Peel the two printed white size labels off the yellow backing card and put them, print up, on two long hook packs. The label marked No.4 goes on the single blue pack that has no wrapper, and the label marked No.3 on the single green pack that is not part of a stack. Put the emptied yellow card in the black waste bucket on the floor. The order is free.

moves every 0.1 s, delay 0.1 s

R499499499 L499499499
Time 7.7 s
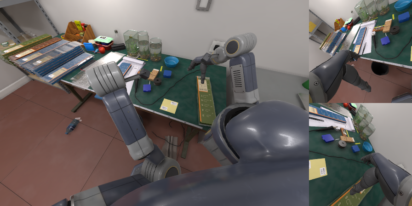C554 R563593365500600500460500592096t515488623i521606624m504606625r487607622l472604602e603596296 L471591324500600500540500408096t515512623i521394624m504394625r487393622l472396602e511591252

hold
L499497500501500500500
R500499498 L498494501502499500500
L497490503504499500500e495502506
L496487506505499501500e492504509
L494484507506498501500e492503510
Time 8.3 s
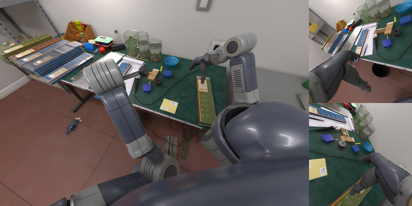C554 R563593365500600500460500592096t515488623i521606624m504606625r487607622l472604602e603596296 L470588325500600503540503409096t515512623i521394624m504394625r487393622l472396602e510591254

L493480508508497501500e491503512
L493477508509497502500e489503513
L493475509509498503500e487503515
L493472509510498503500e484504517
L493470509511498503500e482504518
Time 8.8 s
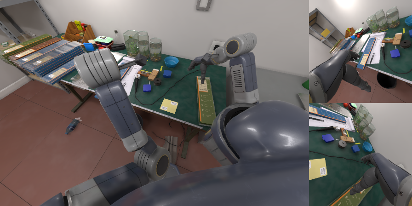C554 R563593365500600500460500592096t515488623i521606624m504606625r487607622l472604602e603596296 L466575331495598519544520413096t515512623i521394624m504394625r487393622l472396602e504593261

L493469508512498504500e480504517
L494469507512498505500e478505517
L495470506512498506500e475505518
L497472506511498506500e473505518
L499474505511499507500e471504517
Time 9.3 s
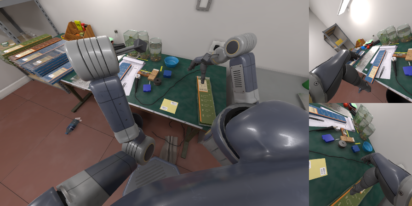C554 R563593365500600500460500592096t515488623i521606624m504606625r487607622l472604602e603596296 L463558337484590540545543421096t515512623i521394624m504394625r487393622l472396602e493595271

L500477505510499508500e468504516
L502481504509500509500e466504515
L503485504508500510500e465503513
L504491504506500510500e463503511
L505496504505501510500e462502509
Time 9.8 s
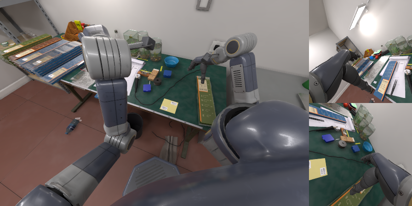C555 R563593365500600500460500592096t515488623i521606624m504606625r487607622l472604602e603596296 L464547341468578554536562431096t515512623i521394624m504394625r487393622l472396602e475597279

L504500504505501510500e461502507
L503502504506501509500e460501505
L503502503507502508500e459499503
L504500502508504507500e458496502
L504498500510506505500e457494501
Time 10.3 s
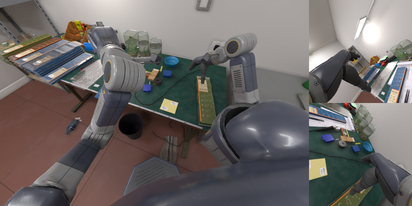C555 R563593365500600500460500592096t515488623i521606624m504606625r487607622l472604602e603596296 L466547344457565563522575438096t515512623i521394624m504394625r487393622l472396602e453598283

L505497497512508504500e457492498
L507499495511509503500e457490496
L508502494510511501500e457488493
L509508492507512501500e458487491
L508515490504513501500e460488487
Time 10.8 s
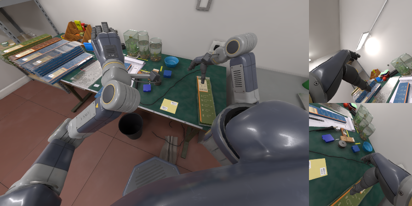C555 R563593365500600500460500592096t515488623i521606624m504606625r487607622l472604602e604596296 L470547344465548581508587452096t515512623i521394624m504394625r487393622l472396602e429593281

L507521490501512500500e462487486
L505527489498511499500e465488484
L502531488496510498500e468489482
L500533487494509498500e471490481
L498533486492508498500e474490481
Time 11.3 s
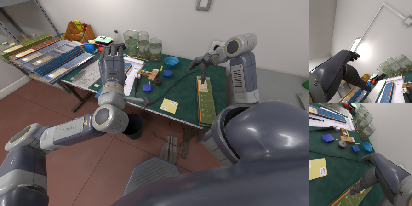C555 R563593365500600500460500592096t515488623i521606624m504606625r487607622l472604602e604596296 L473562338484549586498587450096t515512623i521394624m504394625r487393622l472396602e409586273

L497533485491507497500e476491481
L496531485491505496500e480492483
L495529485491504496500e483492484
L494526486492503497500e485492484
L495522487493502497500e487493487
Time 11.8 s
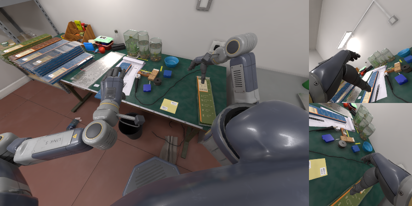C554 R564593365500600500460500592096t515488623i521606624m504606625r487607622l472604602e604596296 L472578331496562578497578438096t515512623i521394624m504394625r487393622l472396602e397581263

L496518488493502497500e491495489
L496514490494501498500e493497491
L497510493496500499500e495497495
L499505495498500499500e496499497
Le498499499
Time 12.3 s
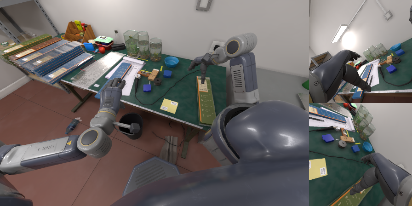C554 R564593365500600500460500592096t515488623i521606624m504606625r487607622l472604602e604596296 L471589325501571571499571429096t515512623i521394624m504394625r487393622l472396602e392579257

L499500499
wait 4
L500499498
hold
L500499498
hold
hold
hold
Ri499500500m500495500r500499500
Ri497500500m500471496r500482501l500495503
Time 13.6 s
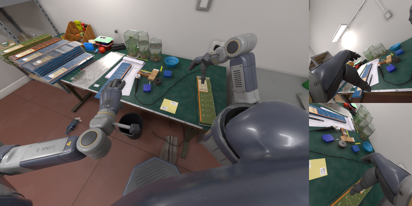C554 R564593365500600500460500592096t515488623i521606624m504606625r487607622l472604602e604596296 L470589325501571571499571429096t515512623i521394624m504394625r487393622l472396602e392579257

Ri495500500m501447477r501452490l503467506
Rm502449460r502439461l507440489
Ri497500500m502471456r502458450l507444459
Rm501490473r501484463l502473455
Rr501498482l501496474
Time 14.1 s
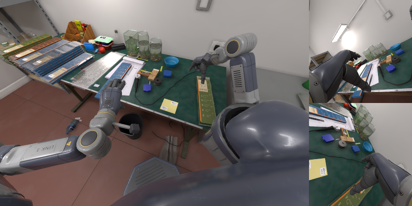C554 R564593365500600500460500592072t515488623i516604624m506546586r489542586l478543590e604596296 L470589325501571571499571429096t515512623i521394624m504394625r487393622l472396602e392579257

Rm500499497l500501493
Rr500501496l501500498
Rr500500498 Lr500501500
Rl501500498 Li501500500m501500500r500518501l500505503
Rr500500499l500500498 Li502500500r501548490l503533506
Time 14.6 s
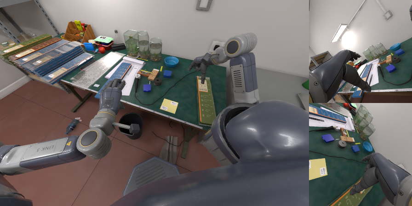C554 R564593365500600500460500592071t515488623i515605624m506543574r490540567l479539562e604596296 L470589325501571571499571429096t515512623i521394624m504394625r487395622l472396602e392579257

Rl500500498 Li502500500m502500500r502562461l507560489
Lr502542450l507556459
Lr501516460l502527455
Lr501502482l501504474
hold
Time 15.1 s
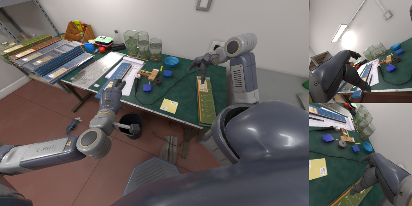C554 R564593365500600500460500592071t515488623i515605624m506543574r490540566l479539560e604596296 L470589325501571571499571429096t515512623i523394624m506394625r490460571l478462566e392579257

R499500499t500503501i500493502 L500500498500501500500t500497501i500506501m500503500r500500497l501500496
R494507496500504500500t500511502i500484501 L503506492500503500500t500489501i500515501m500512500
R487515493499508500500t500511501i500485498 L507513486500504500500t500489501i501514501m500512500
R481523491498512500500t500511500i500490494 L512521479500506500500t500488500i501511500m500512500l500500499
R477530489498515499500t500509496i501488483 L515527474500508499500t500489500i500511500m500512500e497509488
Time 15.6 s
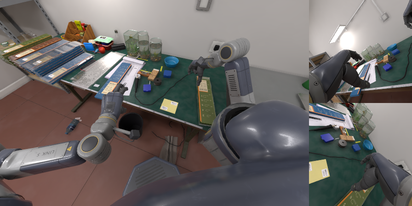C554 R560598364500600498468501595052t515499625i515588624m506543574r490540566l479539560e602599295 L473593321504571570495571429079t515501624i524409626m506405625r490460566l479461560e391580255

R475533488498516499500t500510490i501489485 L516529472500509499500t500488500i500511500m500512500e497507489
R475532488498516500500t501512483i501492490 L515528473500509500500t500487500i500511500m500512500
R475532488498516500500t500510486 L512522479500508500500t500489500i500512500m500512500
R475532488498516499500t499506496i500497499 L508516485500505500500t500490500i500512500m500512500
R475532488498516499500t499507502i501490497m500500498r500500498l500501498e481516495 L505509492500503500500t500491500i500506500m500510500
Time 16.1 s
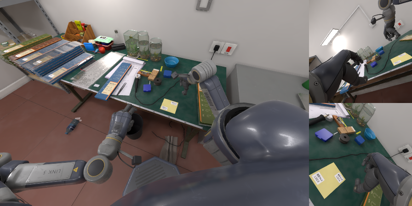C554 R546617358499600494498506600028t516516608i516575608m506543574r490540566l479539560e592611291 L481607308515571569485571431042t515483624i524428626m506425625r490460566l479461560e391585250

R477531488498516500500t501503498i500500501m500501500r501500500l500500499e482514495 L501502497t500491500i500504500m500505500
R481525490498513500500t501505497i501496499m500500499r500500499l500500499 Lt500498499i500503499m500502499
R486518493499509500500t500495497i499505501m500500501r500500501l500500501 L500499499t501486496i499509497m500508497r500499498l500499498
R493510496t500499499i500502500 Lt500497499i500502499m500502499r500499500l500500499
R499503498500501500500t500499499i499504501 Lt501487497i499505499m500506499r500499498l501500498
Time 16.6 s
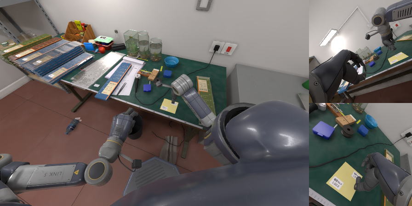C554 R536630353498600492522509597024t516519607i517572607m506543574r490540565l478539559e583618288 L482609307516571569484571431018t516469622i523438624m506436624r490460565l478461559e391585249

Lt502480493i499509498m500509497r500500497l501500497
Lt499506502i500495501m500497501r500500501l500500501
R500499500 Li501492502r500500502l500500502
Lm500492503r500500502l500500502
R499504499 L502503499502500499500r500500501
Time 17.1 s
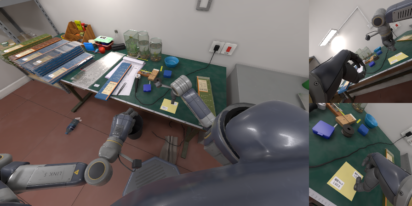C554 R536631353498600492522509597024t516520606i516574608m506543574r490540566l478539560e582618288 L482609307516571569484571431021t515470624i523435625m506435624r490460565l478461559e391585249

R497513499 L508510498505501498500
R495520500 L513518497509502497500
R495520500 L518524497513503496500e516522505
R497516498 L521528496515503496500
R498511495 L523529495515503496500
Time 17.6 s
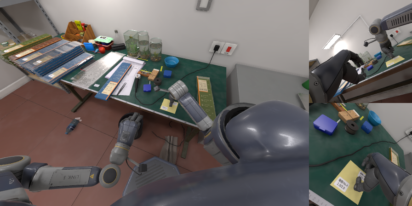C554 R534639353498600491522509597024t516520606i516574608m506543574r490540566l478539560e580621283 L489617307522558579486582444025t515474624i524434625m506433625r490460566l478461559e395593250

R497505491e498503493 L523529495515504495500e527523513
R495501487e498502494 L522528496515504495500e528524507
R494501485 L522528497515504495500e529528498
R494501484 L521529497514503496500
R494501484 L518526497513503497500
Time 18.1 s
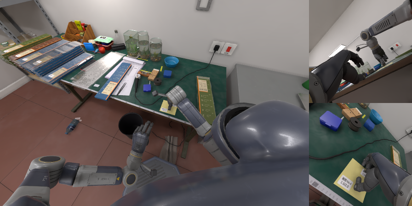C554 R531641347498600492522508597024t516520606i516575607m506543574r490540566l478539560e578623278 L502632305532530590491595471025t515474624i524434625m506433625r490460566l478461559e410608253

R494500484 L514519497510503497500
R494500484 L509512498506502498500
R494501484 L503505499
R494501484 L500501500
R494501484i500499501
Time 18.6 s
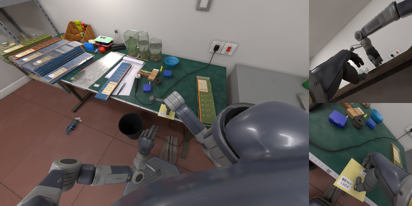C554 R528641339498600492522508597025t516520606i516575607m506543574r490540566l478539560e576625272 L507640305536517592494599484025t515474624i524434625m506433625r490460566l478461559e422616252

R496501488
R498500493
hold
hold
R500491500
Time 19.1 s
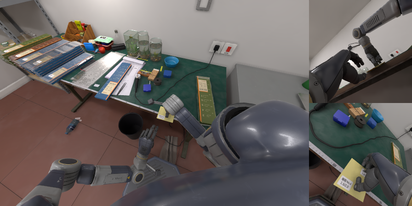C554 R527641335498600492522508597024t516520606i516575608m506543574r490540566l478539560e576625271 L507640305536517592494598484025t515474624i524434625m506433625r490460566l478461559e422616252

R502481502
R509475504503499499500
R517473506506497499500
R526473508508495499500e520492499
R532472510510494499500
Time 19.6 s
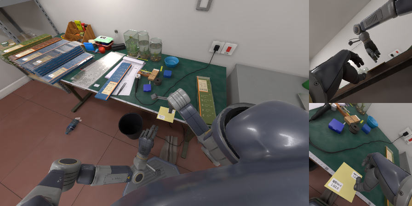C554 R532630338499600498519503598024t516520606i516574608m506543574r490540566l478539560e575625274 L507640305536517592494598484025t515474624i524434625m506433625r490460566l478461559e422616252

R534472511512493498500
R533472511512493498500
R532473510511494499500
R530474510511494499500e509495482
R524479508509495499500e479511487
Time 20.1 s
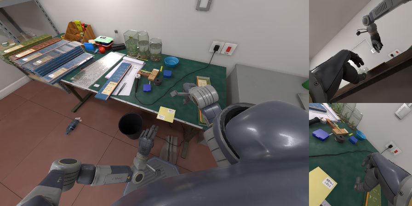C554 R551615345500598519506481598024t516520606i516574608m506543574r490540566l478539560e587620266 L507640305536517592494598484025t515474624i524434625m506433625r490460566l478461559e421616252

R517485504506497499500e467517494
R508493501e481509498
hold
hold
hold
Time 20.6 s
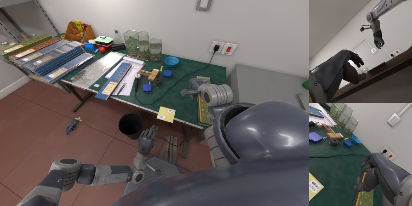C554 R557609348501597526502474597024t516520606i516574608m506543574r490540566l478539560e579624262 L507640305536517592494598484025t515474624i524434625m506433625r490460566l478461559e422616252

R500499499
hold
L501500501
L503500505500499500500
L505500509500498500500
L505500510
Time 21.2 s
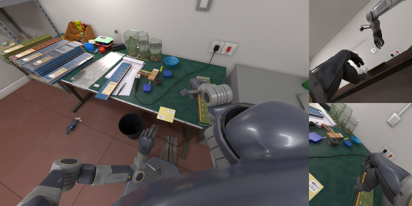C554 R557609348501597526502474597024t516520606i516574608m506543574r490540566l478539560e579624263 L508640306535517592494598484025t515474624i524434625m506433625r490460566l478461559e422616252

L505499509500499500500
L505499509
L505500510500499500500
L505500509500498500500
L505500509
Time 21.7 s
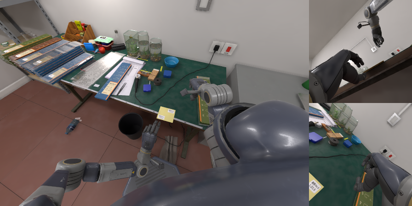C554 R557609348501597526502474597024t516520606i516574608m506543574r490540566l478539560e579624263 L511640312533518593494598483025t515474624i524434625m506433625r490460566l478461559e426618252

L505499509501499500500
L505499509501499500500
L505500509500499500500
L505500510500499500500
L505499509500499500500
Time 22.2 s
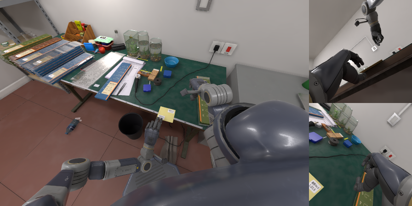C554 R557609348501597526502474597024t516520606i516574608m506543574r490540566l478539560e579624263 L513640318531517594495598484025t515474624i524434625m506433625r490460566l478461559e430619253

L503499506500499500500
L501500502
hold
hold
hold
L500499499t500495500i500505500m500505500
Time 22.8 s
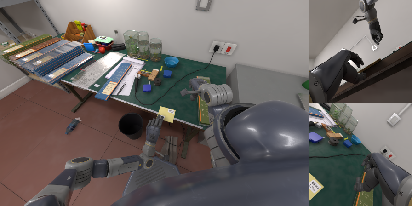C554 R557609348501597526502474597024t516520606i516574608m506543574r490540566l478539560e579624263 L515640321529517594495598483025t515474624i524434625m506433625r490460566l478461559e432620253

hold
Lt500495500i500505500m500505500
Lt500496500i500505500m500505500
Lt500496500i500505500m500505500
Lt500496500i500505500m500505500
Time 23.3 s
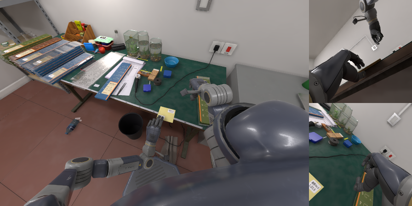C554 R557609348501597526502474597024t516520606i516574608m506543574r490540566l478539560e579624263 L515640321529517594495598483012t515467624i524441625m506440625r490460566l478461559e432620253

Lt500496500i500505500m500505500
Lt500495500i500505500m500505500
Lt500495500i500505500m500505500
Lt500495500
Lt501493497i499504498m500504498
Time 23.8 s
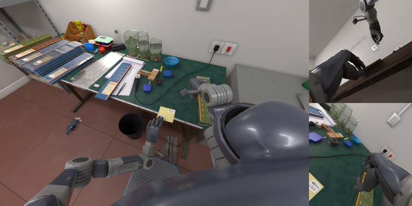C554 R557609348501597526502474597024t516520606i516574608m506543574r490540566l478539560e579624263 L515640321529517594495598483000t515462625i524448626m506447626r490460566l478461559e432620253

Lt503477490i497511495m499511494r500500498l501500498
Lt505464480i495518491m498517489r500500497
Lt506461477i494520490m498519488r500500497l501500497
Lm498519488r500500497
Lr500500497l501500498
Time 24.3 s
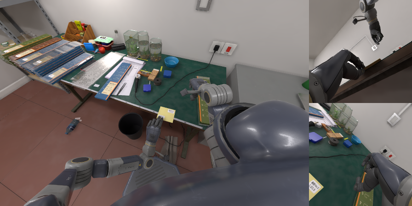C554 R557609348501597526502474597024t516520606i516574608m506543574r490540566l478539560e579624263 L515640321529517594495599484000t515459624i523449625m506449625r490460563l479461557e433620253

Lr500500497l500500498
Lr500500497l500500498
hold
Lt506462477r500499497l500499498
hold
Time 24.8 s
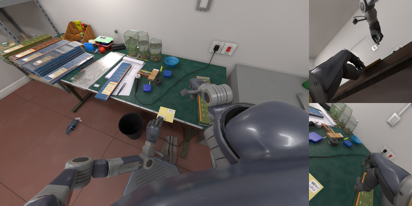C554 R557609348501597526502474597024t516520606i516574608m506543574r490540566l478539560e579624263 L515640321530517594495599484000t515459624i524449625m506449625r490460559l479461554e433620253

L499493498498501500500
L498483496496504501500r500499499l500499499e479493499
L496476495493505503500
L496474494489504504500
L497474493486502505500r499499499l500499499
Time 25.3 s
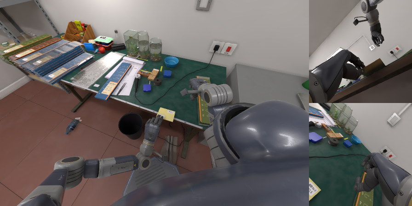C554 R557609348501597526502474597024t516520606i516574608m506543574r490540566l478539560e579624263 L514633320534526591491597476000t515458623i524449625m506449625r490458557l478459552e425617253

L497474493485501506500
L498474493485500506500
L498473494485500506500
L498475494485500506500
L498478494484500506500
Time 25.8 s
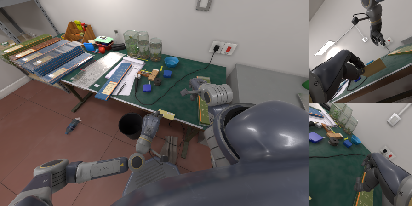C554 R557609348501597526502474597024t516520606i516574608m506543574r490540566l478539560e579624263 L513619316530555578481584449000t515458623i524449625m506449625r490458556l478458551e415613250

L498485496484500507500
L499495498484501507500
L500502499484500506500
L501505500484500506500t505463478i494521489r500499500
L502509501486500506500
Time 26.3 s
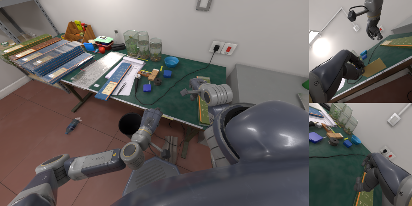C554 R557609348501597526502474597024t516520606i516574608m506543574r490540566l478539560e579624263 L512616314523577559473564428000t515458623i524449625m506449625r490458556l478458551e417612254

L502515503488500505500
L503522508492500503500e504497508
L505529513e503500502
L506526515
L506516516500500500500
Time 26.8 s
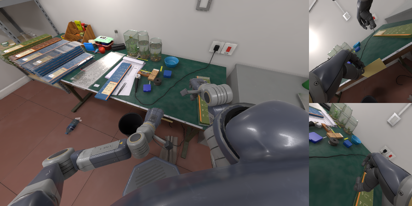C554 R557609348501597526502474597024t516520606i516574608m506543574r490540566l478539560e579624263 L514628319517588544468547418000t515458623i523449625m506449625r490457556l478458551e420611259

L506507516
L506502515
L505500513
L504501509
L502503505
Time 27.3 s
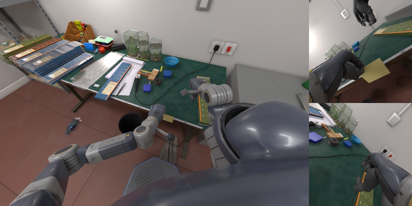C554 R557609348501597526502474597024t516520606i516574608m506543574r490540566l478539560e579624263 L517631327517588543468547417000t515458623i524449625m506449625r490457556l478458551e424611263

L500505501t506464479m498520487
L500507500
L500509500
L499509500
L499510499
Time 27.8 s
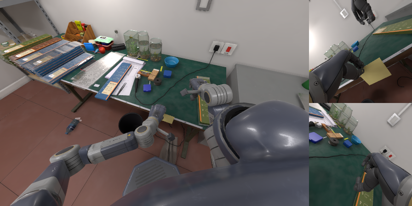C554 R557609348501597526502474597024t516520606i516574608m506543574r490540566l478539560e579624263 L518634328517588544468547418000t515458623i524449626m506449625r490457556l478458551e425611262

L500512500e499501498
L500513500
L499511499
L499510499
L500506499
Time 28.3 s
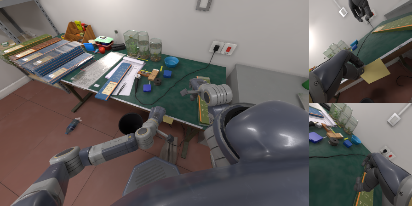C554 R557609348501597526502474597024t516520606i516574608m506543574r490540566l478539560e579624263 L518638327517588544468547418000t515457623i524448626m506448626r490457556l478458551e425612261

hold
Lt505465480i494522488m498521486
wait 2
Rt504502501i500504501m500500501
Rt525514504i500518507m500499515r500499505l501500501
Rt544535497i501545504m498529545r498509535l500500516
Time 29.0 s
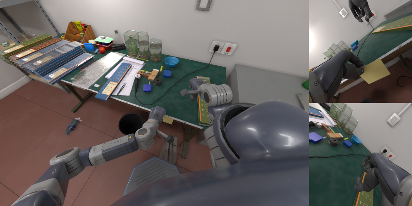C554 R557609348501597526502474597024t517520606i516575608m506543575r490540566l478539560e579624263 L518638328517588544468548418000t515457623i524449626m506448625r490457556l478458551e425613260

Rt545553483i505554494m497582543r493551553l492522540
Rt523561469i508541487m499601512r493595530l482564536
Rt496552469i509521488m501573484r495587499l481576510
Rt486531480i506511491r499548482l489558484
Rt492509494i502502498m500506495r500513490l497523485
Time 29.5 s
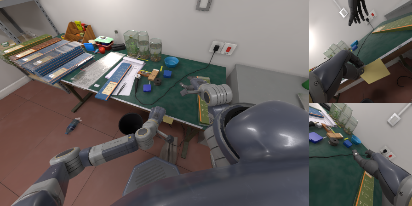C554 R557609348501597526502474597033t570591581i524637603m504641613r483626614l462597603e579624263 L518638328517588544468548418000t515457623i524449626m506448625r490457556l478458551e425613260

Rt497494506i494479517m499480512r500493504l500506495
Rt494480513i491446529m499432515r502451516l501484510
Rt484467512i492421521m501405482r506412493l510441512
Rt472459503i498431506m503426454r506420460l517423482
Rt472463496i501463497m502468456r503457448l514443462
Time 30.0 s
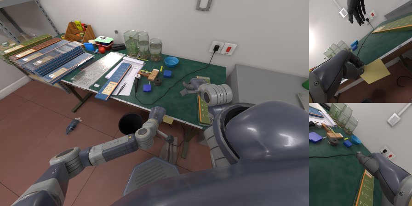C554 R557609348501597526502474597000t555589585i518603625m503597625r484604619l461608597e579624263 L518638328517588544468548418000t515457623i524449626m506448625r490457556l478458551e425613260

Rt480475493i500491498l510480466 Lt506466481
Rt490490495i500499500m500499494r501499489l503498484
Rt493494496i499503500m500500498r501500497l501500493
Rt492493496i499507501 L498502497
Rt493495497m500500499 L497497494
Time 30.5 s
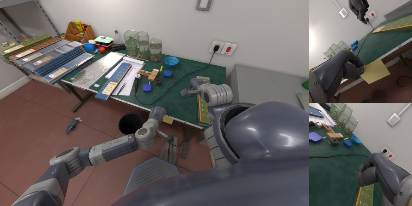C554 R557609348501597526502474597000t530550586i518541622m506544575r490540567l478539561e579624263 L518638328517588544468548418000t515457623i524449626m506448625r490457556l478458551e425613260

Rt496497498 L494492486
Ri499505502 L491491476e489502489
Ri500500501 L490488473503500499500e487502485
Rt499500499i500498501 L491480477506500497500
L494472484510500496500i494522488m498522485
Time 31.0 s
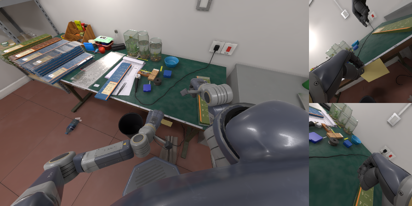C554 R557609348501597526502474597000t521544581i517551625m506544574r490540566l478539560e579624263 L514634319518587545468549419000t515458623i524449625m506448625r490457556l478458551e420613255

Rt500500499i501496499 L496465490514500495500
Ri500499500 L497468496516501493500
L497481501516502492500e488498490
L498493504516504492500e487497489
L498501506515506492500
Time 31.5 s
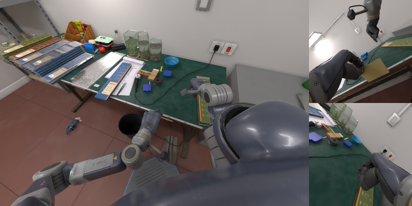C554 R557609348501597526502474597000t521544580i517548625m506544574r490540566l478539560e579624263 L512618315527570566474571434000t515458623i524449625m506448625r490457556l478458551e415614248

L498506507514507492500
L498510507514507492500
L498514508514508492500
L499515509514508492500
L499515509514508492500
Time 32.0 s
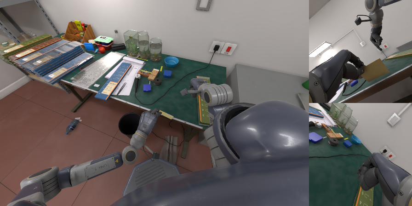C554 R557609348501597526502474597000t521544580i517547624m506544574r490540566l478539560e580624263 L512622320545545577479589460000t515458623i524449625m506448625r490457556l478458551e410612244

L499515508515508491500
L499514506513507492500
L500514505509505495500
L500516503505503497500
L500519501
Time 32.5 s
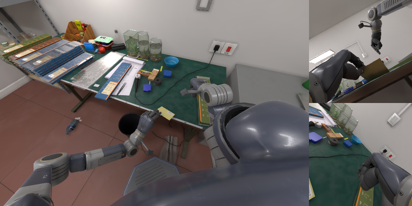C554 R557609348501597526502474597000t521544580i517547624m506544574r490540566l478539560e580624263 L512629325560519578488598485000t515458623i524449625m506449625r490457556l478458551e415610256

L500520501
L500520500
L500515499
L500506499
hold
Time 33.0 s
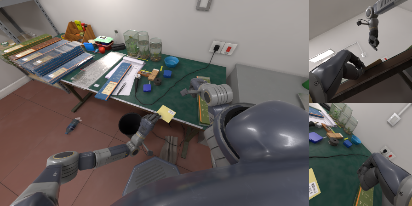C554 R557609348501597526502474597000t521544580i517547624m506544574r490540566l478539560e579624263 L512639325561517577490599487000t515459624i523450625m506450625r490457556l478458551e421613257

hold
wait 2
R494503496501495500500e463513493
R487507493502490501500e427520489
R482509490503486501500 L499500499
R479510488503484501500
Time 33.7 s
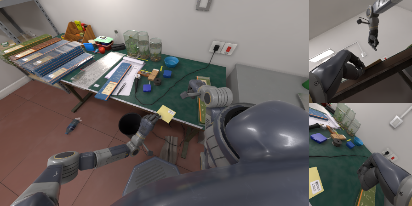C554 R554611347498596527495473596000t521544580i517547624m506544574r490540566l478539560e563629260 L512640325561517578489599486000t515459624i523450625m506450625r490457556l478458551e421613257

R478511488503483501500e436495491
R478512488503482501500e458493488
R478513487503482501500e473493486
R479512487503482501500e484494486
R478512488503482501500e492496486
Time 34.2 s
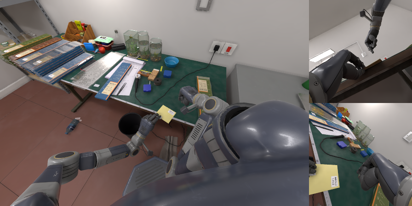C554 R542617340486594530466467588000t521544580i517547624m506544574r490540566l478539560e531627254 L512640325561517578490599486000t515459624i523450625m506450625r490457556l478458551e421613257

R478513488503483501500e494496488
R478512488503483501500e493496491
R479512488503483501500e494496494
R482513490502484501500e496497496
R486514492502486501500
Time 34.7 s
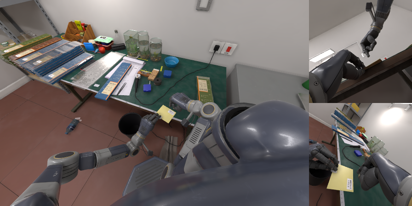C554 R529624334474592529439461569000t521544580i517547624m506544574r490540566l478539560e526624247 L512639326561517578490599486000t515459624i523450625m506450625r490457556l478458551e421613257

R491518495501492501500
R495522497500497501500
R498521498 Lt506463479i494520489m498520486
R500517499
R500513499
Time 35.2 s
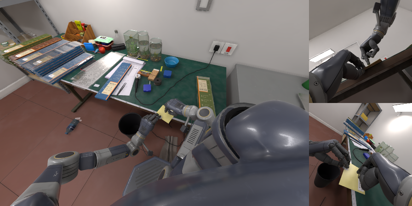C554 R524634332469591527431459560000t521544580i517547624m506544574r490540566l478539560e522622244 L512640326561517578490599486000t515459624i523450625m506450625r490457556l478458551e421613257

R500511499
R500507499
R500507499
R500507500 Lm498519487
hold
Lt505469484i495516492m499515490
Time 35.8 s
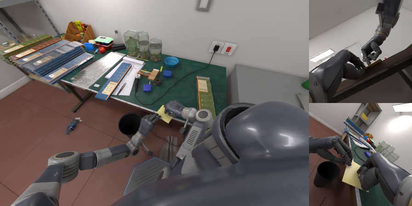C554 R524638332469591528431458559000t521544580i517548625m506544574r490540566l478539560e521622244 L512640326561517578489599486000t515460624i524450625m506450624r490457556l478458551e422613258

Lt501487496i498506498m499506497
Lt500501500i500499500m500499500
Lt500502500i501498500m501498500
Lt500502500i501497500m500497500
Lt501502500i501496500m500496500
Lt501505499i500492500m500493500r500500503l500500502
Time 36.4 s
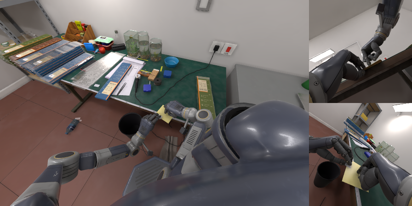C554 R524638332469591528431458559000t521544580i517548625m506544574r490540566l478539560e521622244 L512640326561517578489599486001t514464625i524448625m506448625r490457556l478458551e421613258

Lm500493500r500502506l501502505
Lt500502500m500495501r500501504l501503505
Lr500503504l501502504
Ri500499499 Li500499500r500502504l500500503
Lt500499500l500500503
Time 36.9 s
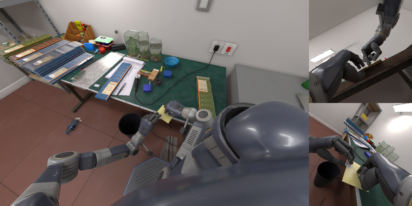C554 R524638332469591528431458559000t521544580i517548625m506544574r490540566l478539560e521622244 L512640326561517578489598486013t515468624i524440625m506440625r490459562l478461556e421613258

hold
Lr500499502
hold
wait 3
L501500501
hold
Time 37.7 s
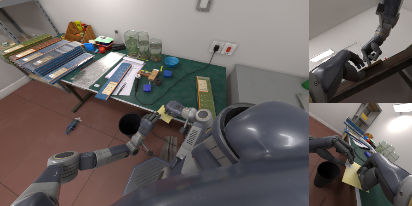C554 R524638332469591528431458559000t521544580i517547624m506544574r490540566l478539560e521622244 L512640326561517578489598486012t515467624i524440625m506439625r490460566l478461559e421613258

hold
L501500500
Ri500501500
L500500499
L496501495
Ri500502500 L492501490
Ri500503500 L490501487
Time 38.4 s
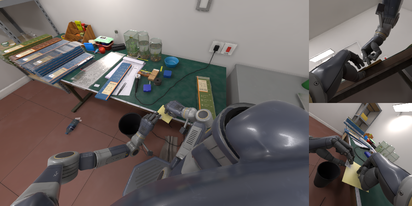C554 R524638332469591528431458559000t521544580i517547624m506544574r490540566l478539560e521622244 L511640325561517578489598486012t515467624i524440625m506439625r490460566l478461559e421613257

L490501486e490500490
Ri499504501 L491501488e491500490
L492502489
Ri499505501 L495501493
Ri499505501
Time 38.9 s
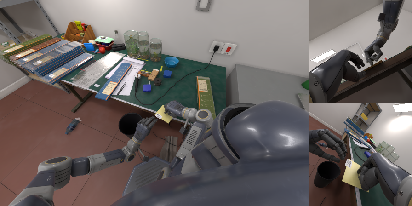C554 R524638332469591527431458559000t521544580i517548624m506544574r490540566l478539560e521622244 L506641318561517578489598486012t515467624i524440625m506439625r490460566l478461559e416612253

Ri499506501
hold
Ri499506501 L501500500
Ri499507501 L502500500500496500500
L504499500500492500500
L506499500500487500500
Ri499508501 L508499500500484500500
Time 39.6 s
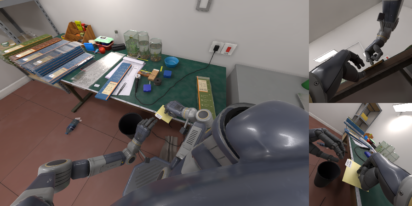C554 R524638332469591527431458560000t521544580i517549625m506544574r490540566l478539560e521622244 L506641318556517581490598486012t515467624i524440625m506439625r490460566l478461559e417614250

L509499500500483500500
L509498500500483500500
Ri499508501 L508499501500483500500
L508499501500483500500e533518475
Ri499509502 L508499501500485500500
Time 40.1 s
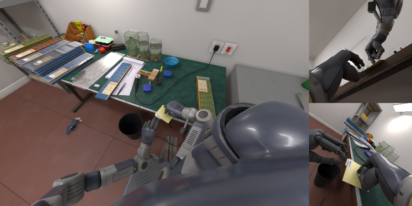C554 R524638332469591527431458560000t521544580i517549625m506544574r490540566l478539560e521622244 L509640319527517595495598483012t515467624i524440625m506439625r490460566l478461559e429624240

L507499501500487500500
L505500500500488500500e526506492
L504501500500489500500e519502506
L503500501500490500500e515499516
L505500502500490500500
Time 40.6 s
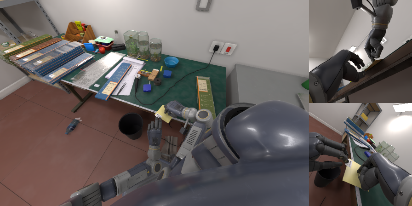C554 R524638332469591527431458560000t521544580i517550625m506544574r490540566l478539560e521622244 L512640319503517598500598483012t515467624i524440625m506439625r490460566l478461559e445629233

Ri498508501 L506500503500491500500
L506499503500493500500
L505498503
L504497504
L501496503
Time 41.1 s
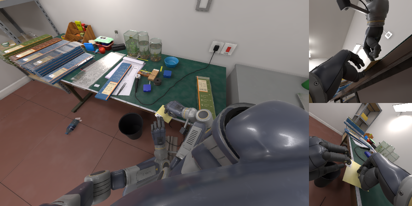C554 R524638332469591527431458559000t521544580i517550625m506544574r490540566l478539560e520622244 L514639320489517598502599483012t515467624i524440625m506439625r490460566l478461559e452627243

L500496501
L500496499
L499496499
L498497498
L498497497
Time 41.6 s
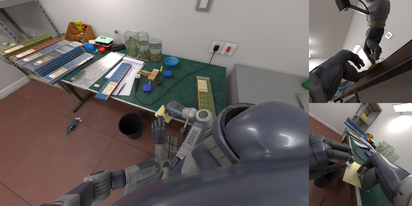C554 R524638332469591527431458559000t521544580i517550625m506544574r490540566l478539560e521622244 L514637321489517598502598483013t515467624i524440625m506439625r490460566l478461559e451627243

L497497497
L497498496
L495496493
L493492491
L491488489
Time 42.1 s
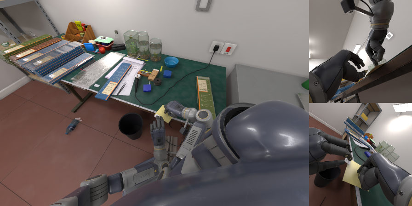C554 R524638332469591527431458559000t521544580i517550625m506544574r490540566l478539560e521622244 L512635318489517598502598483013t515467624i524440625m506439625r490460566l478461559e449628238

L491487489
L495491493
hold
hold
hold
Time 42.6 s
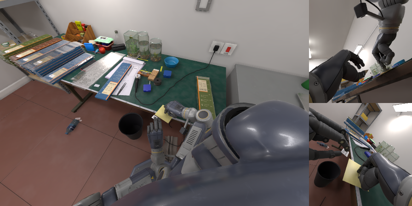C554 R524638332469591527431458559000t521544580i517551625m506544574r490540566l478539560e521622244 L509630314489517598502598483013t515467624i524440625m506439625r490460566l478461559e448630224

hold
hold
L499501501
hold
hold
L499500501
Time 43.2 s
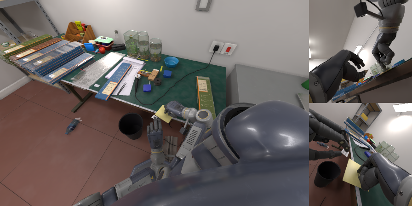C554 R524638332469591527431458559000t521544580i517550625m506544574r490540566l478539560e521622244 L509631314489517598502599483013t515467624i524440625m506439625r490460566l478461559e448630224

hold
hold
hold
R499494501 L488498506497497499500
R499482501e505504505 L476495513495494498500
R502474502500501499500i500503500 L466492518493493498500
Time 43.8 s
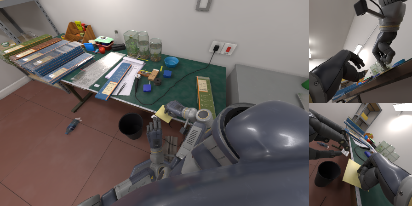C554 R524638332469591527431459560000t521544580i517551625m506544574r490540566l478539560e521622244 L508630314489518598502598482013t515467624i524440625m506439625r490460566l478461559e449630219

R507473503500504499500i501496499 L459490519492492498500
R512477504499509500500i501496499 L455490520491490497500
R515482506498514500500i500497499 L455490522491490497500
R518486509497516499500 L455490522491491497500
R520487510497517499500 L456490522491491497500
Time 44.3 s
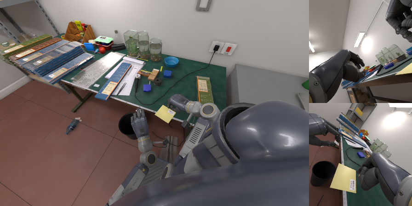C554 R529625334474592529439461569000t521544580i517548625m506544574r490540566l478539560e526625248 L484626326473535590512594467013t515467624i524440625m506439625r490460566l478461559e457629206

R521488510498517499500 L457490523491490498500
R521488510498517498500 L457491524491491498500
R521488510497517498500 L458494526494494498500
R521488510497517499500 L460496529496498498500
R521488510497517499500 L460498531
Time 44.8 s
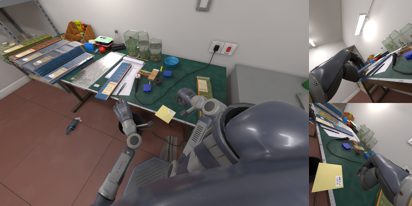C554 R541618340486594530464467587000t521544580i517546624m506544574r490540566l478539560e534628252 L459622339462550578522587455013t515467624i524440625m506439625r490460566l478461559e452630216

R521487510497517498500 L461498531498500499500
R521487510497517498500 L461498531497500499500e473495529
R520488510498516499500 L461499532498500499500e472492529
R516491508498513499500e533499516 L461499532498500499500e474490528
R511494505498510500500e526498513 L463498530498500499500e477489527
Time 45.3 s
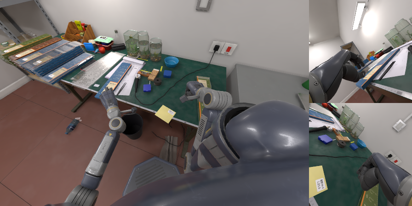C554 R553612346498596527493473596000t521544580i517546624m506544574r490540566l478539560e553630261 L437621357462555575524584451013t515467624i524440625m506439625r490460566l478461559e438628232

R506496502e513499507 L471498523498500499500
R501498499500501500500e504500502 L480499516
L490499508
L497499501
hold
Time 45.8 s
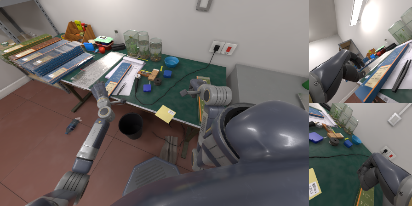C554 R557610348500597526502474597000t521544580i517546624m506544574r490540566l478539560e560630265 L423621369463557573526582449013t515467624i524440625m506439625r490460566l478461559e430623241

hold
hold
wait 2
R500499499 L501499498
hold
hold
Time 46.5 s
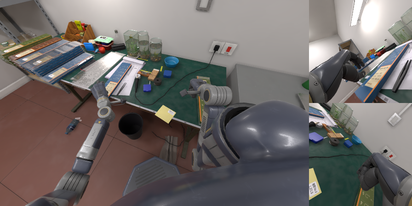C554 R556610348500597526502474597000t521544580i517546624m506544574r490540566l478539560e560630265 L423621369463557573526582449013t515467624i524440625m506439625r490460566l478461559e430624241

hold
L500506499
L500513499
L500515499499500499500
L500513499498500499500
L499508500494500497500
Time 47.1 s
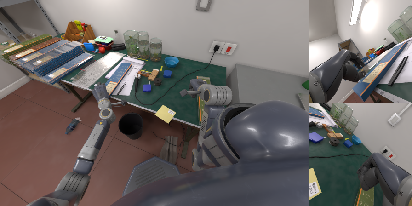C554 R556610348500597526502474597000t521544580i517546624m506544574r490540566l478539560e561630265 L423625369464558573526582448013t515467624i524440625m506439625r490460566l478461559e430624241

L498502501490500495500
L498499502488500494500
L499500502486500493500
L499500502485500492500
L499500502484500492500
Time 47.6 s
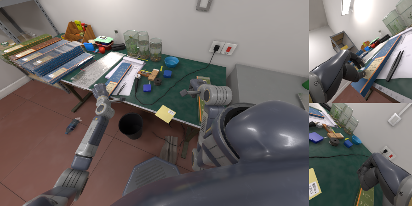C554 R556610348500597526502474597000t521544580i517546624m506544574r490540566l478539560e560630265 L422628369470574560533568434013t515467624i524440625m506439625r490460566l478461559e428622245

L499500503484500493500
L499501503485500493500
L498501502485500492500
L499501502485500492500e489481522
L499501502485500492500
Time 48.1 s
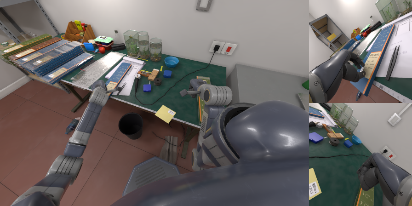C554 R556610348500597526502474597000t521544580i517546624m506544574r490540566l478539560e560630265 L422630370482592536541540418013t515467624i524440625m506439625r490460566l478461559e422614256

L499501502485500492500
L498501502485500493500
L498501502486500493500
L498501502486500492500
L499502502486500493500
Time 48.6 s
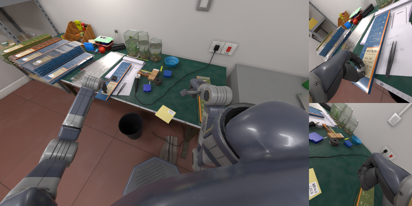C554 R556610348500597526502474597000t521544580i517546624m506544574r490540566l478539560e561629265 L422631371496600508545509411013t515467624i524440625m506439625r490460566l478461559e420603268

L499502501489500495500
L499502500492500496500
L499503500495500497500
L500505499497500498500
Li500499501
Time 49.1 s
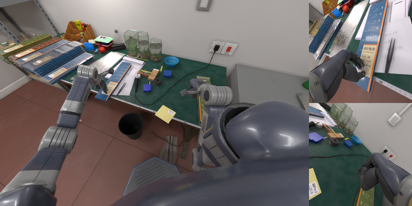C554 R556610347500597526502474597000t521544580i517546624m506544574r490540566l478539560e561630265 L422632371506599489545487411012t515467624i524440625m506440625r490460566l478461559e421594276

Lm501499500
Li500498501
L500505498
Lt499508500
Lt498517500
hold
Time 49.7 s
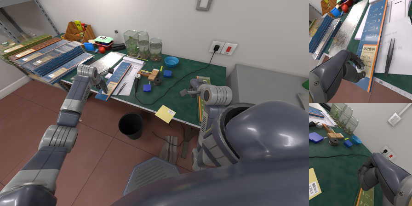C554 R556610348500597526502474597000t521544580i517546624m506544574r490540566l478539560e561630265 L422632372507599488544487411016t514471624i523441625m507440625r490460566l478461559e421594277

hold
hold
hold
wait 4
L500497498
L500489498
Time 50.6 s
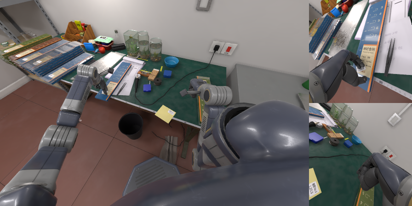C554 R556610348500597526502474597000t521544580i517546624m506544574r490540566l478539560e561630265 L422632372507599488544487411029t513484624i523441625m507440625r490460566l478461559e421594277

L500483499
R500499498 L500482498
L500489498
L499496499
hold
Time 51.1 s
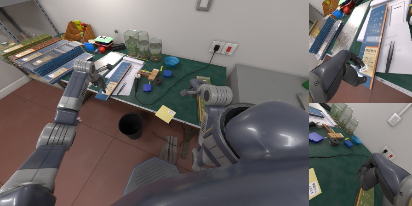C554 R556610347500597526502474597000t521544580i517546624m506544574r490540566l478539560e561629265 L422626371507599488544486412030t513484624i524439626m507439625r490460566l478461559e421592278

hold
hold
hold
L496506499
L491513498
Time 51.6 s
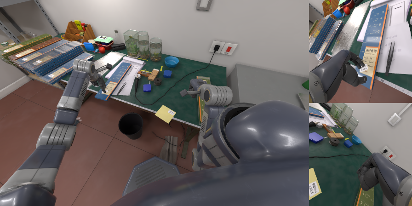C554 R556610347500597526502474597000t521544580i517546624m506544574r490540566l478539560e561629265 L422626371507599488544486412030t513484624i524439626m507439625r490460566l478461559e421591278

L492514498
L497511498
L500509499
L501508499e499500499
L501506498
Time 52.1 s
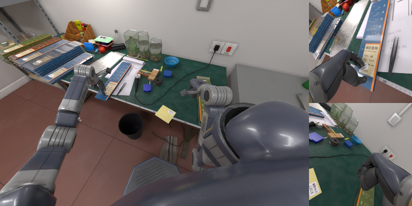C554 R556610347500597526502474597000t521544580i517546624m506544574r490540566l478539560e561630265 L419632371507599488544486411030t513484624i524440625m507439625r490460566l478461559e421594276

Li500498501
hold
hold
Le505503501
Le512508502
Le517511502
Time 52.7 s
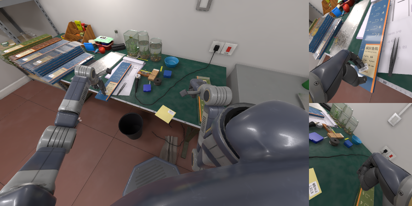C554 R556610347500597526502474597000t521544580i517546624m506544574r490540566l478539560e560630265 L419633371506599489544487411029t513484624i523441625m507439625r490460566l478461559e421594276

Le519510503
Le520509503
Le521508503
Le521506504
Le520505504
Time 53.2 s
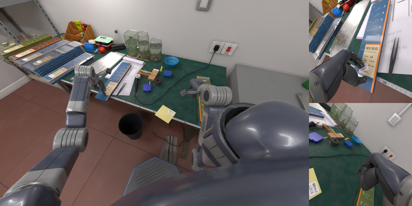C554 R556610348500597526502474597000t521544580i517546624m506544574r490540566l478539560e560630265 L419633371507599489544487411029t513484624i523441625m507439625r490460566l478461559e431599278

Le520503504
L500505497e521502504
Le520501505
Le520500505
Le520498505
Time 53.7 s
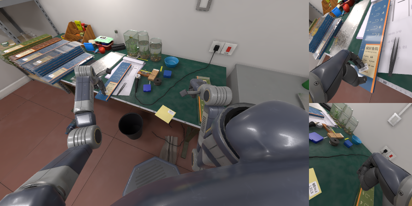C554 R556610348500597526502474597000t521544580i517546624m506544574r490540566l478539560e560630265 L419632371507599489544487411029t513484624i523441625m507439625r490460566l478461559e441600280

Le520497505
Le519495505
Lt501496500i501495501m500497500e518494505
L501498497t502489500i501490500m500494500
L501486496i501489500
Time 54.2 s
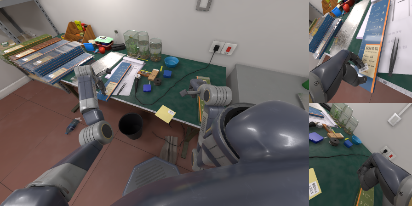C554 R556610348500597526502474597000t521544580i517546624m506544574r490540566l478539560e560630265 L419633371507599489544487411028t513483624i523441625m507439625r490460566l478461559e452598283

L501480494503500502500i501490500
L503482491508500505500i500499500
L505488486511499506500i500502500
L505491484514499507500
L505494482516499508500i500502500
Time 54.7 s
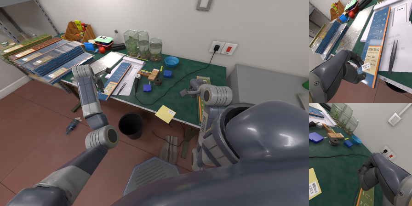C555 R556610347500597526502474597000t521544580i517546624m506544574r490540566l478539560e560630264 L420625368501600498545498411026t515473624i524431625m507433625r490460566l478461559e457604278

L505494482516499508500
L505494482515500508500
L505494482515500508500
L506495482516499508500
L506495483516499508500
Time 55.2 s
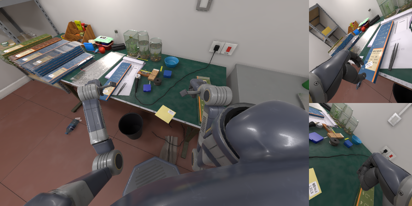C554 R556610347500597526502474597000t521544580i517546624m506544574r490540566l478539560e560630265 L422622359485595528544532416025t515473624i524433625m507433625r490460566l478461559e461620258

L507496484516499508500
L508498485516499508500
L515499481514500508500
L524500475512500507500
L533502472511501505500
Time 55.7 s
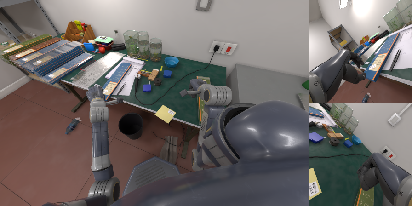C554 R556610348500597526502474597000t521544580i517546624m506544574r490540566l478539560e560630265 L427619351470579554538562431025t515473624i524433625m507433625r490460566l478461559e459629234

L541506472509501504500
L545508473508501504500
L545508473508501504500
L545509473508501504500
L546509473509501504500
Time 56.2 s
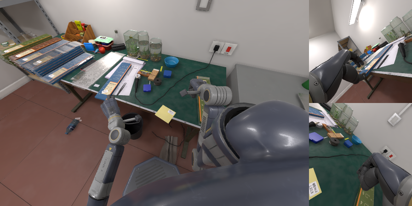C554 R556610348500597526502474597000t521544580i517546624m506544574r490540566l478539560e560630265 L449621337465565568529576443025t515473624i524433625m507433625r490460566l478461559e451630214

L546509472509501503500
L545509472508501503500
L545509473508500504500
L545509474508500504500
L546509474508500504500
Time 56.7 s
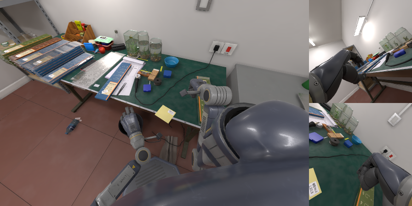C554 R556610348500597526502474597000t521544580i517546624m506544574r490540566l478539560e560630265 L475626322463549579522587456025t515473624i524433625m507433625r490460566l478461559e445629212

L546510474508500504500
L546512477508501504500
L547515480508501504500
L548517483508501504500
L547517485508501504500e539496521
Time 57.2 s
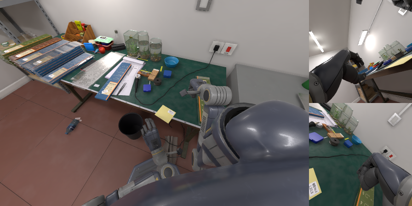C554 R556610348500597526502474597000t521544580i517546624m506544574r490540566l478539560e560630265 L501632309462533586514594470025t515473624i524433625m507433625r490460566l478461559e454630223

L540515487506501503500
L531511490504501502500
L518506494503501501500
L506502497
hold
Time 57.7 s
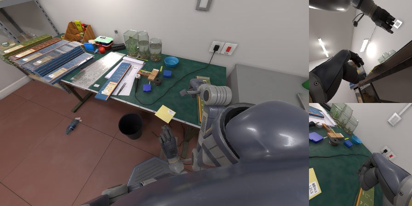C554 R556610348500597526502474597000t521544580i517546624m506544574r490540566l478539560e560630265 L521638304462520590508598481025t515473624i524433625m507433625r490460566l478461559e471627232

hold
hold
hold
hold
hold
L499500499
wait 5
Le498499508
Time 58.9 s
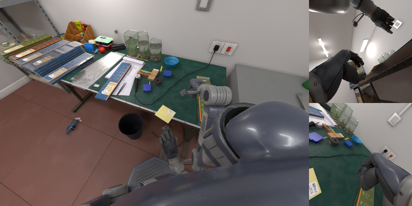C554 R556610348500597526502474597000t521544580i517546624m506544574r490540566l478539560e560630265 L521638304463521590508598481025t515473624i524433625m507433625r490460566l478461559e471627231

hold
Le498499510
hold
hold
Le500499504
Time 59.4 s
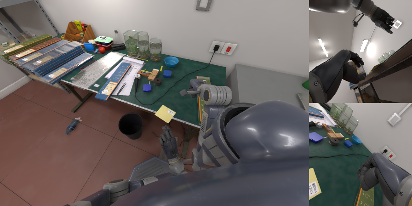C554 R556610348500597526502474597000t521544580i517546624m506544574r490540566l478539560e560630265 L521638304463521590508598481025t515473624i524433625m507433625r490460566l478461559e471627235

hold
hold
hold
L507501505501501500500
L514502511502502501500
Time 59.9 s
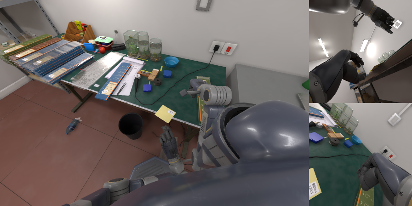C554 R556610348500597526502474597000t521544580i517546624m506544574r490540566l478539560e560630265 L521638304462521590508598481025t515473624i524433625m507433625r490460566l478461559e470627236

L515503514502502501500
L513503514502502501500
L507502512
L501501510
L498500510
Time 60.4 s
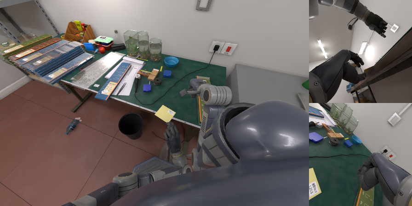C554 R556610348500597526502474597000t521544580i517546624m506544574r490540566l478539560e560630265 L527640310465517592506599484025t515473624i524433625m507433625r490460566l478461559e480623241

L497499509
L496499509
L496500508
L498500504
hold
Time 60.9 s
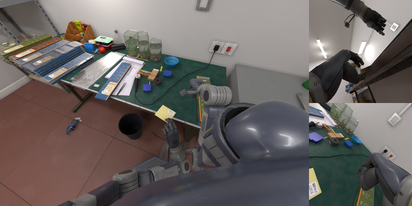C554 R556610348500597526502474597000t521544580i517546624m506544574r490540566l478539560e560630265 L526640317465517592506599484025t515473624i524433625m507433625r490460566l478461559e480622243

hold
L499499499t500496500i500503500m500504500
Lt500495500i500504500m500505500
Li500504500m500505500
Lt500496500i500504500m500505500
Lt500496500i500504500m500505500
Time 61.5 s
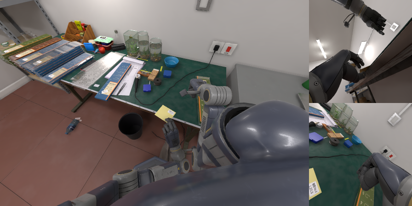C554 R556610348500597526502474597000t521544580i517546624m506544574r490540566l478539560e560630265 L526640317465517592506599484016t515469624i524437625m507438625r490460566l478461559e479622243

Lt500496500i500504500m500505500
Lt500496500i500504500m500505500
Lt500496500i500504500m500505500
Lt500496500i500505500m500505500
Lt500495500i500505500
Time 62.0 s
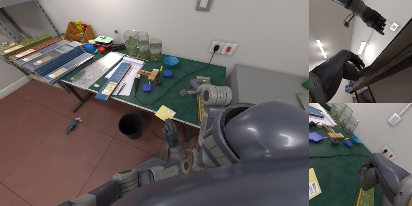C554 R556610348500597526502474597000t521544580i517546624m506544574r490540566l478539560e560630265 L526640317465517592506599484004t515463624i524443625m507446625r490460566l478461559e479622243

Lt500499500i500505500m499501500
Lt501492497i499503499m499505498r500500499
Lt503476489i497509495m498512493r500500497l501500498
Lt505463479i495515491m498519488
Lt506462477i495517491m499520487r500500497l501499497
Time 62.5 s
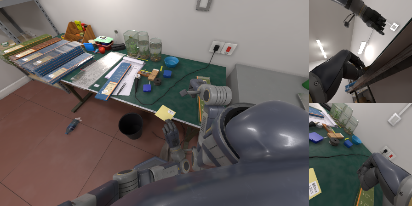C554 R556610348500597526502474597000t521544580i517546624m506544574r490540566l478539560e560630265 L526640317465517592506599484000t515460624i524448625m505448625r490460565l478461559e479622243

Li497518491r500500497
Lr500500497l501500498
Li495517492r500500497l500500498
Li496517491m498520487l500500498
Lt505463478r500499497l500500498
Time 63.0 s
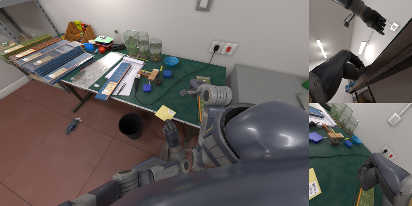C554 R556610348500597526502474597000t521544580i517546624m506544574r490540566l478539560e560630265 L526640317465517592506599484000t515458623i523448624m506449625r490460561l479460555e479622243

hold
L500500499500501499500r500499498l500499498
L499500500500504499500
L497499500500507500500i494516492r500499498
L495499499500511500500
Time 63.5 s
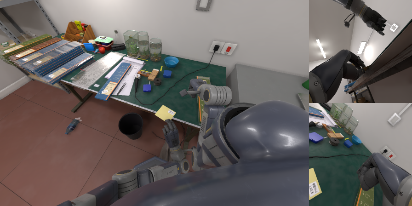C554 R556610348500597526502474597000t521544580i517546624m506544574r490540566l478539560e560630265 L526640317467517593506599484000t515458624i525449624m506449625r490459557l478459552e478623243

L494500500500514500500
L494500500500515500500
L494499500500515500500
L495499500500515500500
L495500500500514500500
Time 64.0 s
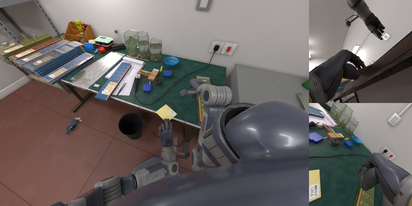C554 R556610348500597526502474597000t521544580i517546624m506544574r490540566l478539560e560630265 L524640318491517598502598483000t515458624i525449624m506449625r490458556l478459551e461628237

L496500499500511500500
L497500499500507500500
hold
L499500499500501500500
hold
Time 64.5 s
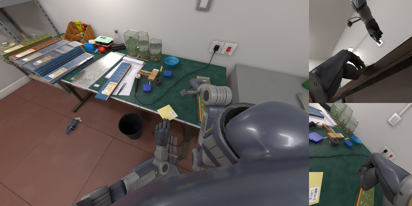C554 R556610348500597526502474597000t521544580i517546624m506544574r490540566l478539560e560630265 L523640318508518598499598482000t516458624i525449624m506449625r490458556l478459551e454630229

hold
hold
L500499500
Le497499507
Le495499512
Le495499512
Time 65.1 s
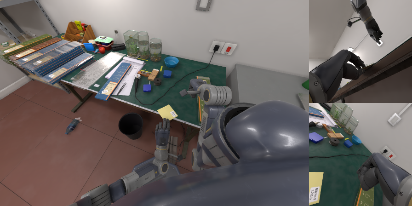C554 R556610348500597526502474597000t521544580i517546624m506544574r490540566l478539560e560630265 L523640319508517598498598483000t516458624i525449624m506449625r490458556l478459551e453630230

Le495498512
Le495497515
Le495496517
Le495495519
Le496494521
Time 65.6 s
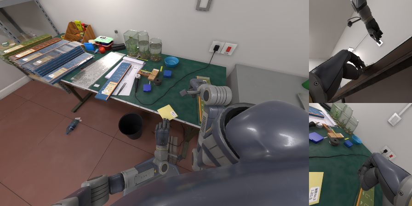C554 R556610348500597526502474597000t521544580i517546624m506544574r490540566l478539560e560630265 L523640318508517598498598483000t516458624i525449624m506449625r490458556l478459551e450628238

Le497493523
Le498492525
Le500490526
Li494517491r499499500l500499499e502488527
Le504487527
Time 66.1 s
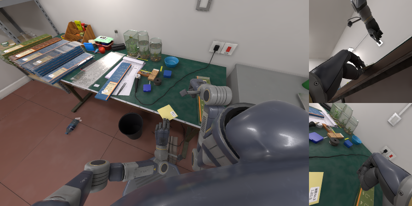C554 R556610348500597526502474597000t521544580i517546624m506544574r490540566l478539560e560630265 L523640318508517598498599483000t515458624i525449624m506449625r490458556l478459551e449624251

Le507486526
Le509485524
L500500499e509487520
L500500499500500499500e506493511
hold
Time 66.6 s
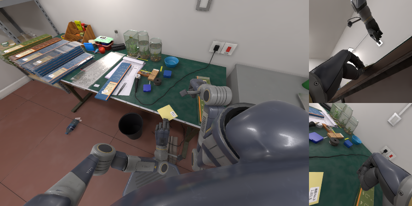C554 R556610348500597526502474597000t521544580i517546624m506544574r490540566l478539560e560629265 L523640318508517598498599483000t515458623i522448624m506449625r489457556l478458551e452616265

hold
L498499499499505500500
L496499500500509500500
L494499502500513500500
L494500502500516500500
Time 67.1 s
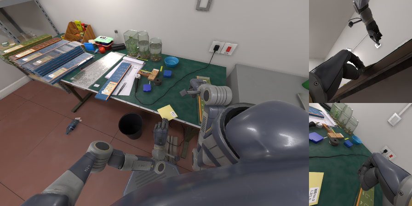C554 R556610348500597526502474597000t521544580i517546624m506544574r490540566l478539560e560630265 L522640318515517597497599483000t515458623i522448624m506449625r489457556l478458551e449615267

L494500502500517500500t504464478e475488509
L494500502500517500500e475489506
L493499502499517499500e478486508
L493499503499517499500e482483511
L494500503500517500500e484485509
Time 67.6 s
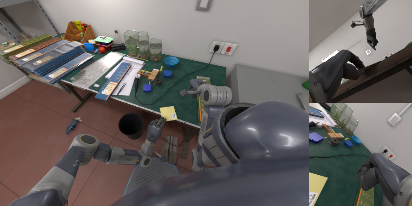C554 R556610348500597526502474597000t521544580i517546624m506544574r490540566l478539560e560630265 L520640320547517586492599485000t515458623i522448624m506449625r489457556l478458551e436608272

L494500503500517500500e484488505
L494499503500517500500e484489503
L494500503500516501500e487490503
L495500502500513500500e491492502
L497499501500509500500e495495502
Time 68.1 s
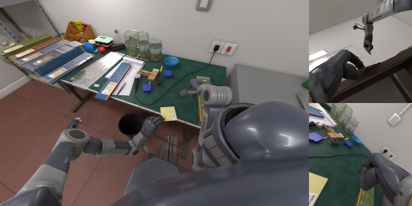C554 R556610348500597526502474597000t521544580i517546624m506544574r490540566l478539560e560630265 L517640321572517568487599488000t514459623i522449624m506449625r489457556l478458551e428601275

L499499500500505500500i497516492m498520487
hold
hold
Lt505463478i495514493
hold
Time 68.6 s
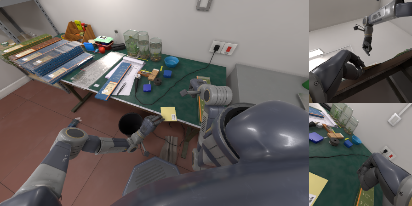C554 R556610347500597526502474597000t521544580i517546624m506544574r490540566l478539560e561629265 L517640321576517563487599489000t514459623i525450624m506449625r489457556l478458551e427600275

hold
L501500498
hold
hold
hold
Lt502479491i495507496m499510494
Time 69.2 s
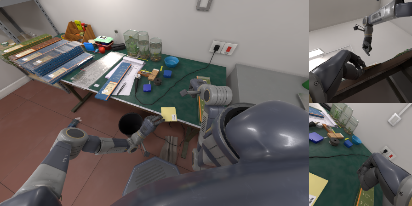C554 R556610347500597526502474597000t521544580i517546624m506544574r490540566l478539560e561629265 L517640321576517563487599489000t514459624i527450624m506449624r489457556l478458551e427600275

Lt500501500i500501500m500501500
Lt500501500i501499500m500499500
Lt500502500i502497500m501497500
Lt500502500i501496500m500496500
Lt501507500i502491500m500490500r500501502l500501501
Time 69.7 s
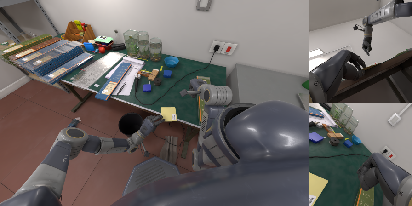C554 R556610347500597526502474597000t521544580i517546624m506544574r490540566l478539560e561629265 L517640321576517563487599489000t514463624i528448624m506447625r489457556l478458551e427600275

Lt501510500i500487501m500487501r500502504l501503503
Li498489501r500501503l500501504
Lr500501506l501501503
Li497498501l501501506
Li497499500r500501505
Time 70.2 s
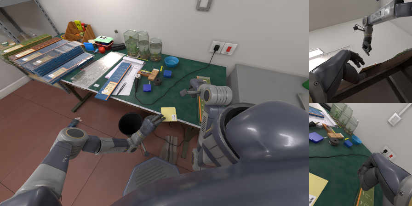C554 R556610347500597526502474597000t521544580i517546624m506544574r490540566l478539560e561629265 L517640321576517563487599489024t515473624i526434625m506434626r490459562l478460555e427600275

Lr500500502
Li499500500r500500502
hold
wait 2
L500499495500496500500
L501499491500491500500
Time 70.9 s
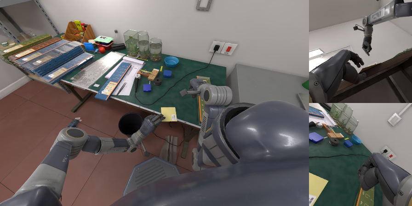C554 R556610347500597526502474597000t521544580i517546624m506544574r490540566l478539560e561629265 L517640321575517564487599489025t515473624i524433625m506434626r490460566l479461559e427600275

L502500487500487500500
L503500485500485500500
L502499485500484500500
L503499484500484500500
L503500484500484500500
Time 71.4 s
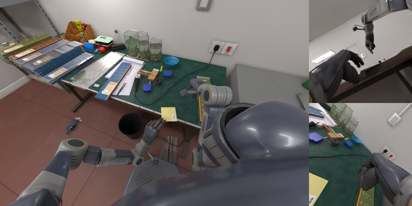C554 R556610348500597526502474597000t521544580i517546624m506544574r490540566l478539560e561629265 L518640314556518581490598485025t515473624i524433625m506434626r490460566l479461559e426608268

L503500485501485500500
L502500489501488500500
L502500492500492500500
L501500495500496500500
hold
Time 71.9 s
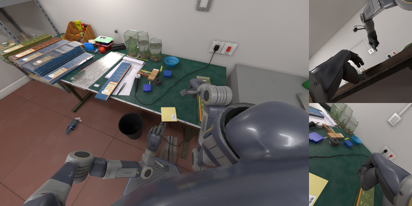C554 R556610348500597526502474597000t521544580i517546624m506544574r490540566l478539560e561629265 L518640309536518591494598484025t515473624i524433625m506434626r490460566l479461559e431617258

hold
L501499504500497500500
L502499508500493500500
L503499510500492500500
L503499511500492500500
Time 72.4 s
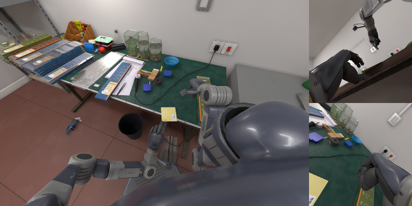C554 R556610348500597526502474597000t521544580i517546624m506544574r490540566l478539560e561629265 L519640311531518593495598483025t515473624i524433625m506434626r490460566l479461559e434619256

L503500511501491500500
L502500510500491500500
L502500510500493500500
L502500508500494500500
L501499504500496500500
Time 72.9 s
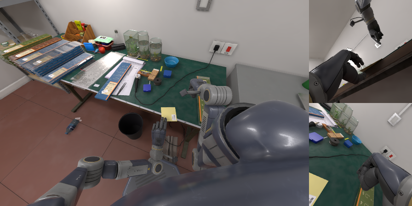C554 R556610348500597526502474597000t521544580i517546624m506544574r490540566l478539560e561629265 L520640318515517597497598483025t515473624i524433625m506434626r490460566l479461559e442622254

hold
hold
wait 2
Lt500496500i500504500m500505500
Li500505500m500506500
Lt500496500i500505500m500506500
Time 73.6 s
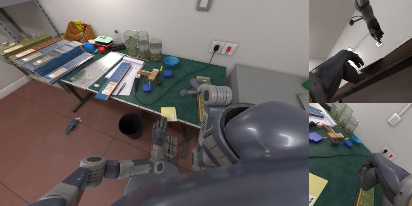C554 R556610348500597526502474597000t521544580i517546624m506544574r490540566l478539560e561629265 L520640319512518598498598483021t515471624i524436625m506436626r490460566l479461559e444622254

Lt500496500i500505500m500506500
Lt500496500i500505500m500506500
Lt500496500i500505500m500506499
Lt500496500i500505500m500506499
Lt500496500i500506500m500505500
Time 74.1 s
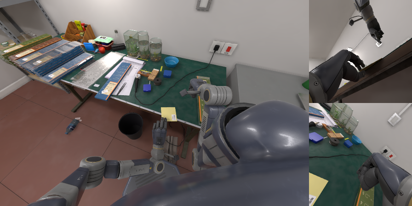C554 R556610348500597526502474597000t521544580i517546624m506544574r490540566l478539560e561629265 L520640319513518598498598483006t515465624i524443626m506446625r490460566l479461559e444622254

Lt500496500i500506500
Lt500496500
Lt501492498i499504498m500504498r500500499
Lt503477490i497511495m499512493r500500497l500499498
Lt505464479i495517490m498518487l501500497
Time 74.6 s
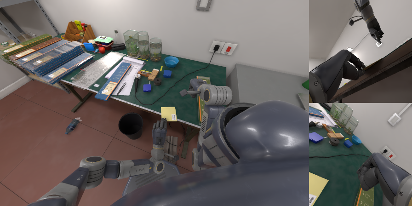C554 R556610348500597526502474597000t521544580i517546624m506544574r490540566l478539560e561629265 L520640319512517598498598483000t515462625i524449626m506449626r490460566l479461559e444622254

Lt506462477i494519489m499520486r500500497l501500497
Li494519490m499520487r500500497l501499497
Lr500500497l501499498
Lr500500497l500500498
Lr500499497l500500498
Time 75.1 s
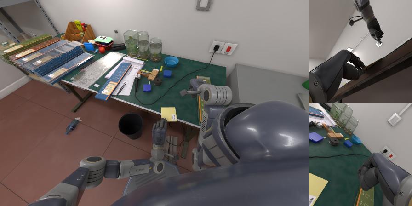C554 R556610348500597526502474597000t521544580i517546624m506544574r490540566l478539560e561629265 L520640319512517598498599483000t515460623i524450625m506450625r490460561l479460555e444622254

hold
Lr500499497l500499498
hold
hold
L497500501500504500500r500499499l500499499
L495499502500508500500
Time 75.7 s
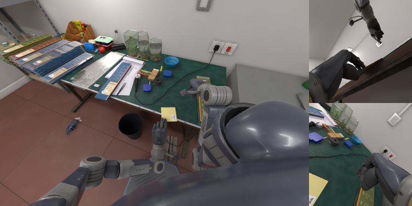C554 R556610348500597526502474597000t521544580i517546624m506544574r490540566l478539560e561629265 L520640319513517598498599483000t515460623i524450625m506450625r490459557l478459552e444622254

L492499504500511500500
L491500505500514499500
L490500506500515500500
L490499505500515500500
L490500505499514500500
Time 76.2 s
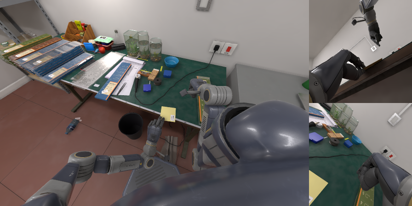C554 R556610348500597526502474597000t521544580i517546624m506544574r490540566l478539560e561629265 L516640321534517593494599484000t515460623i524450625m506450625r490458556l478458551e433617259

L491500505499514500500
L493499504500511500500
L495500503500507500500
L498500501500504500500
hold
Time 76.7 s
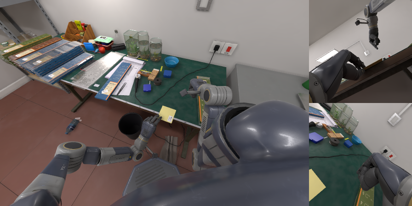C554 R556610348500597526502474597000t521544580i517546624m506544574r490540566l478539560e561629265 L513640324553517583491599486000t515460623i524450625m506450625r490458556l478458551e425609265

hold
Lt503471485i495514493m498515491r500499500
Lt501489496i498505498m500506497
Lt500501500i499499500m500499500r500501500
Lt499501500i499498500m499498500r500501500
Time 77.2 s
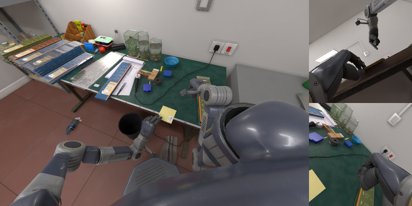C554 R556610348500597526502474597000t521544580i517546624m506544574r490540566l478539560e561629265 L513640324554517582491599486000t516461624i526450625m507450625r490457556l478458551e425608266

Lt500502500i500497500m500497500
Lt500503500i500496500m500496500
Lt500512500i500486500m499485500r500500503l500501504
Lt499510500i500487500m499487500r500501504l500501503
Li499490500m500491500r500501507l501502506
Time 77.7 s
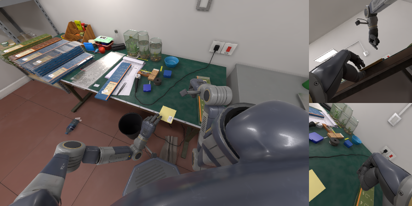C554 R556610348500597526502474597000t521544580i517546624m506544574r490540566l478539560e561629265 L513640324554517582491599486009t516467624i525443625m506442625r490458557l478459552e425608266

Ll500500503
Lr500501504l500500503
Lr500500502l500500502
Lr500500502
Ll501501502
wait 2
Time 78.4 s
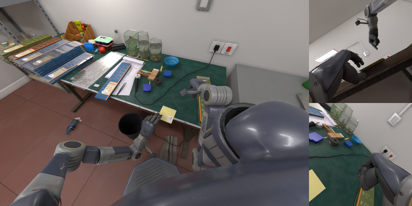C554 R556610348500597526502474597000t521544580i517546624m506544574r490540566l478539560e561629265 L513640324554517582491599486026t515474624i524433625m506433625r490460566l479461559e425608266

L500499488500496500500
L500499477500492500500
L503500472500491500500
L507500472500491500500
L516500478500492500500
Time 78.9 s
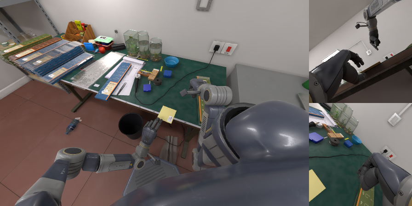C554 R556610348500597526502474597000t521544580i517546624m506544574r490540566l478539560e561629265 L513640314545517588492598484026t515474624i524433625m506433625r490460566l479461560e425612261

L523500485500494500500e521518483
L525500489500496500500e522515486
L521500491501497500500
L511499495501498500500
L503499498
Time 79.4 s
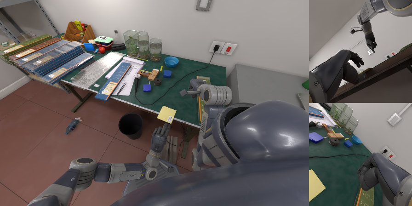C554 R556610348500597526502474597000t521544580i517546624m506544574r490540566l478539560e560630265 L524640308536517592494599484026t515474624i524433625m506433625r490460566l479461560e435621253

hold
hold
L501499504500501500500
L503499510500502500500
L504500512500503500500
L503500511500503500500
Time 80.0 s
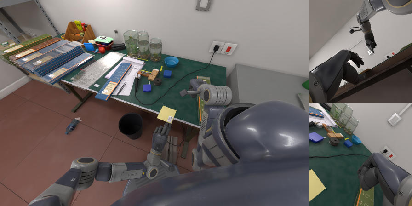C554 R556610348500597526502474597000t521544580i517546624m506544574r490540566l478539560e560630265 L525640310537517591494599484026t515474624i524433625m506433625r490460566l479461560e436621254

L503499510
L503499510500502500500
L502500506
hold
hold
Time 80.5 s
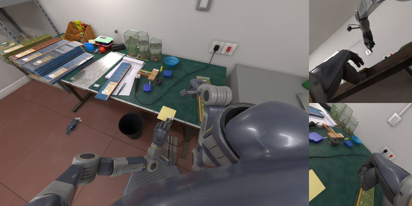C554 R556610348500597526502474597000t521544580i517546624m506544574r490540566l478539560e560630265 L527640316541517590493598484026t515474624i524433625m506433625r490460566l479461560e437619257

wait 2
Lt500497500i500503500m500503500
Lt500496500i500504500m500504500
Li500504500m500504500
Lt500497500i500504500m500504500
Lt500497500i500504500m500504500
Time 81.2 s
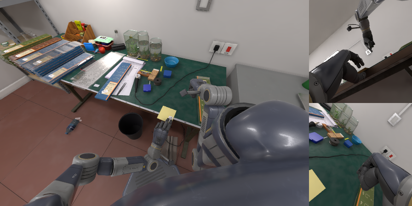C554 R556610348500597526502474597000t521544580i517546624m506544574r490540566l478539560e560630265 L527640316541517590493598484019t515470624i524437625m506437625r490460566l479461560e437619257

Lt500497500i500504500m500504500
Lt500497500i500505500m500504500
Lt500497500i500505500m500504500
Lt500497500i500505500m500505500
Lt500497500i500505500m500505500
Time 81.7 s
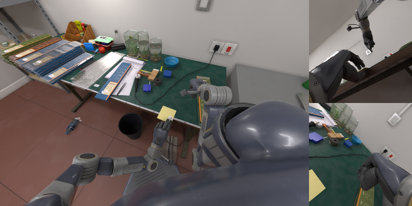C554 R556610348500597526502474597000t521544580i517546624m506544574r490540566l478539560e560630265 L527640316541517590493598484008t515466624i524443625m506443625r490460566l479461560e437619257

Lt500496500i500505500m500505500
hold
hold
Lt501486495i497507497m499507496r500500499l500500499
Lt504471486i495514493m498514492r500500497l500500497
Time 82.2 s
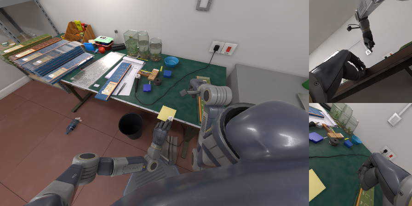C554 R556610348500597526502474597000t521544580i517546624m506544574r490540566l478539560e560630265 L527640316541517590493598484000t515463624i524449626m507448626r490460566l479461560e437619257

Lt506461477i494520489m498519487l501500497
Lt506463478r500500497
Lt506463478i497520490m497519488r500500497l501499497
hold
Lr500500497l500500498
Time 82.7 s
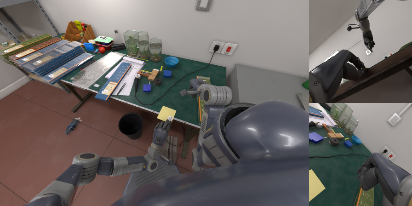C554 R556610348500597526502474597000t521544580i517546624m506544574r490540566l478539560e560630265 L527640316541517590493599484000t515460623i523450625m506450624r491460562l479461556e437619257

Li494519490r499500497l500500498
hold
Lm498518488r500499498l500499498
L500498499
L500488497497497501500
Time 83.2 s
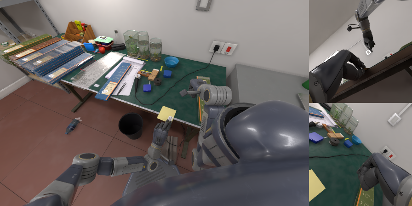C554 R556610348500597526502474597000t521544580i517546624m506544574r490540566l478539560e560630265 L527640316541517590493599484000t515460623i524451625m506450624r490460558l479460553e437619257

L499477495493495503500t505463478r499499499l500499499
L498472493490496505500
L497472493487498505500
L497473494485499506500r500499499
L497474494484500506500
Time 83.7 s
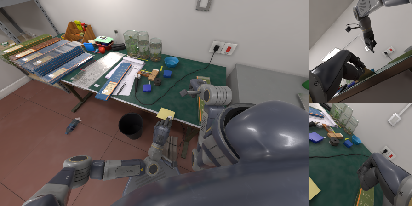C554 R556610348500597526502474597000t521544580i517546624m506544574r490540566l478539560e560630265 L526631314534530589489595472000t515460623i524451625m506450625r490458557l478459551e430618254

L498473493484500506500
L498473494484500507500
L498478494484501507500
L498484495484501506500
L499493498484500506500
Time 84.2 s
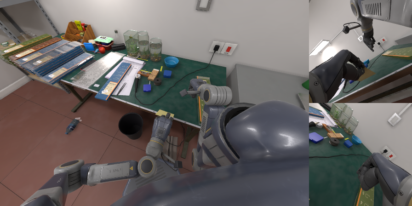C554 R556610348500597526502474597000t521544580i517546624m506544574r490540566l478539560e560630265 L525617310528563572477578441000t515460623i524451625m506450625r490458556l478459551e427619250

L500501499484500507500
L501506500484500507500
L501509502484500507500
L503516507489500505500
L506522513494500502500
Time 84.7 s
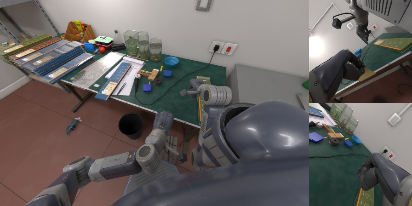C554 R556610348500597526502474597000t521544580i517546624m506544574r490540566l478539560e560630265 L525617309520583552470555422000t515459623i524451625m506450625r490458556l478459551e435620254

L507520516
L507513517499500500500
L507506518
L506501517t504464479r500499499
L505500513
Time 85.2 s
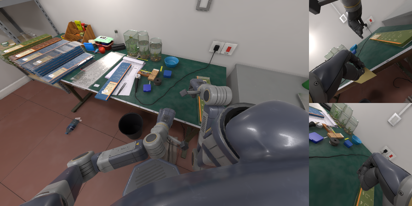C554 R556610348500597526502474597000t521544580i517546624m506544574r490540566l478539560e560630265 L528627319517588543468547418000t516459623i524451625m506450625r490458556l478459551e437618259

L504500509
L502502505
L501504503e499498503
L500507502
L500508501
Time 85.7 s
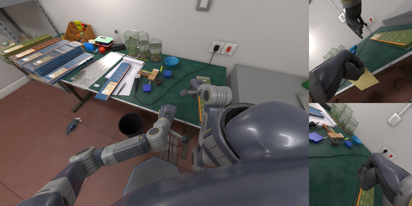C554 R556610348500597526502474597000t521544580i517546624m506544574r490540566l478539560e560630265 L530628323517588543468547417000t515459623i524450625m506450625r490457556l478459551e439616262

L500508499
L499509499
L499512499t504466481i493521489m498520487
L500513500
L500512500
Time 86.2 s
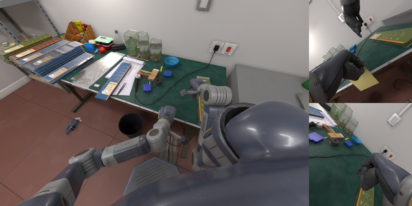C554 R556610348500597526502474597000t521544580i517546624m506544574r490540566l478539560e561630265 L530630324518588544468547418000t515458622i524449626m506449625r490457556l478459551e438617261

L499511499
L499513499
L500515500t506466479m498520487
hold
hold
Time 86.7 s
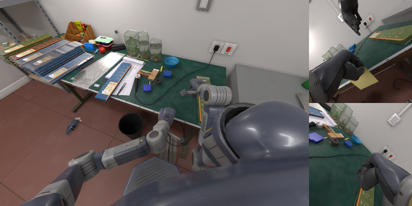C554 R556610348500597526502474597000t521544580i517546624m506544574r490540566l478539560e561630265 L530634323518588544468548418000t515458622i524449626m506449625r490457556l478459551e438619259

hold
L498502498
L496495493
L493493485e494502492
L491492475
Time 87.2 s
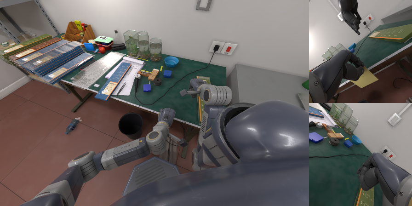C554 R556610348500597526502474597000t521544580i517546624m506544574r490540566l478539560e561630265 L530634322517588544468547418000t515457622i524449626m506449626r490457556l478459551e437619258

L490489473503500499500
L491485477506500498500
L494477484510500497500
L496472491514500495500e492502491
L498476496516500493500e490500493
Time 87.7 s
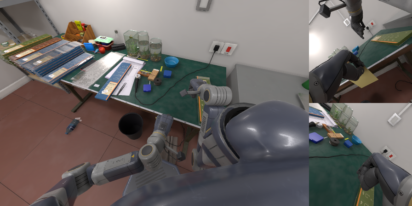C554 R556610348500597526502474597000t521544580i517546624m506544574r490540566l478539560e560630265 L525626310520583552470555422000t515457622i524449626m506449626r490457556l478459551e433623247

L499485499516500493500e489499493
L500495500516500494500e489497494
L500503502516500494500
L500509503517500493500
L501512504517500493500
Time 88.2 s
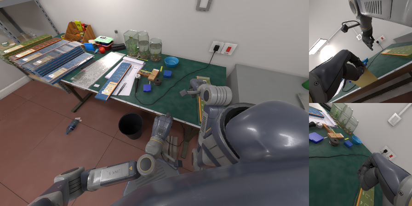C554 R556610348500597526502474597000t521544580i517546624m506544574r490540566l478539560e560630265 L525618311529561574478579443000t515457622i524449626m506449626r490457556l478459551e427622244

L502514505516500494500
L502515506516500494500
L501516506517500493500
L502516505516500493500
L502516503512500495500t505466480
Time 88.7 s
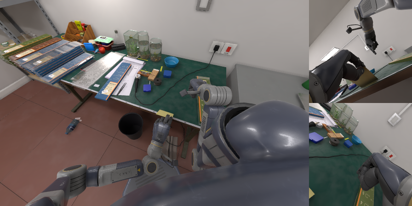C554 R556610348500597526502474597000t521544580i517546624m506544574r490540566l478539560e560630265 L526626315534531589489595472000t515457622i524449626m506449625r490457556l478459551e429621247

L501516502507500497500
L500518502
L500520501
L500520500500500500500
L500518499
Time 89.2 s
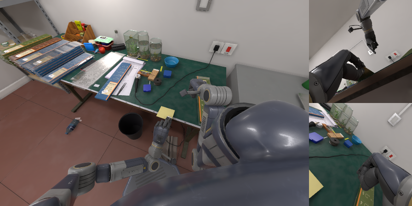C554 R556610348500597526502474597000t521544580i517546624m506544574r490540566l478539560e560630265 L526635317536517592494598484000t515458622i524449626m506449625r490457556l478459551e436623249

L500511499t505464479i494520490
hold
hold
hold
R494503496501496500500
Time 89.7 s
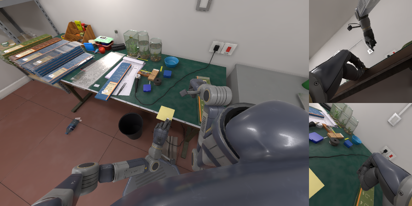C554 R556610348500597526502474597000t521544580i517546624m506544574r490540566l478539560e560630265 L526640317536517592494599484000t515459623i523450626m506449625r490457556l478459551e439623249

R488506492502490500500
R482509489503486501500
R479511488503484502500
R479511487503483501500
R479511487503482501500e468495485
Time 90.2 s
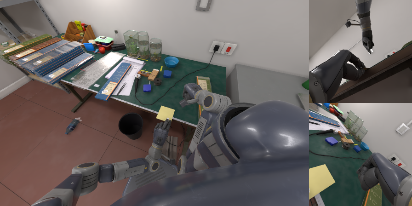C554 R548615343492595529480470593000t521544580i517546624m506544574r490540566l478539560e544630257 L526640317536517592494599484000t515459623i523450626m506449625r490457556l478459551e439623249

R479512487503482501500e475494487
R479513488503482501500
R479512488503482502500
R479511488503482502500
R479511488503483501500
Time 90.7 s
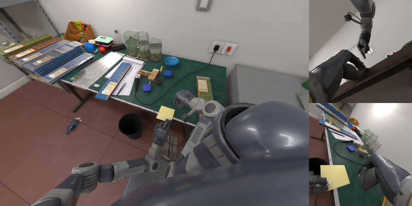C554 R535621337479593530451464579000t521544580i517546624m506544574r490540566l478539560e529626249 L526640317536517592494599484000t515459623i523450626m506449625r490457556l478459551e439623249

R479512488503483501500
R482513489502484501500
R487514492502487501500
R492519495501492501500
R496523497e486493494
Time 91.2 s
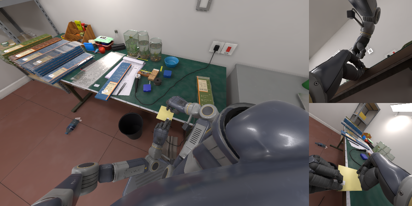C554 R526629332470591527432459561000t521544580i517546624m506544574r490540566l478539560e526624246 L526640317536517592494599484000t515459623i523450626m506449625r490457556l478459551e439623249

R498520498
R499516499
R500513499 Lt505463478i495519490m498519488
R501510499
R501507499
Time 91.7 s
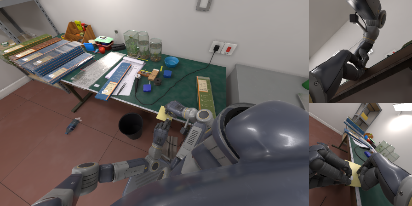C554 R525638331469591527431459560000t521544580i517547624m506544574r490540566l478539560e521622243 L526640317536517592494599484000t515460623i523450625m506450625r490457556l478459551e439623249

Ri500502501
R500507500
hold
Lt503470485i497514494m499514492
Lt501489496i499505498m500505498
Lt500501500i499499500m500499500
Lt500501500i499498500m501498500
Lt500502500i500496500m500496500
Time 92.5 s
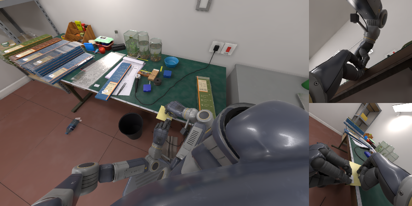C554 R525638331468591528432458560000t521544580i517548625m506544574r490540566l478539560e521621244 L526640317536517592494599484000t514462624i523450625m506449625r490457556l478459551e439623250

Lt500502499i500495500m500495500
Ri499500500 Lt501505500i500492500m500492500r500502504l500500503
Lt501506500r500501504l500501503
Lt501503501r500502507l501502506
Lt500499500i501498500r500501504l500501503
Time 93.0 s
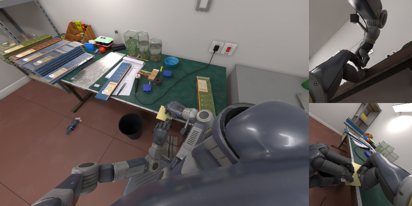C554 R525638331468591528431458560000t521544580i517548625m506544574r490540566l478539560e521621244 L526640317536517592494599484012t515468624i523441625m506441625r490458559l478459553e439623250

Ri500499500 Lt500498500r500500503l500500503
Lr500500502l500500502
Lr500500502
Lr500500502
Lr500500502l501500501
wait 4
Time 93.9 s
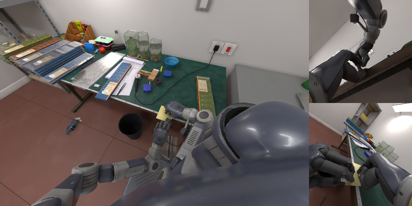C554 R525638331468591528432458560000t521544580i517548625m506544574r490540566l478539560e521621244 L526640317536517592494599484013t515467624i524439625m506440625r490459566l479460559e439623250

L501501502
hold
L500500501
hold
hold
L498501493
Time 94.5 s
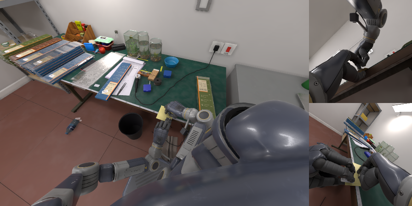C554 R525638331468591528432458560000t521544580i517548625m506544574r490540566l478539560e521621244 L527640318536517592494599484013t515467624i524439625m506440625r490459566l479460559e439623250

L495501487
Ri500499499 L494501485
L494501485
Ri500499500 L494502486
Ri499502501 L495502488
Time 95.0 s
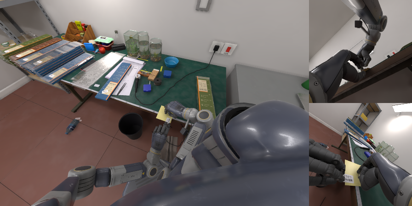C554 R525638331468591528432458560000t521544580i517549624m506544574r490540566l478539560e521621244 L524641310536517592494599484013t515467624i524439625m506440625r490459566l479460559e436624247

Ri499501501 L497501493
Ri500497499
Ri500497499
hold
L501500502
L501498508500502500500
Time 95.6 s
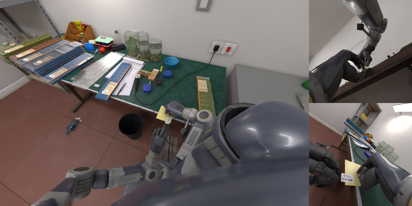C554 R525638331468591528432458560000t521544580i517548624m506544574r490540566l478539560e521621244 L523641308536517592494599484013t515467624i524439625m506440625r490459566l479460559e434624246

L502495514500503500500
L502495514
L503497509
L501497504
L500496501
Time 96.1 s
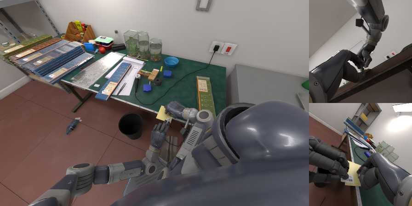C554 R525638331468591528432458560000t521544580i517548624m506544574r490540566l478539560e521621244 L524639313538517591494599484013t515467624i524439625m506440625r490459566l479460559e434623249

L500496500
L500496500
L500496500e498501497
L500496499
L499497496
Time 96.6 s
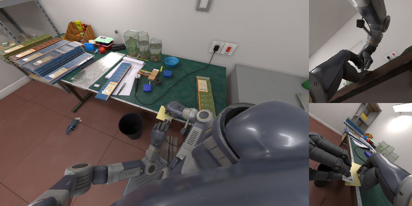C554 R525638331468591528432458560000t521544580i517548624m506544574r490540566l478539560e521621244 L524637313538517591494599484013t515467624i524439625m506440625r490459566l479460559e433622249

L498498494
L496494491
L495490488
L494488486
L495488486
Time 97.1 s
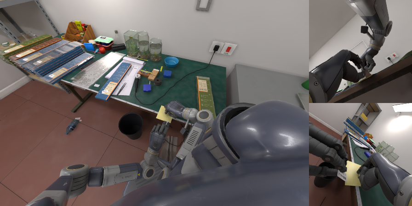C554 R525638331468591528432458560000t521544580i517548624m506544574r490540566l478539560e521621244 L522634309538517591493599484013t515467624i524439625m506440625r490459566l479460559e430622248

L497493492
Ri500499500
hold
hold
R500493500
R501480500499501499500
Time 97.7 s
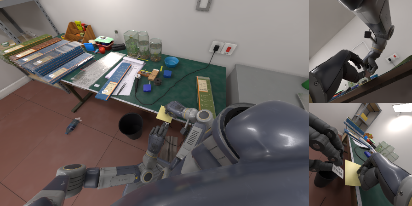C554 R525638331468591528431458560000t521544580i517547624m506544574r490540566l478539560e521621244 L521630305538517591493599484013t515467624i524439625m506440625r490459566l479460559e427620248

R509468497501503500500i500501500e506504508
R520464493502506500500e503504511
R531467490504510500500e503503509
R539473487505512501500i500502501e504503507
R542476486505513501500i500502501e508505509
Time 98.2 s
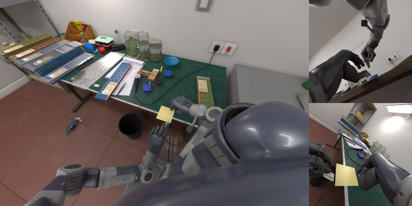C554 R533623329472590533437457565000t521544580i518545624m506544574r490540566l478539560e523624247 L521630305538517591494599484013t515467624i524439625m506440625r490459566l479460559e427620247

R543477486504513501500e512507511
R543477487504514501500i499502500e517508514
R543476487505514501500e521509516
R543476486505513500500e526509518
R543476486505513500500i500502501e530508520
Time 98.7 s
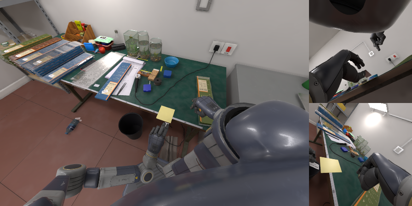C554 R557609322481586547456450575000t521544580i518546624m506544574r490540566l478539560e531627254 L521630305538517591494598484013t515467624i524439625m506440625r490459566l479460559e427620248

R543476487505514501500i500502501
R543476487505514501500 L501499499
R543477487505514501500 L508496498498503502500
R543477487505514501500 L516493498495506503500
R542476487504513501500e542496518 L523491498492508505500
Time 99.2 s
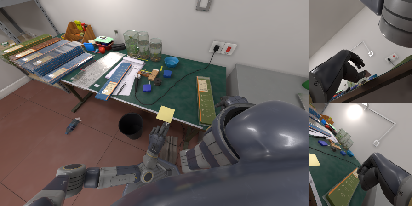C554 R581596316494581559477442578000t521544580i518547624m506544574r490540566l478539560e550630265 L522630305540519590492598483013t515467624i524439625m506440625r490459566l479460559e427620248

R542476487505513501500e542493516 L528489498491510506500
R542476487505514500500 L530488497490511506500
R542476486505514500500 L530488497490511506500
R541476486505514501500 L530488498490511507500
R541476487505514501500 L531489501490511506500
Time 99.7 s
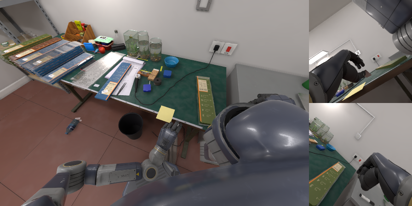C554 R606582309509575566498434575000t521544580i518548624m506544574r490540566l478539560e572626273 L538625304552539576477592469013t515467624i524439625m506440625r490459566l479460559e427619250

R541476487505514500500 L536491505493508504500
R541476487505514500500 L540494509495504504500
R541476487504514500500 L542498513496502503500
R541476488504514500500 L543500517497500502500e541490531
R541476488505514500500e523482509 L543500519498500502500e542483535
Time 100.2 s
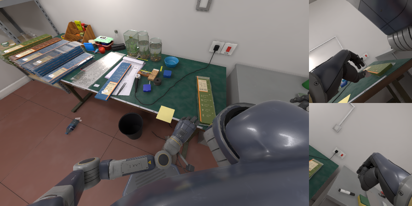C554 R630569303525569568519428567000t521544580i518548624m506544574r490540566l478539560e589618275 L559622308556553563465585460013t515467624i524439625m506440625r490459566l479460559e442622255

R539478488505513500500e520482510 L541499518498500502500e541481529
R530482490504511500500 L532499514e534484520
R521487492503508500500 L522499509499499501500
R510492496 L510499505
hold
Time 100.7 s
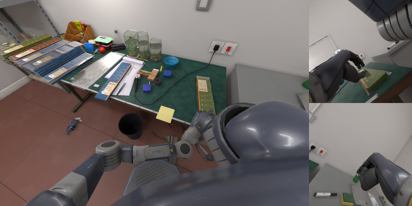C554 R649558297539565566533424556000t521544580i518548624m506544574r490540566l478539560e599610277 L578622316554557561462582457013t515467624i524439625m506440625r490459566l479460559e461613268

R499499499500501500500
R499500499
hold
hold
hold
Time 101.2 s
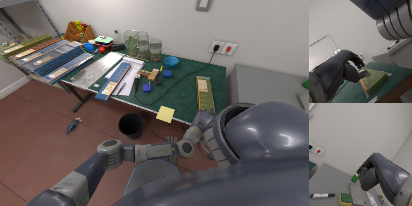C554 R650558297540564565534424555000t521544580i518548624m506544574r490540566l478539560e599610277 L579622317554557562462582457013t515467624i524439625m506440625r490459566l479460559e462613268

hold
L499499498
hold
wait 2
L500506501
L500513503
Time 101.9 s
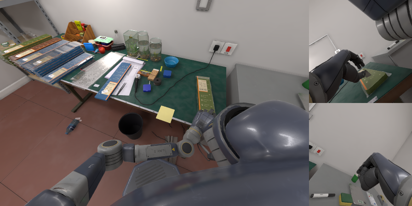C554 R650558297540564565534423555000t521544580i518548624m506544574r490540566l478539560e599610277 L579622316554557562462582457013t515467624i524439625m506440625r490459566l479460559e462613268

L501514503
L501513502499500501500
L500508502495500504500
L500502502491500507500
L501499502489500510500
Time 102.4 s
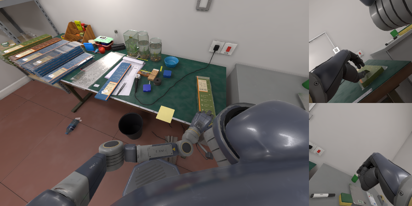C554 R650558297540564565534424555000t521544580i518548624m506544574r490540566l478539560e599610277 L579628318553559561461581455013t515467624i524439625m506440625r490459566l479460559e463613268

L502499501488500511500
L502500501488500511500
L502501502488500511500e510479519
L502501502487501511500
L502501501487501511500
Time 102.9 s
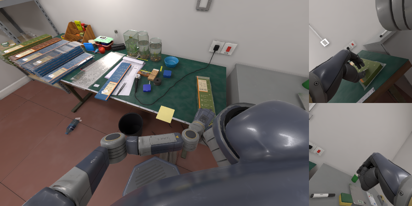C554 R650557297540564565534423555000t521544580i518548624m506544574r490540566l478539560e599610277 L580629319538581544447558439013t515467624i524439625m506440625r490459566l479460559e467606275

L502501501487500511500
L502501501487500512500
L502501501487500512500
L502501501487500511500
L501501501488500511500
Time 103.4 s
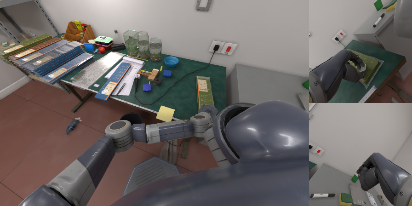C554 R650557297540564565534423555000t521544580i518548624m506544574r490540566l478539560e599610277 L580631320518596521437528428013t515467624i524439625m506440625r490459566l479460559e475594282

L501501502488500511500
L502502502488500511500
L502502501488500510500
L501502500490500508500
L500502500493500506500t501494498i499503499m500503499r500500499l500500499
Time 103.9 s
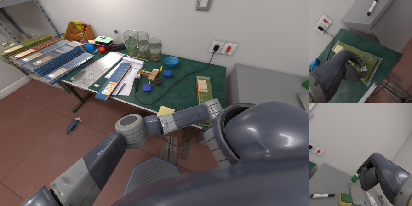C554 R650557297540564565534423555000t521544580i518548624m506544574r490540566l478539560e599610277 L581632320498600498434497425013t515467624i524439625m506440625r490459566l479460559e488584281

L499504499496499504500t501488497i499505499m500505498r500500497l500500497
L499507499498499503500t501486496i499507498m500506497
Lt499505502i501497501m500497501r500501501l500500501
Li501493502r500500502l500500502
Li501491503r500500502
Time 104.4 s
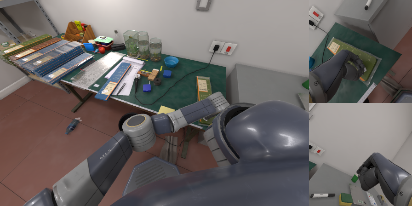C554 R650557297540564565534423555000t521544580i518548624m506544574r490540566l478539560e599610277 L581633320491599490435487426000t516458622i523446623m506444623r490460564l479460557e494580279

Li502491503m500496502l500500501
Lt500508500i502491503m500496502
Lt498518500
Lt498516500
hold
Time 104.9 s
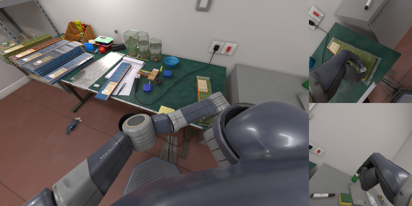C554 R650557297540564565534423555000t521544580i518548624m506544574r490540566l478539560e599610277 L581633320491599490435487426016t514474624i523444624m506442624r490460566l478460559e494580279

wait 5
Lm500497502
hold
hold
L498497499
L498489499
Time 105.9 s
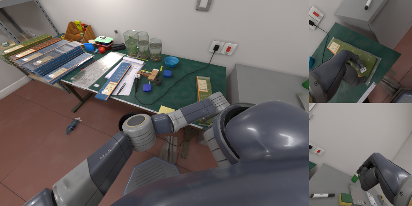C554 R650557297540564565534423555000t521544580i518548624m506544574r490540566l478539560e599610277 L581633320491599490435487426026t513484624i523444624m506442624r490460566l478460559e494580279

L499484500
L499483500
L499489499
hold
hold
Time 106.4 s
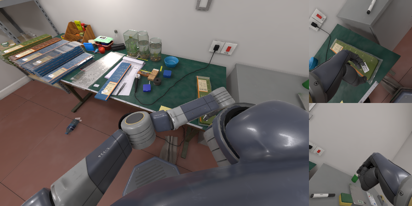C554 R650557297540564565533423555000t521544580i518548624m506544574r490540566l478539560e599609277 L581626320491599490435486425032t513484624i525436626m506439626r490460566l478460559e494577280

hold
L498506500e499498501
L496511500e498503500
L496511501e499505498
L499510499e501503498
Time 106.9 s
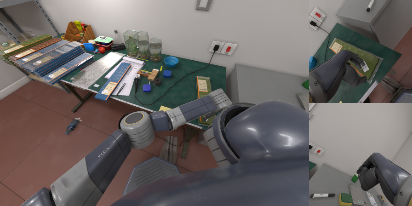C554 R650558297540564565534424555000t521544580i518548624m506544574r490540566l478539560e599610277 L580630320491599490435486425032t513484624i525436626m506439626r490460566l478460559e493578281

L500509499
L500508498
hold
L498505498
hold
hold
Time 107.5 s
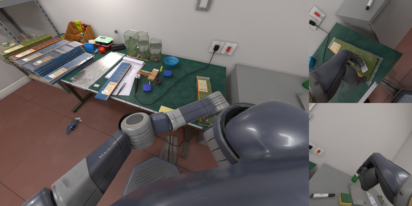C554 R650557297540564565533423555000t521544580i518548624m506544574r490540566l478539560e599610277 L581632321492599491435487425031t513484624i524438626m506439626r490460566l478460559e493579280

L497494498499500501500t502492500i500495500m500494499
L496484497500500500500
L494480496504500497500t502492500
L489484494507499494500t501497500i499500500m500499500
L484490492510498492500t501494499i499504499m500503499r500500499l501500499
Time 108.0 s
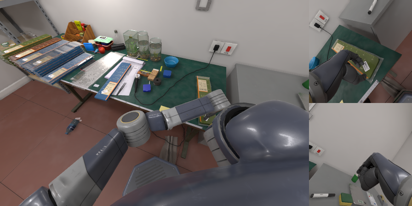C554 R650558297540564565534424555000t521544580i518548624m506544574r490540566l478539560e599610277 L579627320493600493435490425028t514477624i524433626m506433625r490460566l478460559e489579282

L481493491512498490500t500498500i500500499m500500501r499500500l500501500
L481494490513499490500i500499500m500499500
L482494489513499490500r500500501l500500501
L483494489513498489500
L482494489513498489500e471519494
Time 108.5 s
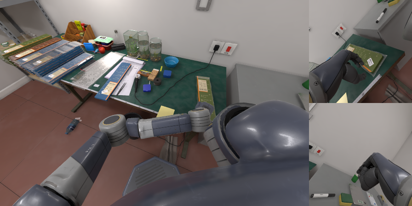C554 R650557297540564565533423555000t521544580i518548624m506544574r490540566l478539560e599610277 L570622316513597518439523424025t515473624i523433625m506433625r490460566l478461559e470591285

L481495490513498490500
L481497491513498490500
L482498491513499490500
L481499491513498490500
L474501490514496491500e472526475
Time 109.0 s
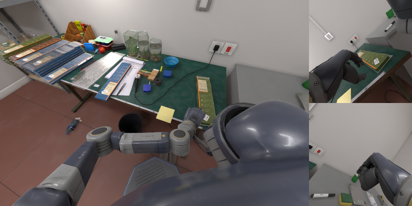C554 R650558297540564565534424555000t521544580i518548624m506544574r490540566l478539560e599610277 L560620312531585542449552432025t515474624i523433626m506433625r490460566l479461560e454604279

L466503489514494492500e469526470
L462506489514493492500e468525464
L462509490514492493500e468520462
L462510491513492493500e470512467
L462511491513492493500e471504477
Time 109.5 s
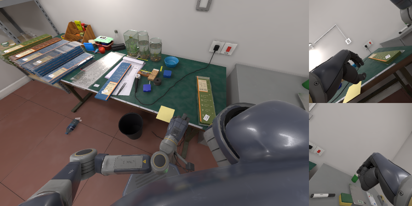C554 R650557297540564565533423555000t521544580i518548624m506544574r490540566l478539560e599610277 L542623308537565566467576444025t515474624i523433626m506433625r490460566l479461560e437617261

L462512491514492493500
L463513492514493493500
L466516496514494494500
L470520501514495494500
L476524506515496494500
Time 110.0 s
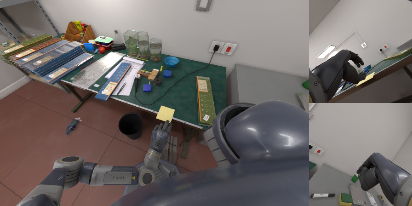C554 R650558297540564565534423555000t521544580i518548624m506544574r490540566l478539560e599610277 L522629304535540584485591463025t515474624i523433626m506433625r490460566l479461560e424616254

L481526509515498495500
L487523507512500496500
L491516505509500497500
L495508503
hold
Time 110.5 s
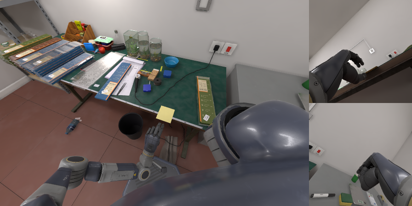C554 R650558297540564565534424555000t521544580i518548624m506544574r490540566l478539560e599610277 L515639308536517592494598484025t515474624i523433626m506433625r490460566l479461560e427618254

L499500500500500500500
hold
L500500499
L500500500
L501500504
L503500508
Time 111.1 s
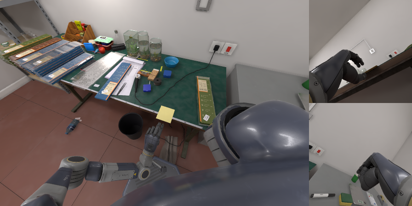C554 R650558297540564565534423555000t521544580i518548624m506544574r490540566l478539560e599610277 L515639308536517592494599484025t515474624i523433626m506433625r490460566l479461560e427618254

L504500510
L504500509
L504500509500499500500
L504500510
L504500509
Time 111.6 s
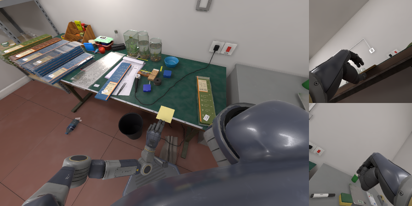C554 R650558297540564565534424555000t521544580i518548624m506544574r490540566l478539560e599610277 L517640314536517592494598484025t515474624i523433626m506433625r490460566l479461560e430618255

L503500509
L503500509
L503500508
L502500505
hold
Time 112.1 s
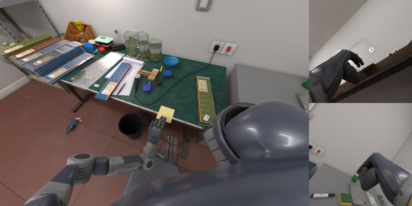C554 R650558297540564565534424555000t521544580i518548624m506544574r490540566l478539560e599610277 L519640319535517592494598484025t515474624i523433626m506433625r490460566l479461560e433618257

hold
hold
Lt500495500i500505500m500504500
hold
Lt500495500i500506500m500504500
Lt500496500i500506500m500504500
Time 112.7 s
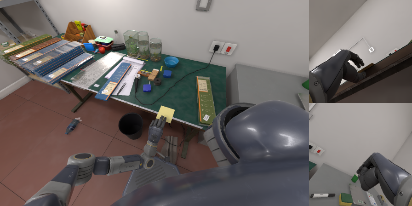C554 R650558297540564565534424555000t521544580i518548624m506544574r490540566l478539560e599610277 L519640320535517592494598484017t515469624i523438626m506436625r490460566l479461560e433618257

Lt500496500i500506500m500504501
Lt500496500i500506500m500504501
Lt500496500i500506500m500505500
Lt500495500i500506500m500506500
Lt500495500m500506499
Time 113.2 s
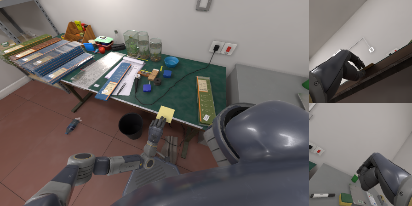C554 R650558297540564565534424555000t521544580i518548624m506544574r490540566l478539560e599610277 L519640320535517592494598484004t515463624i524447626m506443626r490460566l479461560e433618257

Lt500495500m500505500
Lt501492497i499507498m500503498r500500499
Lt503477489i496514494m499509494r500500497l500500498
Lt505464479i493521489m499516489l501500497
Lt506461476i493522488m499516489r500500497
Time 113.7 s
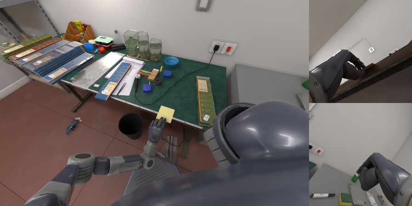C554 R650558297540564565534424555000t521544580i518548624m506544574r490540566l478539560e599610277 L519640320535517592494598484000t515460624i524449626m506449624r490460565l478461558e433618257

Lt506462477i493522488m499516490r500500497l501499497
Lr500500497
Lr500500497l500500498
Lr500500497l500500498
hold
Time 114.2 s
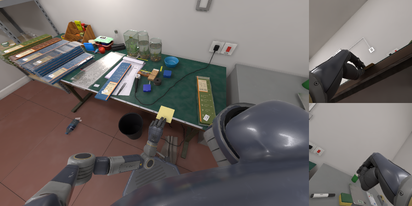C554 R650558297540564565534423555000t521544580i518548624m506544574r490540566l478539560e599610277 L519640320535517592494599484000t516459624i524450626m507449624r490460560l479460554e434618257

Lm498516491r500499497l500499498
hold
hold
R496503492502502498500e494504505 L493498489499499500500i492523488r499499499l500499499
R492507485504503496500e488508509 L486497479498498501500
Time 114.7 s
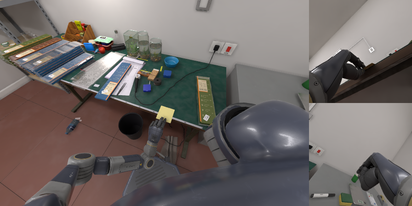C554 R650558297540564566533423555000t521544580i518548624m506544574r490540566l478539560e599610277 L519640319535517592494599484000t516459624i524450626m506449624r490459557l478459552e433618257

R489509482506504496500e483512505 L482497475497497501500
R489510481506505496500e480516500 L481497474497497501500r500498499
R490511480506505496500 L480497475497497501500
R490511481506505496500 L479499478496496501500
R490510482505505495500 L481501487494493501500
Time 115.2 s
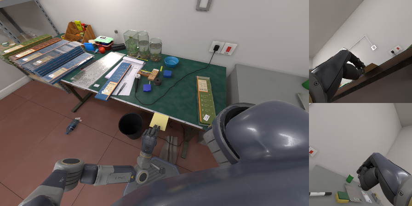C554 R645563287551553568531415543000t521544580i518548624m506544574r490540566l478539560e590617279 L509639306530523593494597478000t516459624i524450626m506449624r490457556l478458551e424617252

R490510481505504495500 L483502497492489501500
R489511481506504496500 L483503502491487500500
R490511482506504496500 L481505505490486500500
R491509484505504496500 L480506507490486500500
R493507486504504497500 L480505507490486500500
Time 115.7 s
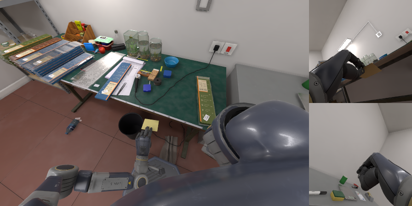C554 R640569278561541568527409531000t521544580i518548624m506544574r490540566l478539560e575624277 L498642305509539592500592461000t515459623i524450626m506449624r490457556l478458551e420618247

R496504492 L480505507490486500500
R498501497501500500500 L480505508490486500500
R500500498501500500500 L481506508490485500500
R500500499 L481507507490485500500
L481508507490486499500
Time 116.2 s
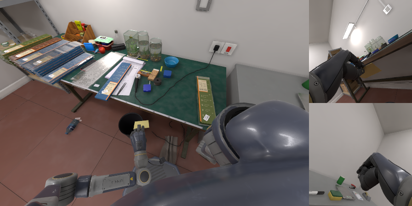C554 R639570275564537568526407527000t521544580i518548624m506544574r490540566l478539560e569627276 L486646310485556581513583445000t515459623i524450626m506449624r490457556l478458551e421621240

L480511508490488499500
L473520510489492498500e495499491
L466529512487496496500
L464534512487498495500
L466535511487498495500
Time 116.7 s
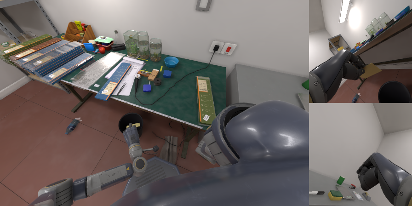C554 R639570275564537568526407527000t521544580i518548624m506544574r490540566l478539560e569627276 L470658315476573563526568431000t515459623i524450626m506449624r490457556l478458551e420621235

L467536511487497495500
L466536512487497494500
L466535512488498494500
L468534511488498495500
L474528508490499496500
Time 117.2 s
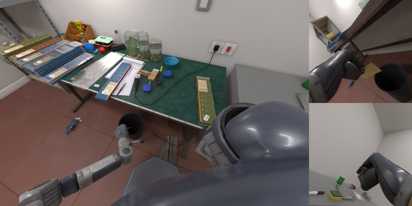C554 R639570275564537568526407527000t521544580i518548624m506544574r490540566l478539560e569627276 L452679321482589543536546419000t515459623i524450626m506449624r490457556l478458551e412616234

L482519506493499497500
L490509503
L497502500499500500500
hold
hold
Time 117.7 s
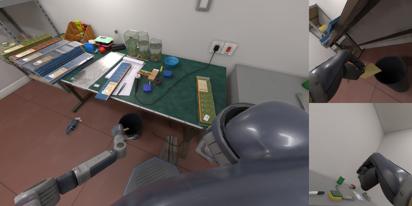C554 R639570275564537568526407527000t521544580i518548624m506544574r490540566l478539560e569627276 L445686323485593534539537416000t515459623i524450626m506449624r490457556l478458551e410615235

hold
hold
L501499500
hold
L501500499
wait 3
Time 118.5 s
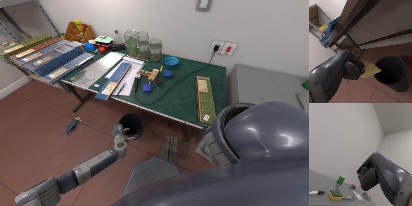C554 R639570275564537568526407527000t521544580i518548624m506544574r490540566l478539560e569627276 L445686323485593534538537416000t515459623i524450626m506449624r490457556l478458551e411615235

R500501499 L500501500
R500505499e502505501 L500504500t506463478i492523487e500506500
R500511499e503511501 L500510499e499512500
R500516499e502517500 L500515499e499517500
R500520499e499520499 L500520500e500520500
R500524499e495522499 L500524500e502522500
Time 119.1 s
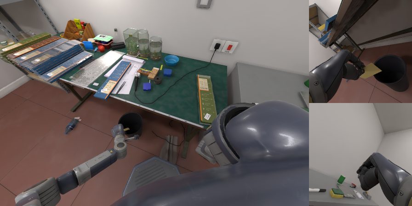C554 R639570275564537568526407527000t521544580i518548624m506544574r490540566l478539560e569628276 L446686323485593534538537416000t515459623i524450625m506449624r490457556l478458551e410616235

R500525499e494522499 L500525499e502522500
R500522499e498521499 L500522499e501521500
R500520499e501520500 L500519499e500520500
R500520499e501520500 L500519500e500520500
R500520499e500520500 L499520500e500520500
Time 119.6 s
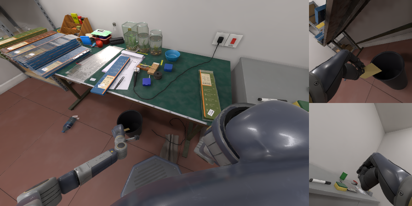C554 R639572275564537568525407527000t521544580i518548624m506544574r490540566l478539560e567627276 L446688323485593534539537416000t515459623i524450625m506449624r490457556l478458551e411616235

R500520499e500520499 L500520499e500520500
R500519499e502520500 L500518499e499520500
R500520498e501521500 L500520499e500521500
R500521499e500521500 L500521500e500521500
R500521499e499521500 L500521500e501521500
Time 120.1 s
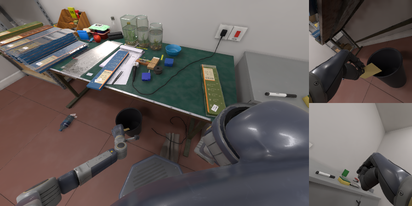C554 R639572275564537568526407527000t521544580i518548624m506544574r490540566l478539560e567627276 L445688323485593534539537416000t515459623i524450625m506449624r490457556l478458551e411616235

R500519499e501520500 L500519499e500520500
R500519499e502520500 L500518499e499519500
R499520499e500520500 L500519500e500520500
R499520499e500520500 L500520500e500520500
R500517499e503519500 L500518499e499520500
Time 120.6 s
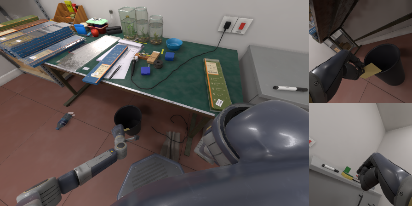C554 R639572275564537568526407527000t521544580i518548624m506544574r490540566l478539560e567627276 L445688323485593534539537416000t515459623i524450625m506449624r490457556l478458551e411616235

R500513499e509518501 L500513499e497518500
R500508499e507511501 L500507500e498512500
hold
hold
hold
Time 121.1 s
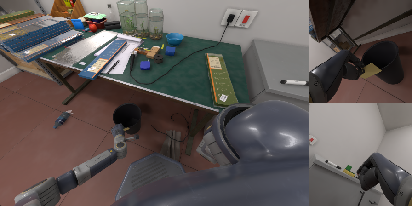C554 R639570275564537568526407527000t521544580i518548624m506544574r490540566l478539560e570626276 L446686323485593534539537416000t515459623i524450625m506449624r490457556l478458551e410615235

hold
L499501510
L498501523
L498502534
L497502541e513499530
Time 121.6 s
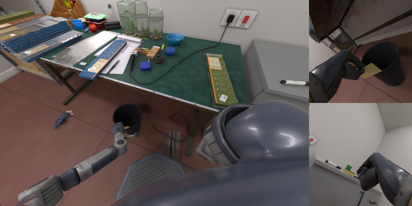C554 R639570275564537568526407527000t521544580i518548624m506544574r490540566l478539560e569627276 L445686328485593534538537416000t515459623i524450625m506449624r490457556l478458551e412616237

L496502544e513494536
L496503544e515492537
L497508537501500501500
L498515527
L498522514
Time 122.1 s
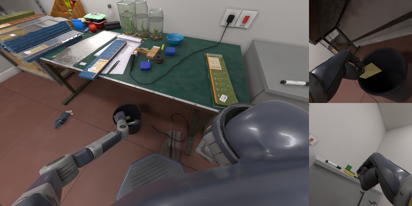C554 R639570275564537568526407527000t521544580i518548624m506544574r490540566l478539560e569627276 L443689349485593534538537415000t515459623i524450625m506449624r490457556l478458551e421614255

L499525505
L499524501
L500519500
L500510499
L500503499
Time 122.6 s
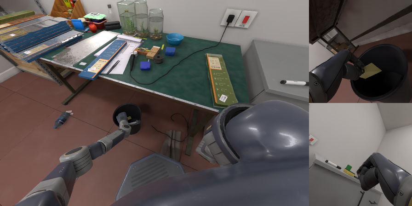C554 R639570275564537568526407527000t521544580i518548624m506544574r490540566l478539560e569627276 L443702355484593534538538416000t515459623i524450625m506449624r490457556l478458551e432614262

hold
hold
Lt505471485i494518491m499513492
Lt501490497i498506498m500505498
Lt500501500i500499500m500499500
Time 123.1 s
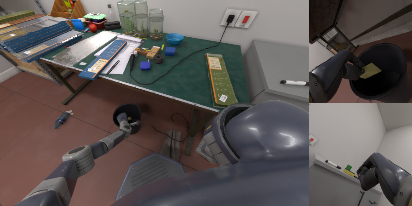C554 R639570275564537568526407527000t521544580i518548624m506544574r490540566l478539560e569627276 L443703355484593534538538416000t515459623i524450625m506449624r490457556l478458551e433614263

Lt500502500i500498500m501498500
Lt500502500i501494501m500497500
Lt500502499i500495500m500496499
Lt500512500i500481499m500488500r500502504l501502502
Lt500520500i500476499m500481500r500501503l500501503
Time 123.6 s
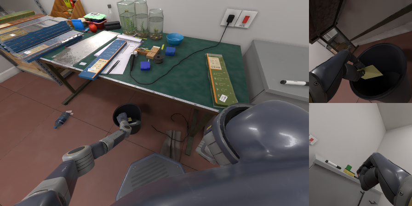C554 R639570275564537568526407527000t521544580i518548624m506544574r490540566l478539560e569627276 L443703355484593534538538416003t515464624i523448626m506444624r490457556l478458551e433614263

Lt500515501i500481499r500502506l500502506
Lr500501504
Lr500500504l500500503
Li500499500r500500502l501500502
Lr500500502
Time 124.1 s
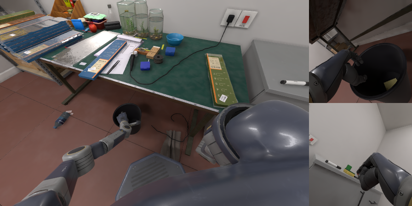C554 R639570275564537568526407527000t521544580i518548624m506544574r490540566l478539560e569627276 L443703355484593534538538416040t515481625i524426626m506426625r490459563l478461558e433614263

Lr500500502
Lr500500502l500500501
Lr500501501
Lr500501501
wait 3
L500490490
L501480480e470503477
L502471472e466503468
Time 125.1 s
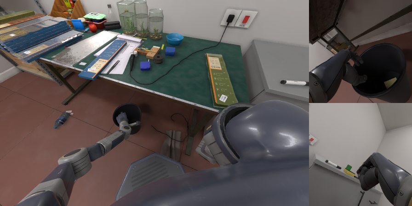C554 R639570275564537568526407527000t521544580i518548624m506544574r490540566l478539560e569627276 L443700351484593534538538416040t515481625i524426626m506426625r490460566l478461560e430615260

L503465466m500500501e468504461
L503463463e472502461
L502465465e477499466
L502472471e483497475
L501481479
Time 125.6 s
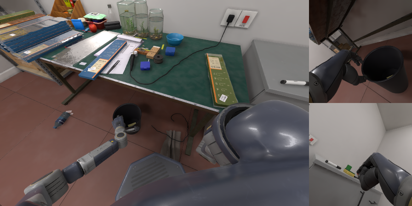C554 R639570275564537568526407527000t521544580i518548624m506544574r490540566l478539560e569627276 L445681334484592535538538416040t515481625i524426626m506426626r490460566l478461560e414616241

L501490489
hold
hold
hold
hold
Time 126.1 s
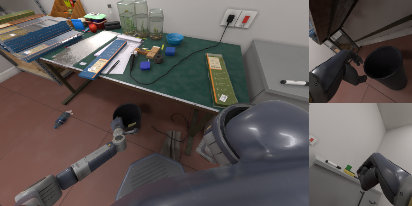C554 R639570275564537568526407527000t521544580i518548624m506544574r490540566l478539560e569627276 L445678330484593534538538416040t515481625i524426626m506426626r490460566l478461560e411615237

hold
hold
hold
hold
hold
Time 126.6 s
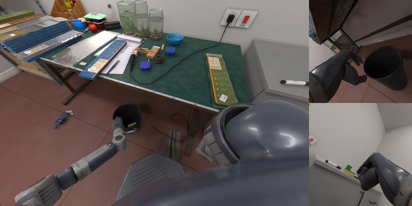C554 R639570275564537568526407527000t521544580i518548624m506544574r490540566l478539560e569627276 L445678330484593534538538416040t515481625i524426626m506426626r490460566l478461560e411615237

done
